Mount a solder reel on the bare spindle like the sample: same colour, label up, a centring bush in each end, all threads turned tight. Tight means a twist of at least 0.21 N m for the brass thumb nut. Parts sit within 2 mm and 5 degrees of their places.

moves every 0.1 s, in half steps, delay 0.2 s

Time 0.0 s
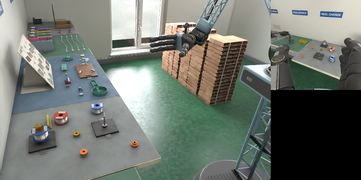C529 R541582501427507432432499573152t500408676i530590678m500590678r470590678e633471531

hold
Ri500503499r500503499
Ri500513494r500513494
Ri500520490r500520490
Ri500527483r500527483
Ri500521485r500521485
Ri500513490r500513490
Ri500507494r500507494
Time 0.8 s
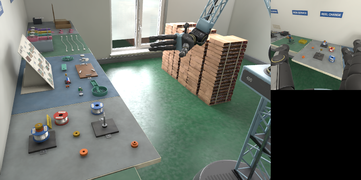C529 R541582501427507432432499573152t500407676i530618663m500590678r470618663e633471531

hold
Ri500501499r500501499
R494500487502502495500t500504500m500497500
R485502467506504489500t500507500m500493500
R472504442510506483500t500510500m500490500
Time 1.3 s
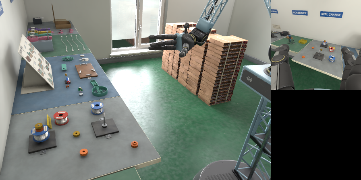C529 R540582501427508432432500573152t500409676i530625657m500589678r470625657e633470530

R463506427513508475500t500510499m500490499
R459510418515510469500t500509499m500490499
R459514413517510469500t500508500m500490500
R459518413517510469500t500507500m500490500
R459520413517510469500t500506500m500490500
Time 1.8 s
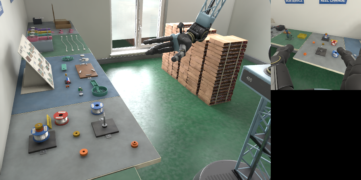C529 R530585481427533440438507579124t500424676i530625657m500571678r470625657e628459511

R459522413518510468500t500507500m500489500
R460526415518510468500t500507500m500489500
R459530418517510469500t500508499m500489500
R460534419517512470500t500509499m500489500
R460538419517512470500t500509500m500489498e466498458
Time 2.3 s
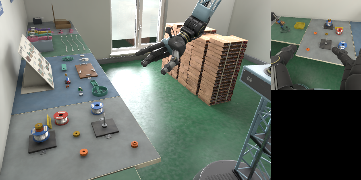C529 R521592462434557451447512584100t500433676i530625657m500556678r470625657e622451491

R462544420518510468500t500509500m500489492
R467540436515508474500t500509500m500489487
R477528458512506482500t500509500m500490485
R487520471508504488500t500509499m500496493
R489518476506504489500t500510494m500496496
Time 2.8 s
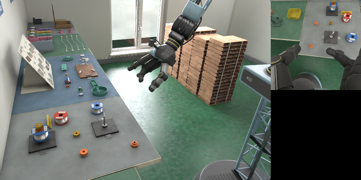C529 R512602444447577465457512590065t500447676i530625657m500536663r470625657e612453484

R489522474506504489500t500511489m500496498
R487520475506504489500t500511485e472518517
R488516479505502491500t500510487e473512494
R491516484503502492500t500508497i500499501m500494498r500499501e476502465
R491518484504502494500t500495505i500500499m500499500r500500499
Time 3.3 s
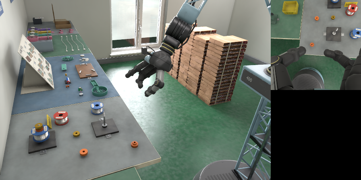C529 R509607439453583469461512591045t500463661i530625657m500532660r470625657e606457486

R493516485504502494500t500496501i500500499m500501500r500500499
R494516487503504492500t500500497i500501499r500501499
R493514485503502492500t500504495
R493514485506502493500t500506499i500499502m500491497r500499502
R494516487506502493500t500498501i500500501m500501500r500500501e483502448
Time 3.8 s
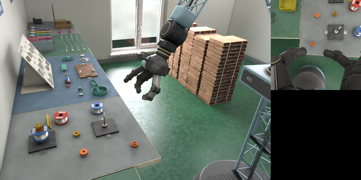C529 R507611435458586472463512592044t500464659i530625656m500531660r470625656e600456471

R493516485506504493500t500501499
R493520485505504491500m500505502
R492524482505504491500i500501499m500502501e473512440
R492530482506504489500r500502498e469516441
R490532483506504489500e471518441
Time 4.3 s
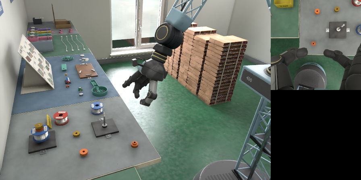C529 R506616431464590477466511594042t500466658i530623658m500532660r470623658e595458457

R490530483508504488500e473520440
R490536478507504486500e469526435
R488548477510506483500e458536425
R489564474513506479500e449548420
R489576474515508476500e439562418
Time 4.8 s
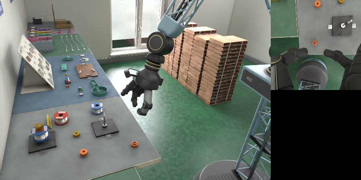C529 R503625427474595483471509595042t500466658i530623658m500532660r470623659e586464441

R491588480516510471500e434578407
R492588486514510472500
R493578490514508476500
R498552496511506484500
R499530498505504491500
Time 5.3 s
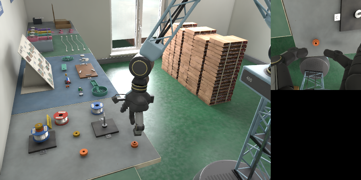C529 R501648422498600497480503598042t500466658i530623658m500532660r470623659e571482421

R500512500
hold
hold
hold
hold
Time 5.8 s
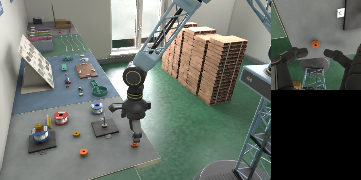C529 R501650422500600498482502598042t500466658i530623658m500532660r470623659e568487418

R503522503
R506546504502498499500
R505566502
R502566499
R503550501
R501532502
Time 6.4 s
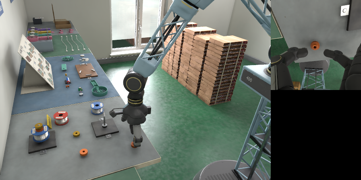C529 R502661422501600499481501598042t500466658i530623658m500532660r470623659e563494417

R500518500
R500510500
hold
hold
Rt500502500m500499500r500502498
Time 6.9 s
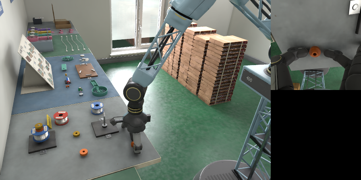C529 R502666423500600499481501598041t500466658i530623658m500531660r470623659e561497417

R500502500t500506500m500496500
hold
Rm500496501
Rt500503500m500496501
Rm500496501
Rt500503500i500501499m500496500
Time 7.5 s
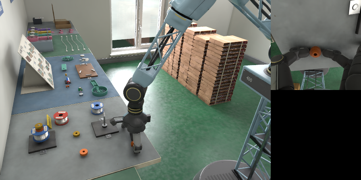C529 R502666423500600499481501598031t500472658i530623658m500526660r470623659e561497417

Rt500499500m500500501
Rt500501499m500497499r500501499
Rt500503498i500497503m500493497r500497502
R500500500t500505497i500493506m500491496r500493506
R498488501497502499500i500490508r500491507
R495474502497506499500t500506498i500490508m500492497r500491507
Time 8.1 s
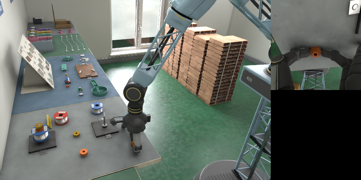C529 R502666423500600499481501598026t500473657i530620661m500523659r470620661e561497417

R480456518497512499500i500492506r500492506
R460442533498518501500i500495504r500493505
R442436548500522500500t500506498i500497502m500491498r500496503
R434436553500526500500
R431438557500528500500
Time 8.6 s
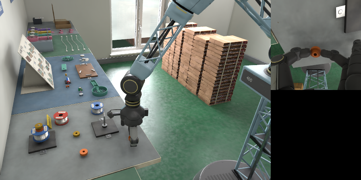C529 R497657427500600498490502600025t500474657i530610669m500522659r470609670e563492419

R429440558500528500500
R428444559500526500500
R427448557500526500500
R434454553500524500500
R446466546500520500500
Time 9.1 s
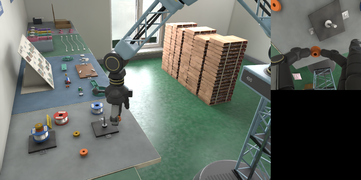C529 R479641441500600498514502599025t500474658i530606672m500522660r470608670e561493424

R465482529500512500500
R484496514
R495500504501502502500
hold
hold
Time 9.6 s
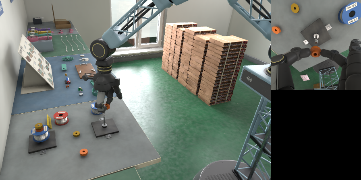C529 R469635450500600498526502596025t500474658i530606672m500522660r470608670e558496427

hold
R492512501498500501500
R486522502
R485528505497500499500
R490522502
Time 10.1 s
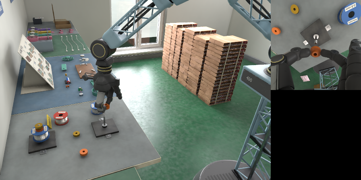C529 R468637450499600498527502596025t500474658i530606672m500522660r470608670e557498427

R494516501498500501500
R498512501
R500512500
R501514502
R500524500
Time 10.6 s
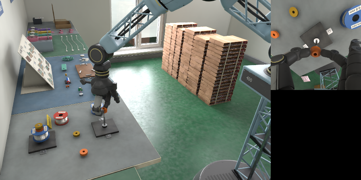C529 R466642450500600497527503596025t500474658i530606672m500522660r470608671e555501428

R500534500
R500550500
R502560499
R502562499
R500552500
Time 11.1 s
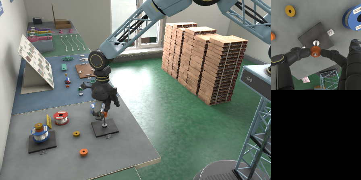C529 R466650450500600497526503596025t500474658i530606672m500522660r470608671e551507429

R500536500i500502499m500491496
R500524500
R500512500
hold
hold
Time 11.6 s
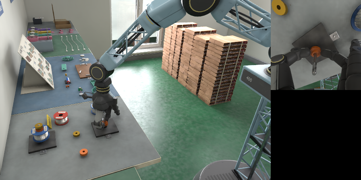C529 R466661450500600497526503596025t500474658i530607671m500522660r470608671e548513429

Rt500504499m500493497
R500500500500498500500t500501499m500497499
Rt500499500m500500501
R500498500500498500500m500501500
R502486499t500499500
R502470499m500501500
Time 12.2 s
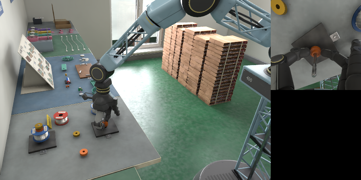C529 R466661450499600496526504597027t500472658i530608670m500523661r470608671e548513430

R500442500t500497500m500503500
R500420500t500494500i500507495m500507500r500507495
R498406501t500491501i500512491m500510500
R500408500t500492502i500512491m500509501r500513490
R500440500m500505501
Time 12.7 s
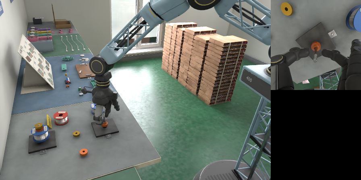C529 R466646450499600496525504597039t500467658i530614666m500530660r470612668e553503429

Ri500506495r500509492
hold
Ri500504496r500504496
Rr500505496
Rt500498502i500503497m500503502
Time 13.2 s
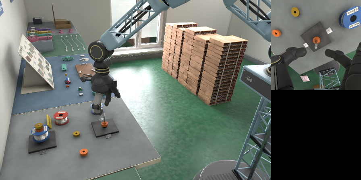C529 R466638450499600497525503597049t500462660i530622659m500535661r470620661e556499429

Rt500488510i500503497m500515511
Rt500469518m500534518
Rt500456515m500543514
Rt500459506i500503497m500536505
Rt500475499m500521499r500499500
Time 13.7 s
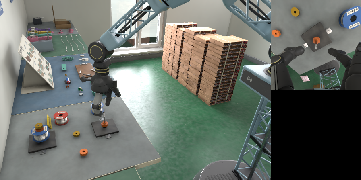C529 R466638450499600497525503597113t500433678i530620661m500570679r470625656e556499429

Rt500489497i500503497
hold
Rt500498499i500503497
R497494508502502504500t500502500i500506495m500497500r500501500
R491484524504506509500t500506500m500493500
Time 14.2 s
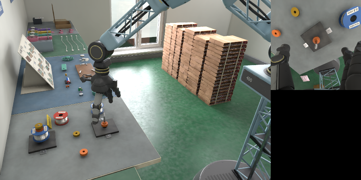C529 R466638450499600497525504597152t500408676i530618662m500591678r470624657e556499429

R484472542509510516500t500509500m500491500
R479466560513514518500t500510499m500490499
R475468570514516522500t500509499m500490499
R471472578516516526500t500508499m500490499
R470484581517518528500t500507500m500490500
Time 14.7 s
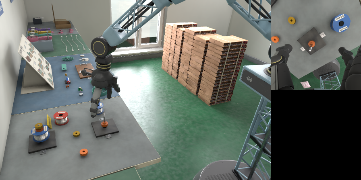C529 R462632462487599505534500594132t500421676i530624657m500576678r470625657e559494429

R470500579517518528500t500506500m500490500
R472524574516518526500t500507500m500489500
R478552563516518526500t500507500m500489500
R486570543516516526500t500508499m500489500
R494574520515514524500t500508499m500494500
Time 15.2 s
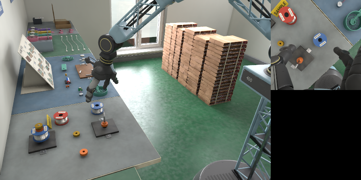C529 R454634481467592521548497588106t500431676i530624657m500560678r470625657e558497428

R499558507513510518500t500509500m500495500
R501536502508508512500t500509500m500495500
R500516500t500509500
R502506499t500498500m500498500
Rt500501500i500499501m500492500r500498502
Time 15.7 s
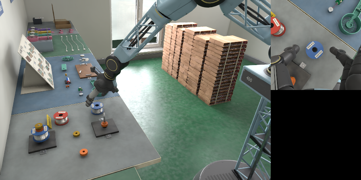C529 R453646485458585531556497583086t500441676i530624657m500551678r470625657e554505423

Ri500500499m500499500r500499500
Rt500505500m500501500
R500504500t500505500r500501499
R500524500t500501500m500500501
R502544499t500503500i500503497m500494500r500503497
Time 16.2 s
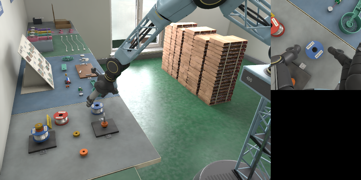C529 R453646485457585531556497583080t500445676i530620661m500549678r470620661e554505423

R502552499i500505496m500501500r500504496
R500546500r500505496
R500532500r500503497
R500522500i500504496r500503497
R500508500
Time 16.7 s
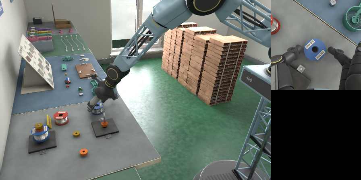C529 R453656484458585531556497583078t500447676i530622659m500549678r470623659e550512424

hold
Ri500504496
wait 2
Rt500504500i500503497m500496500
Rt500505500m500495500
Rt500505500m500495500
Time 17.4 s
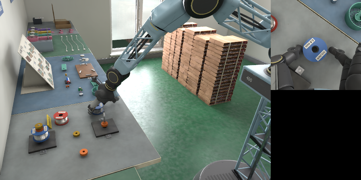C529 R453658485458585531556497583075t500449676i530621660m500548678r470624657e549513425

Rt500505500m500495500
Rt500505500m500495500
Rt500505500m500495500
Rt500505500m500495500
Rt500505500m500495500
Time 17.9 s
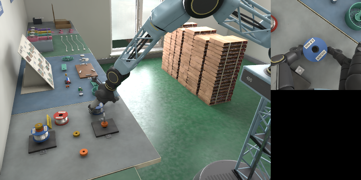C529 R453658485458585531556497583061t500456676i530621661m500540678r470624657e549513425

Rt500499500m500495500
Rt500499500m500495500
Rm500495500
Rt500504499m500495499
Rt500512498i500501499m500485496r500495504
Rt500519496i500497503m500475492r500493506
R500492500t500520495i500494505m500472490r500492506
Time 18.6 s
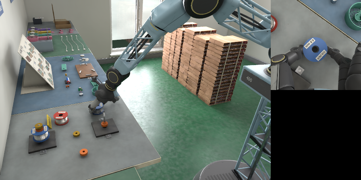C529 R453658485458585531556497583053t500457676i530621661m500534678r470624657e549513425

R501478497500498500500t500521495i500493506m500471490r500492506
R506460489500494500500i500493505r500492506
R514442472500488500500t500519496i500494504m500470490r500492505
R523432453500482500500i500494504r500492505
R527428438500478500500i500494504r500492505
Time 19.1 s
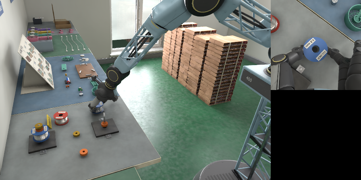C529 R454654483457585530553497584048t500461675i530611668m500533678r470612667e552507425

R531428432500476500500i500494503r500492505
R533432426500476500500i500497502r500492504
R535436425500476500500i500497501r500493504
R535442421499476498500i500496502r500494503
R532454424499478498500
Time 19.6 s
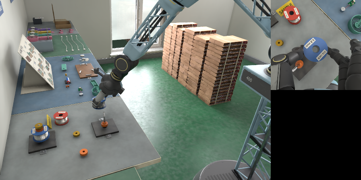C529 R461637466451585522536497593048t500461675i530604672m500533678r470599674e565487426

R529476432498482501500i500496502
R522494451498486501500
R510502478
R503504497499496498500
Ri500498501
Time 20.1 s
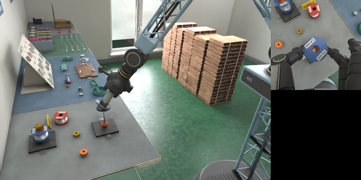C529 R468630450448585513520497598048t500461675i530598675m500533678r470595676e572479427

hold
hold
hold
hold
R502510499504500505500
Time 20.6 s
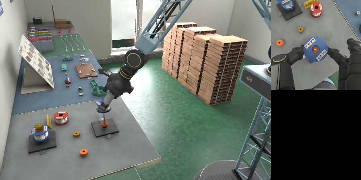C529 R468631450449585513519497598048t500461675i530596676m500533678r470595676e571479428

R504524498508500508500
R505540496
R502546499
R503554501
R502554499
R502544499
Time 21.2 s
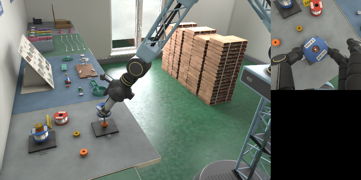C529 R468641450446583516520494598048t500461675i530596676m500533678r470595676e566486427

R502530499
R501518502
R500512500
R502510499
R502510499
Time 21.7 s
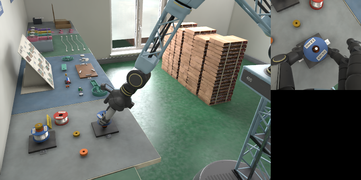C529 R468649450446583516520494598048t500461675i530596676m500533678r470595676e561491429

R502506499
hold
hold
hold
hold
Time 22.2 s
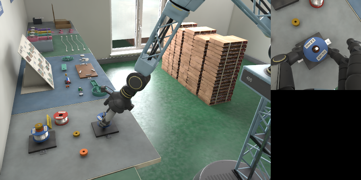C529 R468651450446583516519494598048t500461675i530596676m500533678r470595676e560492429

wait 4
Rt500517496m500471490
R500500500t500508498m500485496
Rt500499500m500500501
R500500500500498500500m500501500
hold
Rt500499500m500500499
R501500502500498500500m500501500
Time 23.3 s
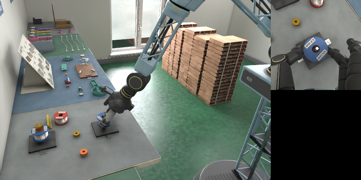C529 R468651450446583515519494598053t500460675i530596676m500535678r470595676e560492430

Rt500495500i500504498m500505500r500504498
R501496502t500491500i500516491m500511500r500516491
R500474500t500489501i500517490m500513500r500522487
R498450496500498500500i500515490r500518488
R492432477500486500500t500496500i500512491r500514490
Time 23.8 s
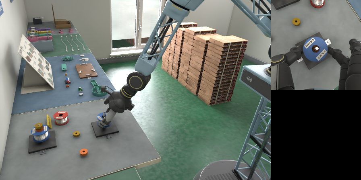C529 R468650450446583515518494598070t500452676i530609669m500545678r470609669e561491430

R483432453497472499500i500511491r500509493
R472454427497464497500
R465482411497462497500i500504496r500502498
R461506397498460496500
R461518397497460497500r500501499
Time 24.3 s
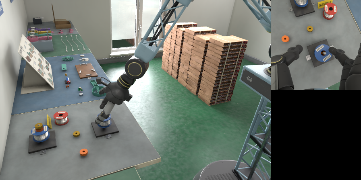C529 R463637437445584502495495600078t500448676i530623658m500550678r470624658e566483437

R462530401497460497500r500503497
R463540407497462499500
R466548419497464499500
R475550439496470500500r500504496
R486540469496480500500
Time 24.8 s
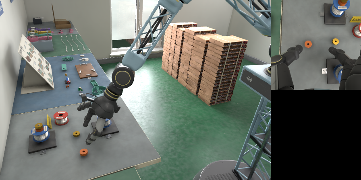C529 R453646410451585482460496592078t500448676i530624657m500550678r470622660e557495443

R496524486496490500500
R500508496
hold
R501502502500500500500
hold
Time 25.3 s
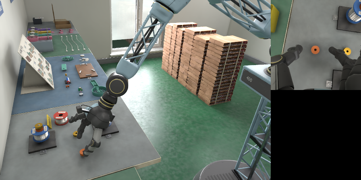C529 R452650408452585477454498589078t500448676i530624657m500550678r470622659e552501449

hold
R501520502t500504500m500497500r500503497
R499538503t500507500m500493500
R501548502t500510500m500490500
R498536501t500511500m500489500r500503497
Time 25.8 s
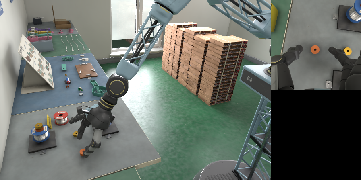C529 R452655408452585478454498589070t500452676i530624657m500545678r470621660e551504449

R502526499t500512500m500488500
R500516500t500503500m500496499r500503497
R500508500t500509498i500496504m500486497r500501499
Rt500502500i500501500m500498500r500504496
Rm500499500
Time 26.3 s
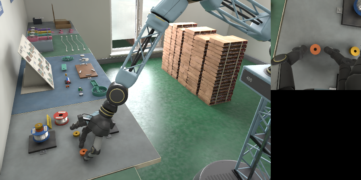C529 R452661408452585477454498589042t500464675i530623658m500529677r470620661e548508450

Rt500508499i500497502m500490498r500502498
Rt500500501i500501499m500501501r500505496
Rt500503500m500500501
Rt500504501m500499502
hold
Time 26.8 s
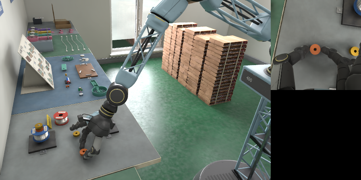C529 R452661408452585477454498589037t500468676i530624657m500528678r470622660e548508450

Rt500505500m500495500
Rt500505500m500494500
Rt500501499m500497499
Rt500505498i500497503m500491497r500499500
Rt500510497i500493506m500485494r500496503
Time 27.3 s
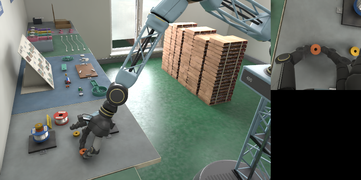C529 R452661408452585477454498589029t500472676i530625657m500524678r470623659e548508450

Rt500512496i500493506m500483493r500493506
Ri500492506m500483494r500494505
R500490500i500492506r500495504
R500474500i500492506r500495503
R504450509500506500500i500492505r500496503
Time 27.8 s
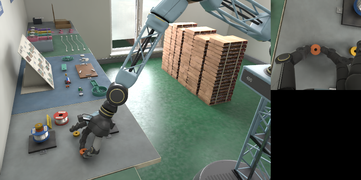C529 R452659408452585477454498589026t500474675i530613666m500523678r470611668e548508450

R510426522500512500500i500492505
R517414543500516500500i500492505
R526418567500518500500i500492504r500501499
R532434586501518497500
R535446598501520497500
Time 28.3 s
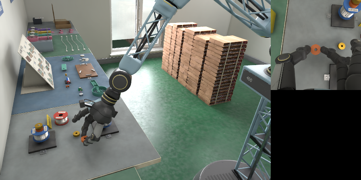C529 R455643416449584482463498593026t500474675i530602673m500523678r470607671e557493449

R539458603500520500500i500495502
R542470608500520500500
R537484604500518500500
R532494591502516499500
R525502566501512497500
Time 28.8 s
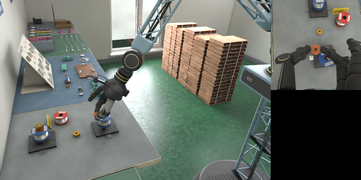C529 R465633442447584491480498598026t500474675i530595676m500523678r470603673e567480459

R514504536
R503504512500502500500
R501504502
hold
hold
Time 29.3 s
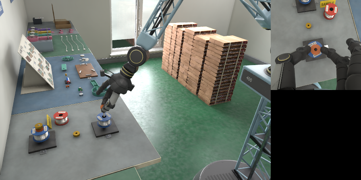C529 R468634451447585494485498599026t500474675i530595676m500523678r470603673e569479464

hold
R497506499
R497512499
R499514498
R499510498
R500510500
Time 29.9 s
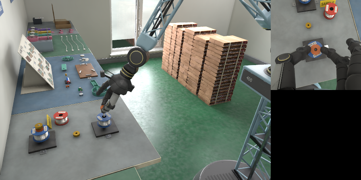C529 R468636451447585494485498599026t500474675i530595676m500523678r470603673e568481464

R500514500
R500520500
R500524500e487516495
R500524500e487516495
R500518500e488512499
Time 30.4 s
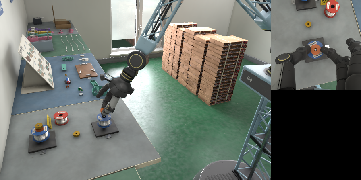C529 R468640451447585494485498599026t500474675i530595676m500523678r470603673e565483464

R500512500e492508501
R500508500
hold
R500500500
hold
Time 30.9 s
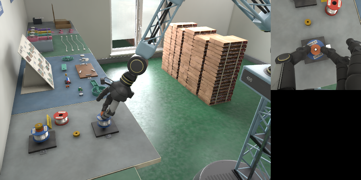C529 R468643450447585494485498599026t500474675i530595676m500523678r470603673e563486464

hold
Rt500508498m500487496r500504498
R500500500500498500500t500503500m500495499r500501499
Rt500499500m500501500r500499500
R498496501
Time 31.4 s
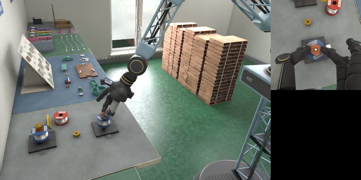C529 R468643450447585494485498599027t500473675i530595676m500523678r470605672e563486464

R492480497500500496500t500499499r500496502
R481464491500500491500m500500499r500497502
R455466478502502479500t500497500i500504498m500504500r500501500
R431478467503504472500t500493500i500512494m500508500r500508495e476524417
R419492460503506468500t500493501i500520489m500508501r500514491e461550417
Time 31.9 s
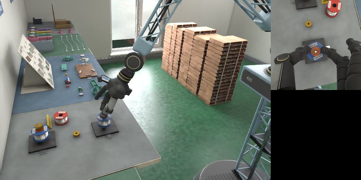C529 R464638449453588494485499599031t500471675i530596676m500525678r470602674e564484459

R420502463503506468500i500519488m500505500e451570430
R424508466504506470500i500515489r500511492e446584443
R431520467503504472500i500510492m500501500
R439532472504504474500i500507495r500505496
R448538477502504475500r500505495
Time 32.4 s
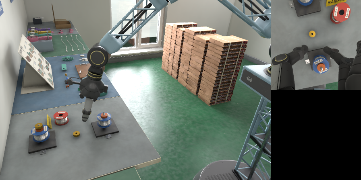C529 R445639440478598498489500599045t500465676i530621660m500533678r470618663e552502443

R459546481502504475500i500501499r500505495
R471554489503504477500
R485544496502502484500i500502498r500505496
R494524496500500491500
R500506500
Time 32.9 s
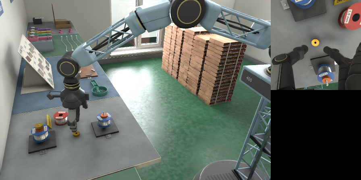C529 R436651436500600500492500600045t500465676i530622659m500533678r470620661e540530439

Rr500504496
hold
Rr500503497
Rr500504496
R498508501t500501500i500502498m500499500r500503497
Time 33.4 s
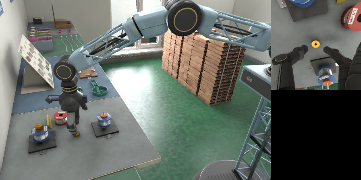C529 R436652436500600500492500600045t500465676i530622659m500533678r470622660e540532439

R499524503t500504499m500495499r500502498
R499540503t500501500m500499500r500503497
R501542502t500502500m500497500
R500534500t500506499i500500499m500491498r500502499
R500520500t500501500i500504496m500500501r500505496
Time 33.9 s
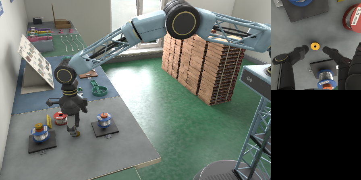C529 R436658436501600500492500600041t500467676i530621660m500531678r470620661e539537440

R500512500m500503500
Ri500505496
Ri500505496m500502500r500501499
Ri500504496
Ri500502498
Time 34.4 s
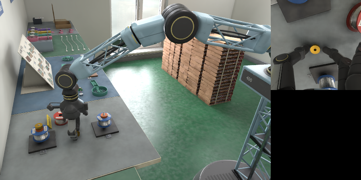C529 R436661436500600500492500600039t500468676i530623659m500531678r470625657e538539440

Rt500501500m500499500
Rt500504500m500496500
Rm500496500
Rt500504500m500496500
Rt500504500m500496500
Rt500504500m500496500
Rt500504500m500496500
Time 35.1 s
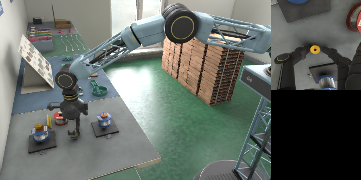C529 R436661436500600500492500600031t500472675i530622659m500526678r470625657e538539440

Rt500499500m500499500
Rt500504499i500501499m500493498r500498502
Rt500509497i500498502m500485495r500493506
Rt500514495i500494505m500479492
R503488501i500492507r500492506
R506472504500496500500t500514495i500492506m500480492r500492506
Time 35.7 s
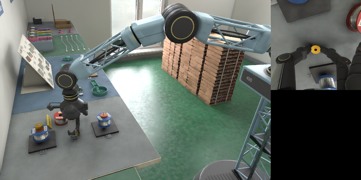C529 R436661436500600500492500600024t500475675i530620661m500522677r470621661e538539440

R517450510500486500500i500493505r500492506
R531436517500476500500i500494504r500492505
R543422522500468500500i500494504r500492505
R551416526500466500500r500492505
R556414528500464500500i500497502r500492505
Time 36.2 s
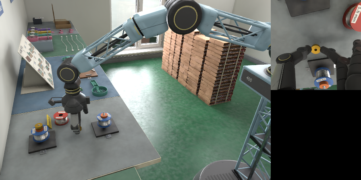C529 R440651439500600500481500598023t500475675i530609670m500522677r470608669e542523442

R559416529499462498500
R562420531499462498500
R566428536501464497500
R572452538501464497500
R574482539501464497500
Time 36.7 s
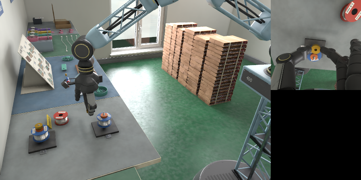C529 R455630446499600500450500587023t500475675i530605672m500522677r470600675e555497449

R554522528499468498500
R529548516499472498500e495506528
R509548505499482498500e487520519
R503526501e491514509
R502506499500498500500
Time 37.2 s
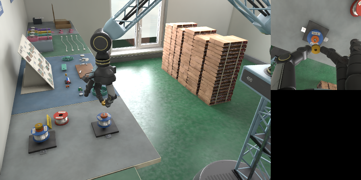C529 R468633453500600500427500569023t500475675i530605672m500522677r470599675e558491456

hold
hold
hold
hold
R495506494
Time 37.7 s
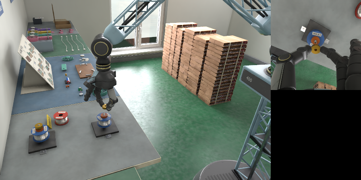C529 R468634453500600500427500568023t500475675i530605672m500522677r470599675e558492456

R490512487
R491514484
R493508490
R498506496
R500506500
R500508500
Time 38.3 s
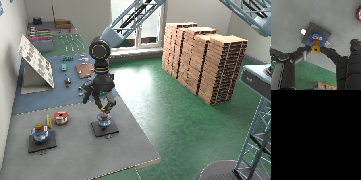C529 R466636450500600500427500568023t500475675i530605672m500522677r470599675e556495455

R500510500
R500512500
R500514500
R500510500
R500506500500502500500
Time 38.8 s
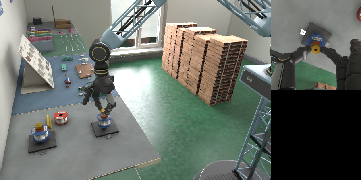C529 R466639450500600500427500568023t500475675i530605672m500522677r470599675e555496455

R500502500500514500500
R500502500500530500500
R500502500500558500500
R498502501500582500500
R498502501502596499500
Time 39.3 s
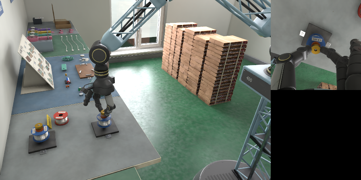C529 R466640450500600499443500582023t500475675i530605672m500522677r470599675e555497452

R498504501502600499500
R498504501500600500500
R498502501500600500500e499508459
R498504501500600500500
R497504499502600499500
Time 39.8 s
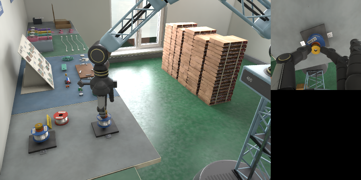C529 R466640450500600499516501599023t500475675i530605672m500522677r470599675e555498440

R496504502502600499500
R496504502502600499500
R496502502501600502500
R496504502501596502500
R496504502500588500500e499514468
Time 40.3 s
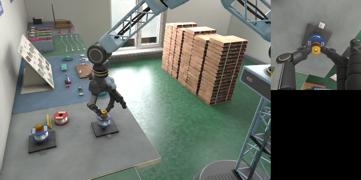C529 R466640450501600500586500551023t500476675i530605672m500523677r470599675e555501428

R496504502500574500500
R496502502500546500500
hold
hold
hold
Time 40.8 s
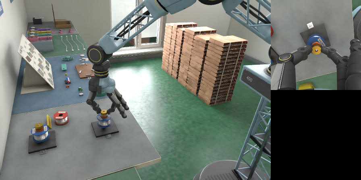C529 R466640451500600500600500492023t500477675i530605672m500524677r470599675e555503423

R500504500t500508498m500483495
R503504501501496502500t500503499m500494498
R504504500501490502500t500500499m500501500
R506504499500478500500t500500499
R506502499500448500500t500500499m500501500
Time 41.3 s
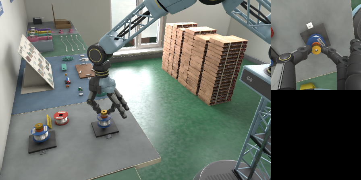C529 R466640451500600500600500495025t500476675i530605672m500524677r470599675e555502423

R504502500500418500500m500501500
R503500501500400500500t500499500m500503500
R501500502500396500500
R500500500499394498500
R500500500499392498500
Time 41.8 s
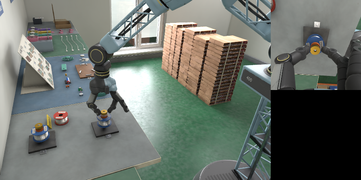C529 R467641451500600500576500565032t500472675i530605672m500527677r470599675e555499431

R498500501500392500500
R500500500498392501500e499490557
R500500500498394501500t500502499
R498498501498394501500
R497498499500394500500
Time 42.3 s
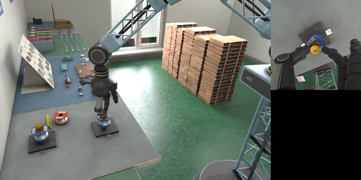C529 R466641451500600500501500600033t500472675i530605672m500528677r470599675e555497443

R500498500500394500500t500502499
R500500500500394500500
R500500500500394500500
R499500498500394500500e499506557
R499500498499394498500
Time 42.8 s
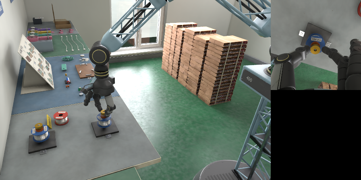C529 R466641450500600500420500560032t500472674i530605672m500528677r470599675e555497455

R500500500497394499500t500502500
R500500500498394501500
R502500499498394501500
R502500499500394500500
R501500497500396500500
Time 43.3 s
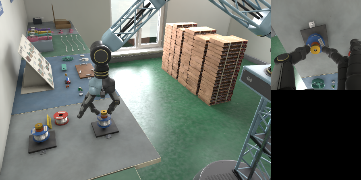C529 R466641450500600500405500470032t500473675i530605672m500528677r470599675e555499468

R501500497500398500500
R500500500500400500500
R500500500500400500500
R502500499500398500500t500502499e500520548
R502500499500398500500
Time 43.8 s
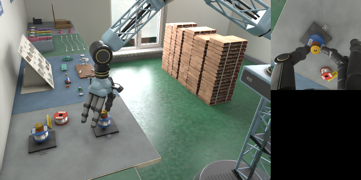C529 R466641450500600500464500407032t500473675i530605672m500528677r470599675e555502479

R501500502500402500500
R500500500500404500500
R502500499500414500500
R502500499499428498500
R499500498498456501500
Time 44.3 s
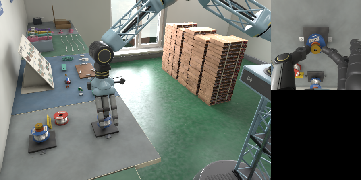C529 R467641450500600501547501412031t500473674i530605672m500528677r470599675e555507489

Rt500502500
R502500499500498500500
hold
Rt500502500
Rt500497501i500520485m500498500r500525482
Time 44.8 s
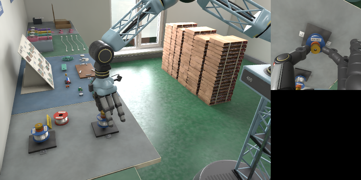C529 R467641450500600500563500423031t500473675i530605672m500528677r470599675e555509491

R502502499500502500500m500496500
Rm500496501
R503502501500504500500m500496501
R501500502500506500500m500496500
R500500500500512500500m500495500
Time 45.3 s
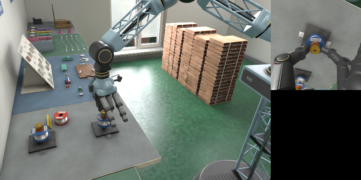C529 R467641450500600500562500421030t500470676i530624658m500523678r470624657e555509491

R499500498500532500500m500495500e499498494
R499500498500564500500t500502500m500496499
R499500498500590500500t500508498i500497502m500488495r500496504
R497498499500600500500t500513496i500493506m500480491r500493506
R498500501500600500500t500513496i500493506m500480491r500493506
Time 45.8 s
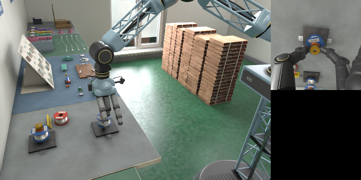C529 R467641450500600500517500401024t500472675i530622659m500520678r470623659e555507487

R498498501500598500500t500514496i500492506m500479492r500492506
R498498501502598499500i500492506r500492506
R498498501502600499500i500492506r500492506e497486460
R498498501500602500500i500492505r500492505
R499500503500604500500i500492505r500492505
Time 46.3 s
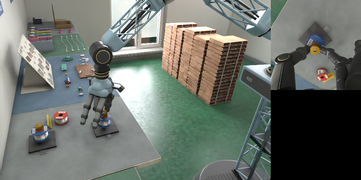C529 R466641450500600500435500424023t500473675i530611668m500519678r470610668e554502476

R499500503500604500500r500493504
R499500503502604499500i500494503r500493504
R501500502500604500500
R501500502500604500500i500495502r500496502
R501500502500604500500i500495502r500497501
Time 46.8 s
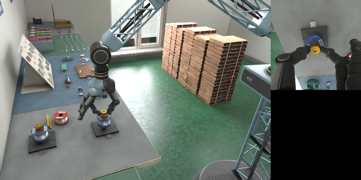C529 R466641450500600500400500506023t500473675i530600674m500519678r470600674e554499465

R501500502501606497500i500495502r500497501
R501500502501608497500e500498456
R503500503500608500500r500497501
R503500503500608500500
R503500501502608499500
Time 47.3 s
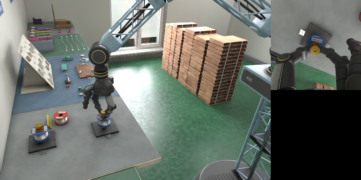C529 R466641451500600499439501579023t500473675i530595676m500519678r470596676e554497453

R503500501502608499500
R503500501500606500500
R503500501500604500500
R502500499500602500500
R504500498502602499500e502508455
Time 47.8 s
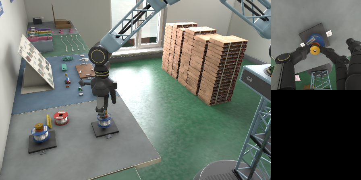C529 R466641451500600499528501596023t500473675i530595676m500519678r470594676e555498440

R504500498502604499500
R502500499500602500500
R502500499500590500500
R500500500500570500500
R500500500500540500500
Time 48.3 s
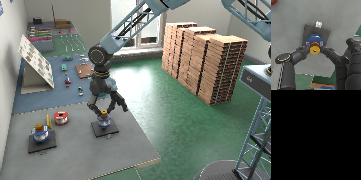C529 R467641451500600500592500540023t500473675i530595676m500519678r470594676e555500429

R500500500
Rt500511496m500483493
Rt500507498i500498501m500489496r500499500
Rt500505498i500499501m500492497
Rt500502499m500496499
Rt500501500i500501499m500499500r500501500
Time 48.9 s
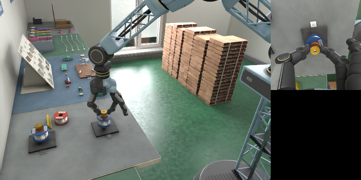C529 R467641451500600500597500523025t500472675i530594677m500520678r470593676e555501427

R499500498500494500500t500499500m500499500
R499500498500486500500m500500499
R500500500500462500500t500499500
R498500501500428500500t500498500m500501500
R499500503500406500500t500495500m500503500
R499500503500398500500t500496500m500503500
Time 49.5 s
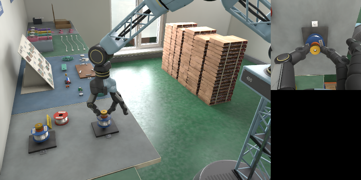C529 R467641450500600500591500540028t500471676i530595676m500522678r470595676e555500430

R498500501500396500500t500499500i500502499m500503500r500502499
R497498499498394501500i500513493m500504500r500515492
R497498499498394501500t500502500i500517491r500520489
R498500501498394501500i500521487r500520488e499494557
R500500500500392500500i500513491r500515489
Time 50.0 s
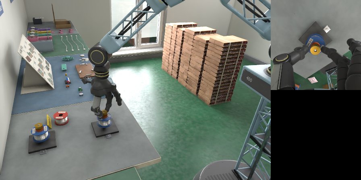C529 R466641451500600500524500597036t500468676i530603672m500527678r470603672e555498441

R500500500500392500500i500511492m500501500r500510492
R499498498500392500500i500507494
R499500498498394501500r500505496
R499500498497394499500i500501499
R501500497499394498500i500503497e498506555
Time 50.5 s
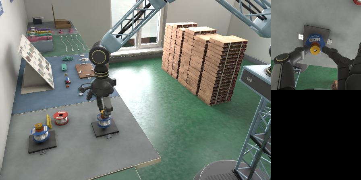C529 R466641450500600500428500569036t500469676i530621660m500529678r470623659e554497454

R501500497500392500500i500503497r500502498
R501500497498394501500i500505496
R502500499498396501500i500503497
R502500499500398500500i500505496
R502500499500398500500i500505496
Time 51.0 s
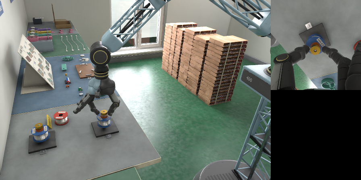C529 R466641450500600500400500491036t500469676i530621660m500529678r470623659e554499467

R502500499500398500500
R503500501500398500500i500502498
R504500498500398500500
R502500499500398500500e501520552
R503500501500398500500
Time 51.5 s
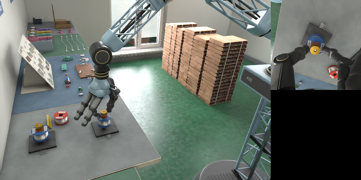C529 R467641450500600501445501416036t500469676i530625657m500529678r470623659e554502477

R501500502498400501500
R503500501497402499500
R501498502500408500500
R501500502500420500500
R500500500500444500500
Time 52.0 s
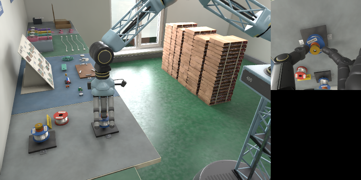C529 R467641450500600500538500407036t500469676i530625657m500529678r470623659e555507489

hold
hold
hold
Rt500502500m500498500r500502498
Rt500505500m500495500
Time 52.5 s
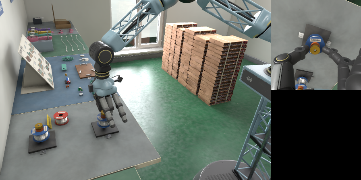C529 R467641450500600500559500420036t500469676i530625657m500528678r470623659e555509491

R500500500500502500500
R500498500500504500500t500504500m500495500
R500498500500510500500t500499500m500495500
R499498498500520500500m500495500
R499500498500548500500t500503499m500497499
R499500498500578500500t500510497i500495504m500490496r500500499e499484472
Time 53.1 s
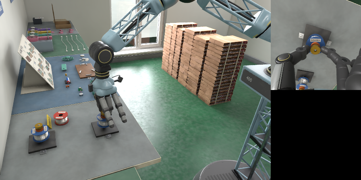C529 R467641450500600500553500415028t500471676i530625657m500522678r470622659e555509490

R499500498500596500500t500515496i500493506m500482493r500496503
R500500500500600500500t500516495i500492506m500480492r500493506
R499498498500600500500i500492506m500479492r500494505
R499498498502602499500i500492506r500495503
R499498498499602498500i500492505r500496503e499486459
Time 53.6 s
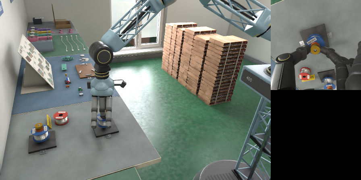C529 R467641450500600500478500403023t500474675i530616664m500521678r470614666e555504481

R497498499500604500500i500492505r500498501
R498498501500604500500i500492505
R498498501502604499500i500492505
R498500501500604500500i500492505r500496502e498490461
R498498501500604500500i500493504r500494503
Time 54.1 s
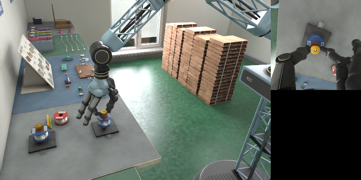C529 R466641450500600500409500458023t500474676i530604672m500520678r470608670e554500470

R498498501500602500500m500480492r500494503
R498500501500604500500i500498501r500494503
R498498501500606500500r500494503
R501498502500608500500
R501500502502608499500i500499500r500496502
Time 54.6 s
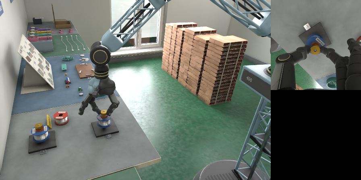C529 R466641450500600499412500547023t500474676i530597676m500520678r470599674e554498459

R501500502502610499500
R500500500500610500500e499502454
R501498502500608500500i500498500r500498500
R501498502500606500500
R501500502500604500500
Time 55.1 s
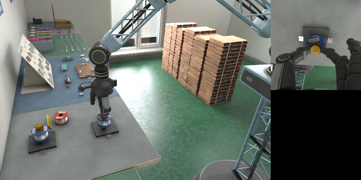C529 R466641451500600500479500598023t500474676i530596676m500520678r470596676e555497446

R503500501500604500500
R503500501500602500500
R502500499501602497500
R502498499501604497500
R500498500502596499500
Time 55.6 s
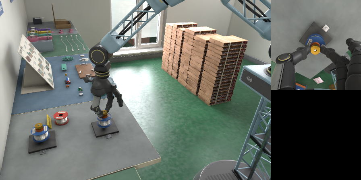C529 R467641451499600500565501576023t500474676i530594676m500521678r470594676e555499433

R503498501500582500500
R501500502500552500500e502504484
R501500502500522500500
R501498502m500480492
Rt500513495m500481492
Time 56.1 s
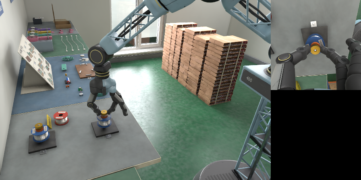C529 R467641450500600500598500518023t500474676i530594676m500521678r470594676e555501426

Rt500514495m500480492
Rt500508498m500489496
Rt500502499m500497499
R500498500500496500500t500499500m500501500
R500500500500490500500
R500500500500474500500
R500500500500442500500t500499500m500501500
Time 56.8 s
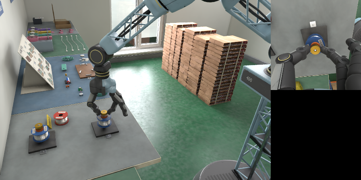C529 R467641450500600500598500520027t500472676i530594676m500522678r470594676e555501426

R500500500500412500500t500496500i500504498m500504500r500504498
R499500503500398500500t500495500m500505500
R498498501498398501500i500505498r500505498
R498498501498396501500t500499500i500513493r500513493
R498498501498394501500t500501500i500516491r500516491
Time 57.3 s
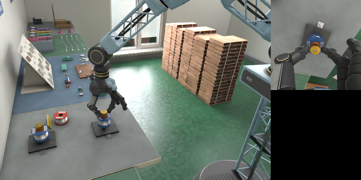C529 R467641451500600500567500574035t500469676i530597674m500527678r470597674e555499435

R500500500500392500500i500515490r500516490
R499500498500392500500i500512492r500512491e498494555
R499500498498394501500t500501500i500509493r500510492
R497500499498394501500i500507495r500507494
R499500498498394501500i500506496r500504497
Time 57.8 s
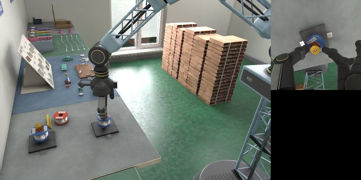C529 R466641450500600500479500598036t500469676i530618662m500528678r470618662e554497448

R500500496500392500500r500503498
R502500499500392500500i500501499
R500500500500392500500
R501500497498394501500i500502498
R501500497498396501500
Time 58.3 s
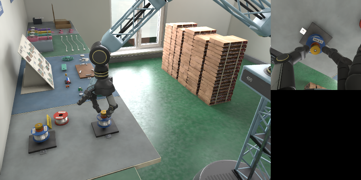C529 R466641450500600500405500531036t500469676i530622659m500528678r470625657e554498460

R502500499500398500500e499512553
R502498499500398500500
R502498499500398500500
R502500499500398500500
R502502499500398500500
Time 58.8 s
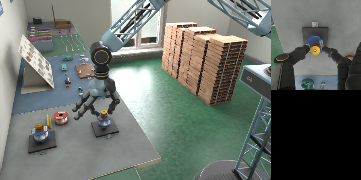C529 R466641450500600500413500451036t500469676i530622659m500528678r470625657e554500473

R503500501500398500500
R503498501500398500500
R502498499500398500500
R500502500500400500500e501526548
R501500502500406500500
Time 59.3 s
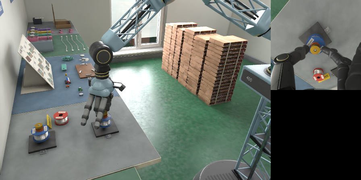C529 R467641450500600500494500400036t500469676i530622659m500528678r470625657e555504483

R502500504500416500500
R502498499500434500500
R500500500500462500500
hold
R500500500
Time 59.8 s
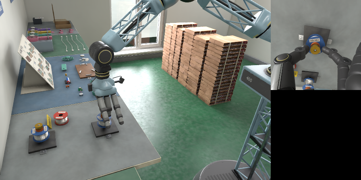C529 R467641450500600501554500416036t500469676i530622659m500528678r470625657e555509491

hold
Rt500501500i500502498m500499500
Rt500504500m500496500
Rt500505500m500495500
R500500500500502500500t500505500i500503497m500495500
R500502500500504500500t500499500m500495500
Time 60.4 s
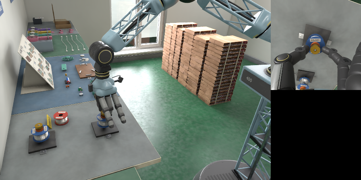C529 R467641450500600500556500417031t500471676i530622660m500526678r470625657e555509491

R501502497500508500500t500499500m500495500
R501502497500514500500t500503499m500498499
R499500498500538500500t500510497i500501499m500491496r500496504
R499500498499570498500t500515495i500497502m500484493r500493506
R499500498499594498500t500517495i500494505m500480492r500493506
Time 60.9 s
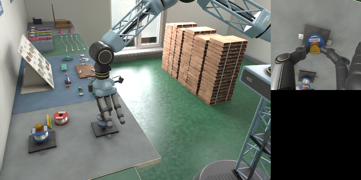C529 R467642450500600500544500410025t500472676i530621661m500521678r470624658e555508489

R499498498500600500500t500516495i500493505r500492506e500480465
R499498498500600500500i500495503r500492506
R499498498500600500500i500496503r500492506
R499498498500602500500t500515495i500493504r500492505
R499498498500604500500r500492505
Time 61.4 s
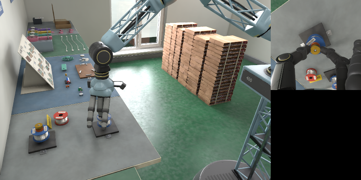C529 R467642450501600500470500405023t500474676i530610668m500521677r470613666e554504480

R497498499500604500500i500496502r500493504
R497500499499604498500i500495503r500493504
R497498499499604498500i500494503e499490459
R498498501502604499500
R498498501502604499500r500497501
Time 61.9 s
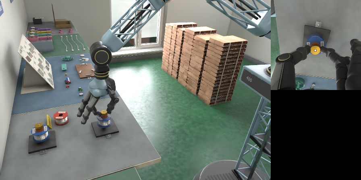C529 R466642450501600499406500466023t500474676i530602673m500521677r470602673e554500468

R500498500500604500500i500497501
R498500501500606500500i500497501r500497501
R500500500500608500500i500497501r500496501e500494456
R500500500502608499500
R501498502500608500500
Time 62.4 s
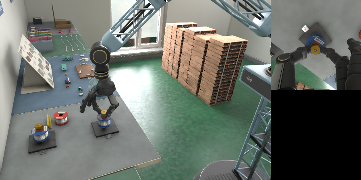C529 R466642450500600499422501563023t500474676i530595676m500521677r470596676e554498456

R501498502500608500500
R501500502500608500500
R501500502501606497500
R503498501501606497500
R503500501502604499500
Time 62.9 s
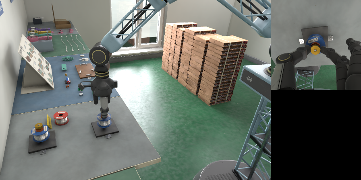C529 R466642451499600499496501600023t500474676i530595676m500521677r470594676e554498444

R503500501500604500500e503506457
R503500501500604500500
R503498501500604500500
R502498499502598499500
R502500499502584499500
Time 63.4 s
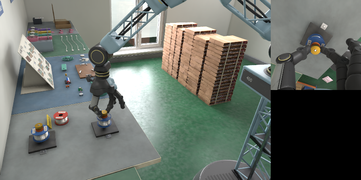C529 R467642450499600499578501563023t500474676i530595676m500521677r470594676e555500431

R502500499500562500500
R502498499500532500500
hold
hold
Rt500512496m500484494
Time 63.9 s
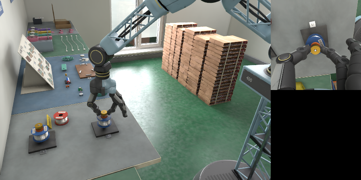C529 R467642450500600500599500513023t500474676i530595676m500521677r470594676e555502425

R503498501500496500500t500504499m500494498
R503498501500490500500t500499500m500501500
R500500500500478500500
R500500500500448500500m500501500
R498500501500418500500t500500499m500501500
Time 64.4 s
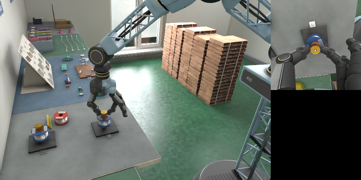C529 R467641450500600500598500518026t500472676i530595676m500522678r470594676e555501426

R499498503500400500500t500498500i500504498m500503500r500504498
R499500503498396501500t500496500m500505500e497486558
R498500501498396501500m500504500
R498498501498394501500t500498500i500507496r500508497
R497498499500394500500t500501500i500516491r500517491
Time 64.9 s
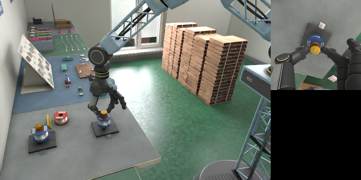C529 R466642451500600500552501586034t500469676i530598675m500527678r470597674e555498437

R499500498500392500500t500501500i500519488m500501500r500519488
R499500498498392501500i500517489r500516489
R499500498498394501500i500511492r500511492e500498559
R500500500498394501500i500507495r500506495
R499500498500392500500r500503497
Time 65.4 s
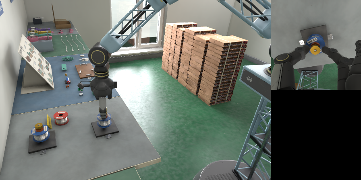C529 R466642450500600499460501592036t500469676i530621660m500528678r470622660e554497450

R499498498500392500500i500501499
R501500497498394501500i500502498r500504496
R502500499498394501500
R502500499500394500500
R501500497500392500500i500503497r500503497
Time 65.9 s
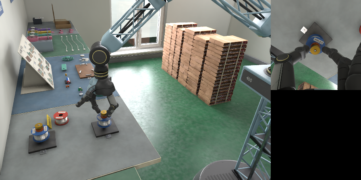C529 R466642450500600499402500521036t500469676i530622659m500528678r470621660e554498462

R501500497500394500500
R500500500498396501500e499514553
R502498499498398501500
R502500499500398500500r500503497
R502500499500398500500
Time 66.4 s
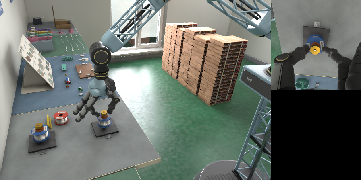C529 R466641450500600499425500434036t500469676i530622659m500528678r470621661e554501474

R502500499500398500500
R503500503500400500500r500503497e502520549
R503500501500400500500
R503500501498404501500r500503497
R500500500498414501500r500506494
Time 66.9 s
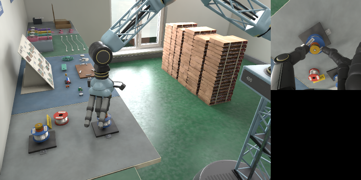C529 R467642450501600500496500400036t500469676i530622659m500528678r470619662e554506485

R501500502500430500500
R500500500500460500500
hold
hold
hold
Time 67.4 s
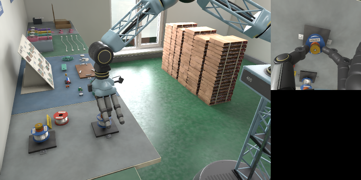C529 R467642450500600500552500415036t500469676i530622659m500528678r470619662e555509491

Rt500502500i500503498m500498500
Rt500505500m500495500
R498500501500502500500t500505500
R498500501500504500500t500499500m500495500
R500500500500510500500t500499500m500495500
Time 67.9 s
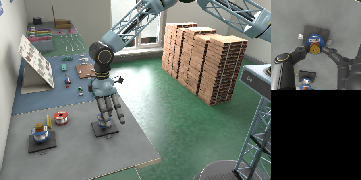C529 R467642450500600500551500414030t500472676i530624657m500525678r470619662e555509491

R500500500500520500500m500495500
R500500500500548500500t500507498i500498502m500493497r500505496
R498500501500578500500t500512496i500493506m500486494r500501499
R497500499500596500500t500516495i500493506m500480492r500496503e500480465
R499500498500600500500i500492506m500480492r500493506
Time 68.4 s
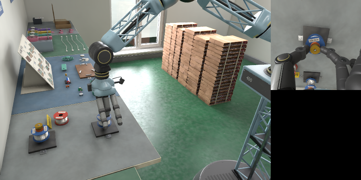C529 R467642450500600500521500402024t500473676i530622659m500521677r470620661e554507487

R499498498500600500500i500492506r500494504
R499498498502602499500i500492506r500496503
R497498499499602498500i500492505r500496503
R498498501499604498500i500492505r500495503e498488461
R498498501500604500500i500492505r500498501
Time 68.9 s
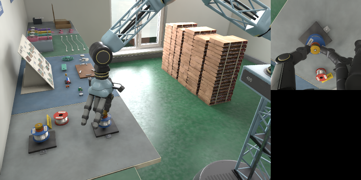C529 R466642450500600500437500422023t500474675i530610668m500520677r470610669e554502476

R497498499502604499500i500492505r500499500
R498498501500604500500i500493504r500497502
R498500501500604500500r500495503
R498498501500604500500e501492458
R498498501502604499500
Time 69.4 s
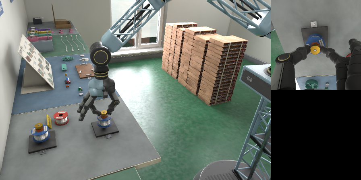C529 R466642450500600499400500494023t500473676i530599675m500520677r470606671e554499465

R498498501500606500500
R500498500500608500500t500515495i500498500r500498501
R500500500500608500500
R500500500500608500500i500498501r500498501
R500498500502608499500
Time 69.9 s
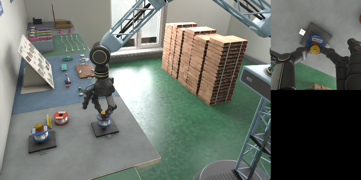C529 R466642451500600499436501577023t500473676i530597675m500520677r470602674e554498453

R500498500502608499500e501502453
R500500500500606500500
R501500502500604500500
R501500502500604500500
R500500500500604500500
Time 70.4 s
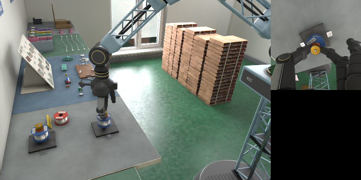C529 R466642451499600499534501594023t500474676i530596676m500520677r470601674e555498441

R500498500500604500500
R500500500501604497500
R500500500501594497500
R500500500500580500500
R501498502500554500500
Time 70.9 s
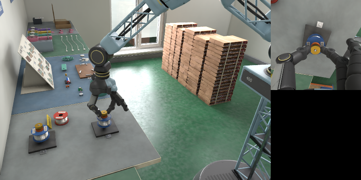C529 R467642450500600500592500539023t500475675i530596676m500521677r470601674e555501428

hold
R501500502
hold
hold
Rt500509497i500499500m500486495r500499500
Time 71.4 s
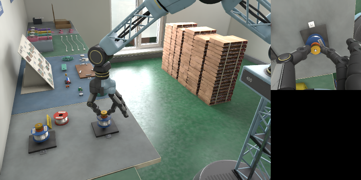C529 R467642450500600500600500509023t500475675i530596676m500521677r470601674e555502425

R500498500500498500500t500502499i500499500m500497499r500499500
R500498500500492500500t500499500i500501500m500501500r500501500
R500500500501478502500i500501500
R501500502501448502500t500499500
R501500502500418500500t500499500m500500499r500499500
R499500503500400500500t500496500m500503500
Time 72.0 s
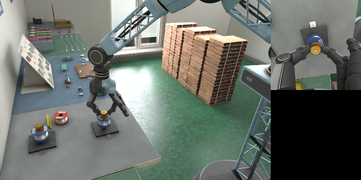C529 R467642450499600500596501526027t500473676i530596676m500523678r470601674e555501426

R498500501500396500500t500496500m500504500
R497500499500396500500e497488556
R497500499500398500500t500499500i500514492m500503500r500512493
R498500501498396501500i500521487r500516490
R500500500498394501500i500520487r500515490
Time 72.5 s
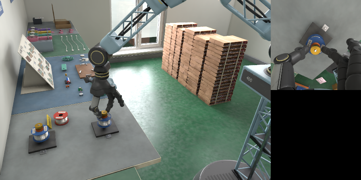C529 R466642451500600500531500595036t500469676i530603672m500528678r470607671e554498439

R499500498498392501500i500515489r500512491
R499500498500392500500i500509492r500509492
R499500498500392500500i500506495r500506494
R499500498500394500500m500501501r500504497
R500500500500394500500
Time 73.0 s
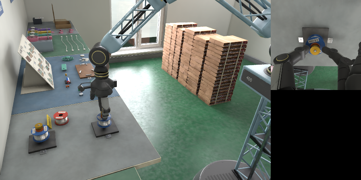C529 R466642450500600500448500585036t500469676i530622659m500528678r470620661e554498451

R499500498500392500500
R501500497498392501500
R501500497497392499500e499512557
R502500499500394500500
R502500499500396500500
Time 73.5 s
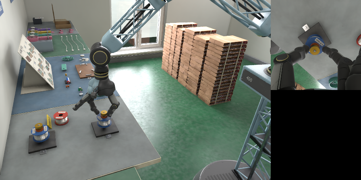C529 R466642450500600499400500507037t500469676i530624657m500529678r470625657e554499464

R501500497500398500500
R503500501500398500500e499516551
R503502501500398500500
R502500499500398500500
R502500499500398500500
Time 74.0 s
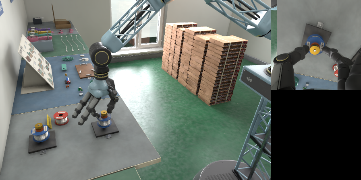C529 R466642450500600500441500420037t500469676i530624657m500529678r470625657e554502476

R502500499500398500500
R503502501498398501500
R503500501498400501500
R503500503500404500500e502522543
R501500502500414500500
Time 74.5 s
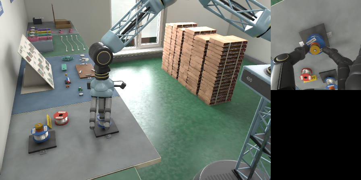C529 R467642450500600500518500402037t500469676i530624657m500529678r470625657e554507486

R500502500500430500500
R500500500500460500500
hold
hold
Rm500499500
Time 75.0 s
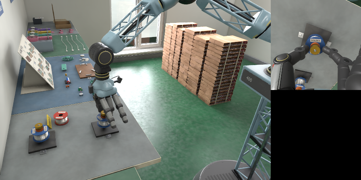C529 R467642450500600500562500422037t500469676i530624657m500529678r470625657e554510492

Rt500504500m500495500
Rt500505500m500494500
R498500501500502500500t500505500m500494500
R499500503500504500500t500501500m500494500
R500502500500510500500t500499500m500494500
R502500499500520500500t500506499m500491497r500499501
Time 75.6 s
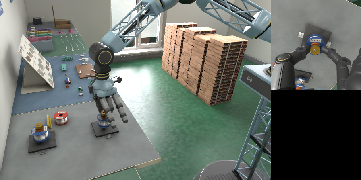C529 R467642450500600500562500421028t500473676i530624657m500523679r470625657e554510492

R500500500500548500500t500517494i500495504m500475489r500494505
R497500499500578500500t500528488i500493506m500461478r500493506e499484474
R497500499500596500500t500529487i500492506m500458476r500492506
R497498499500600500500t500530487i500492506m500457476r500492506
R497498499500600500500t500529487i500492506r500492506
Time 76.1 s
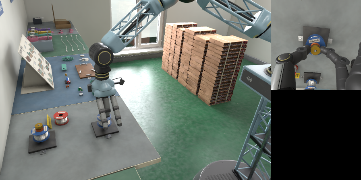C529 R467643450500600500525500403022t500475675i530619662m500520678r470619661e554507487

R497498499500602500500i500492505r500492505
R497498499500602500500i500492505r500492505e499484459
R497498499502602499500i500492505r500492505
R497498499500602500500i500492505r500492505
R496498500500602500500i500492505r500492504
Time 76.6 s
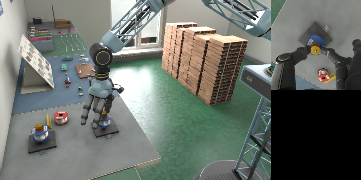C529 R466643450500600499440500420022t500475675i530607670m500520678r470607670e554503476

R496498502500602500500i500494503r500493503
R496500502499604498500r500494503
R496498502500606500500e498490457
R496498502502606499500i500498501
R496498502502606499500
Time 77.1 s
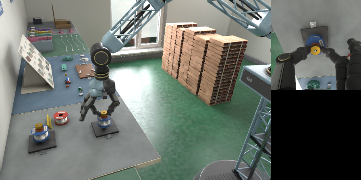C529 R466643450500600499400500508022t500475675i530597675m500520677r470596676e554499465

R498498501500606500500
R499498503500606500500
R499498503500606500500
R499500503500608500500
R499498503500608500500e501502453
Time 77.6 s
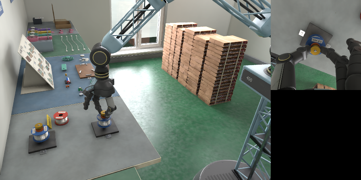C529 R466643450500600499447500585022t500475675i530595676m500520677r470595676e554498452

R499498503499606498500
R499500503499606498500
R501498502502606499500
R501498502502606499500
R501500502500606500500
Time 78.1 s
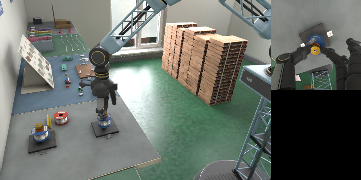C529 R466643451500600499529501596022t500475675i530595676m500520677r470595676e554499439

R501498502500602500500
R501498502500594500500e501510462
R500500500502582499500
R501498502500572500500
R502500499500562500500
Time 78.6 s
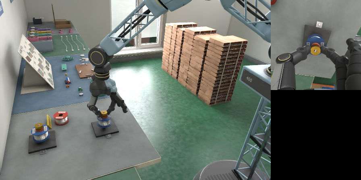C529 R467643451500600500592501539022t500475675i530595676m500520678r470595676e555501428

R502500495500550500500
R501500493500542500500
R501500493500536500500
R502500486497530499500e501510473
R501500482497524499500e503516462
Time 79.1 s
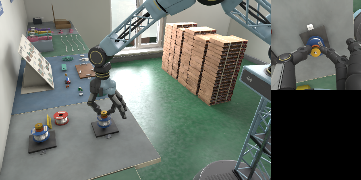C529 R467643453500600501599501489017t500479674i530595676m500519677r470595676e555504423

R498500481500520500500e503520457
R498500481500518500500e504518461
R497500479498518501500e502516466
R497500479498516501500e502514471
R497498479498514501500e503514472
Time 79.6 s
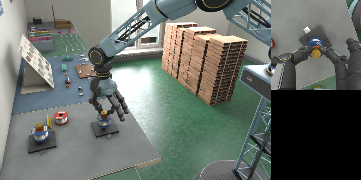C529 R467643453500600501596500472016t500479674i530595676m500518677r470595676e555508415

R496500480498512501500e503520468
R496500482498510501500e503522463
R494500481498506501500e503516472
R494500481
hold
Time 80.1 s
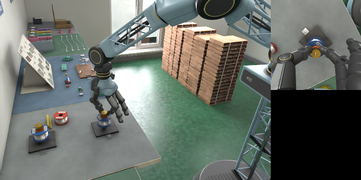C529 R467643453500600501592500461016t500479674i530595676m500518677r470595676e555512408

hold
hold
Rt500519492m500468484
R494500481498496501500t500506498m500488496
R494500481498490501500t500499500m500499500
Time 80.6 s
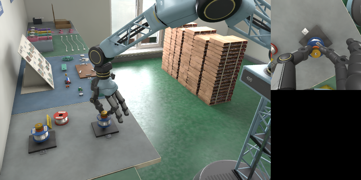C529 R467643453500600501592500461016t500479674i530595676m500518677r470595676e555512408

R496500480498480501500m500500499
R497500484498452501500m500499499
R499500494500426500500t500501499m500497499
R503500501500410500500t500500499m500499499
R501500502500408500500t500496500i500510495m500504499r500510495
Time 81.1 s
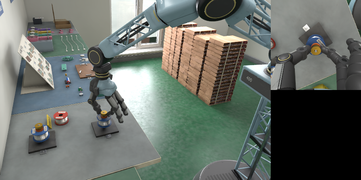C529 R466642450500600500599500483025t500475675i530595676m500523678r470595676e555510410

R501500502500410500500t500494500i500517490m500505499r500517491
R499498503498410501500t500493501i500517490r500519489
R501500502498410501500t500497501i500515489r500515490
R500498500500412500500t500500501i500513490r500511492
R499498498500418500500i500510492r500508493
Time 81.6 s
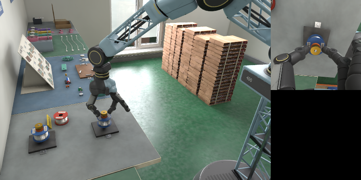C529 R466642451499600500581500559037t500468675i530613667m500528678r470613667e555504421

R499498498500428500500r500506495
R499500498500456500500i500502498r500505496
hold
R499500498
Ri500501499
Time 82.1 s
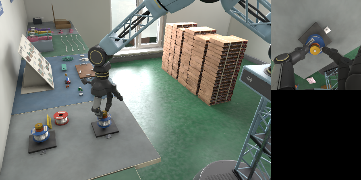C529 R466642451499600500536500593037t500469676i530624658m500529678r470623658e555502426

hold
R502498499t500504500m500498501
Rt500505500m500496501
R503498501t500505500m500495500
R503500501500502500500t500501500m500494500
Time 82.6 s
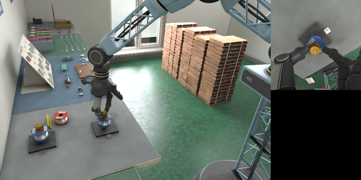C529 R466642451499600500537500593033t500471676i530624657m500527678r470624657e555502426

Rm500494500
R500500500500502500500m500495500
R500500500500508500500t500502499m500499499
R500500500500520500500t500513496i500497503m500483493r500498502
R500500500500528500500t500524491i500493506m500468484r500494505
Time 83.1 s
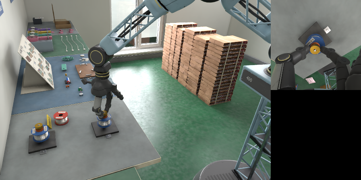C529 R466642451499600500538500593027t500471676i530624657m500522679r470624657e555502426

R500498500500530500500t500531486m500457476r500493506
R500498500500528500500t500528488i500492506m500460479r500492506
R501498502500526500500t500528488i500492506m500459478r500492506
R502498499500524500500t500529487i500492506m500458476r500492506
R504498498500524500500i500492505r500492505
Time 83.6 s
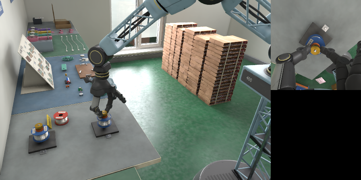C529 R466642451499600500558500581022t500474675i530616664m500520677r470616664e555503423

R502498499500524500500i500492505r500492505
R502498499500522500500i500492505m500458477r500492505
R500498500500520500500i500492505r500492504
R500498500500520500500
R500498500500518500500
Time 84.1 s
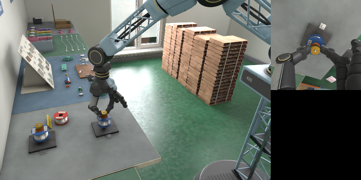C529 R466642451499600500574500567022t500475675i530602673m500520677r470602673e555504420

R501498502498516501500i500499500r500495502
R501498502498514501500
hold
Ri500498501
hold
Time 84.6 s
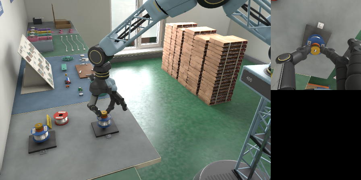C529 R466642451499600500581501559022t500475675i530599675m500520677r470596676e555505419

hold
R503498497500504500500
R503498497500508500500
R503500497500510500500
R503498497500510500500
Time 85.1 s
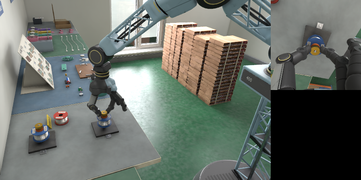C529 R466642451499600500584500555021t500475675i530597676m500519677r470595676e555505419

R503498497500510500500
R503498497499510498500
R502498495499510498500
R502500495500510500500
R504498494498510501500
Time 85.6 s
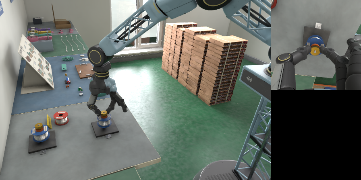C529 R466642451500600500588500548020t500475675i530597676m500519677r470595676e555506418

R504498494498510501500
R504500494500510500500
R504498494500510500500
hold
hold
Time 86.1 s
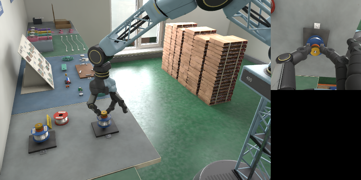C529 R466642452499600501592500540020t500475675i530597676m500519677r470595676e555506417

hold
Rt500514495m500478491
Rt500501500m500499500
Rt500499500m500501500
R503496492
R502480495500496500500t500500499m500499499
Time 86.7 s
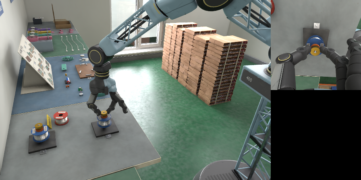C529 R466642451499600500592500540025t500473675i530597676m500522678r470595676e555506417

R504458498500494504500t500500499m500499499
R509444500503486512500t500496500i500502499m500503499r500502499
R520442500504480518500t500491501i500514492m500510500r500515492
R530446500505474522500t500488501i500517490m500513501r500517491
R538446501506472524500t500487501i500516490m500513501r500516490
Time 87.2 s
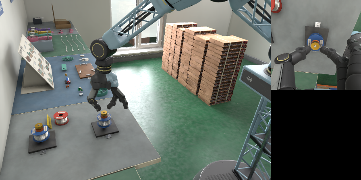C529 R468632450492600501588506548033t500470675i530601674m500526677r470599674e562496416

R541450499507472525500t500490500i500514490m500510500r500515489
R543452498507472525500t500494500i500511491r500512491
R547454501506472524500t500498500m500503500r500509493
R545454504506474524500
R540458502505476522500i500502498
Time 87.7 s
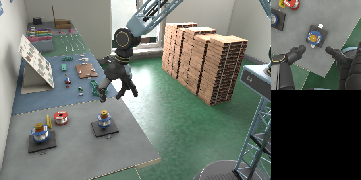C529 R478620451470595502570520568059t500457676i530623659m500540678r470623659e578474424

R533466501504480518500
R520478500502486510500
R509488500500492504500
hold
R501498502500500500500
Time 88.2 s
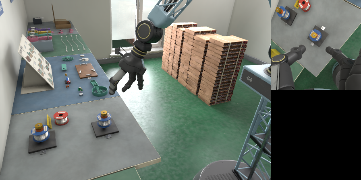C529 R484612451457590499555527579059t500457676i530624657m500540678r470624657e589462437

hold
hold
hold
R500500500
hold
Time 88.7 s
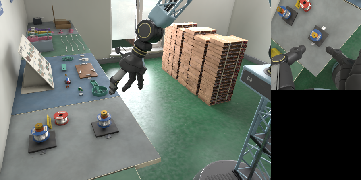C529 R485612451457590500555526579059t500457676i530625657m500540678r470624657e589462437

hold
hold
hold
hold
hold
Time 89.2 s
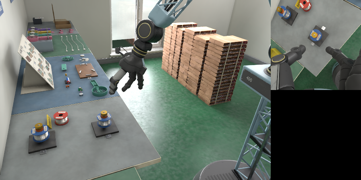C529 R485612451457590500555526579059t500457676i530624657m500540678r470624657e589462437

hold
hold
hold
hold
hold
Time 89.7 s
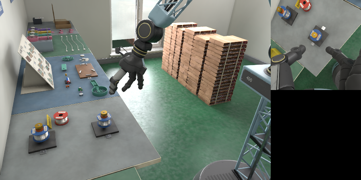C529 R485612451457590500555526579059t500457676i530625657m500540678r470624657e589462437

done
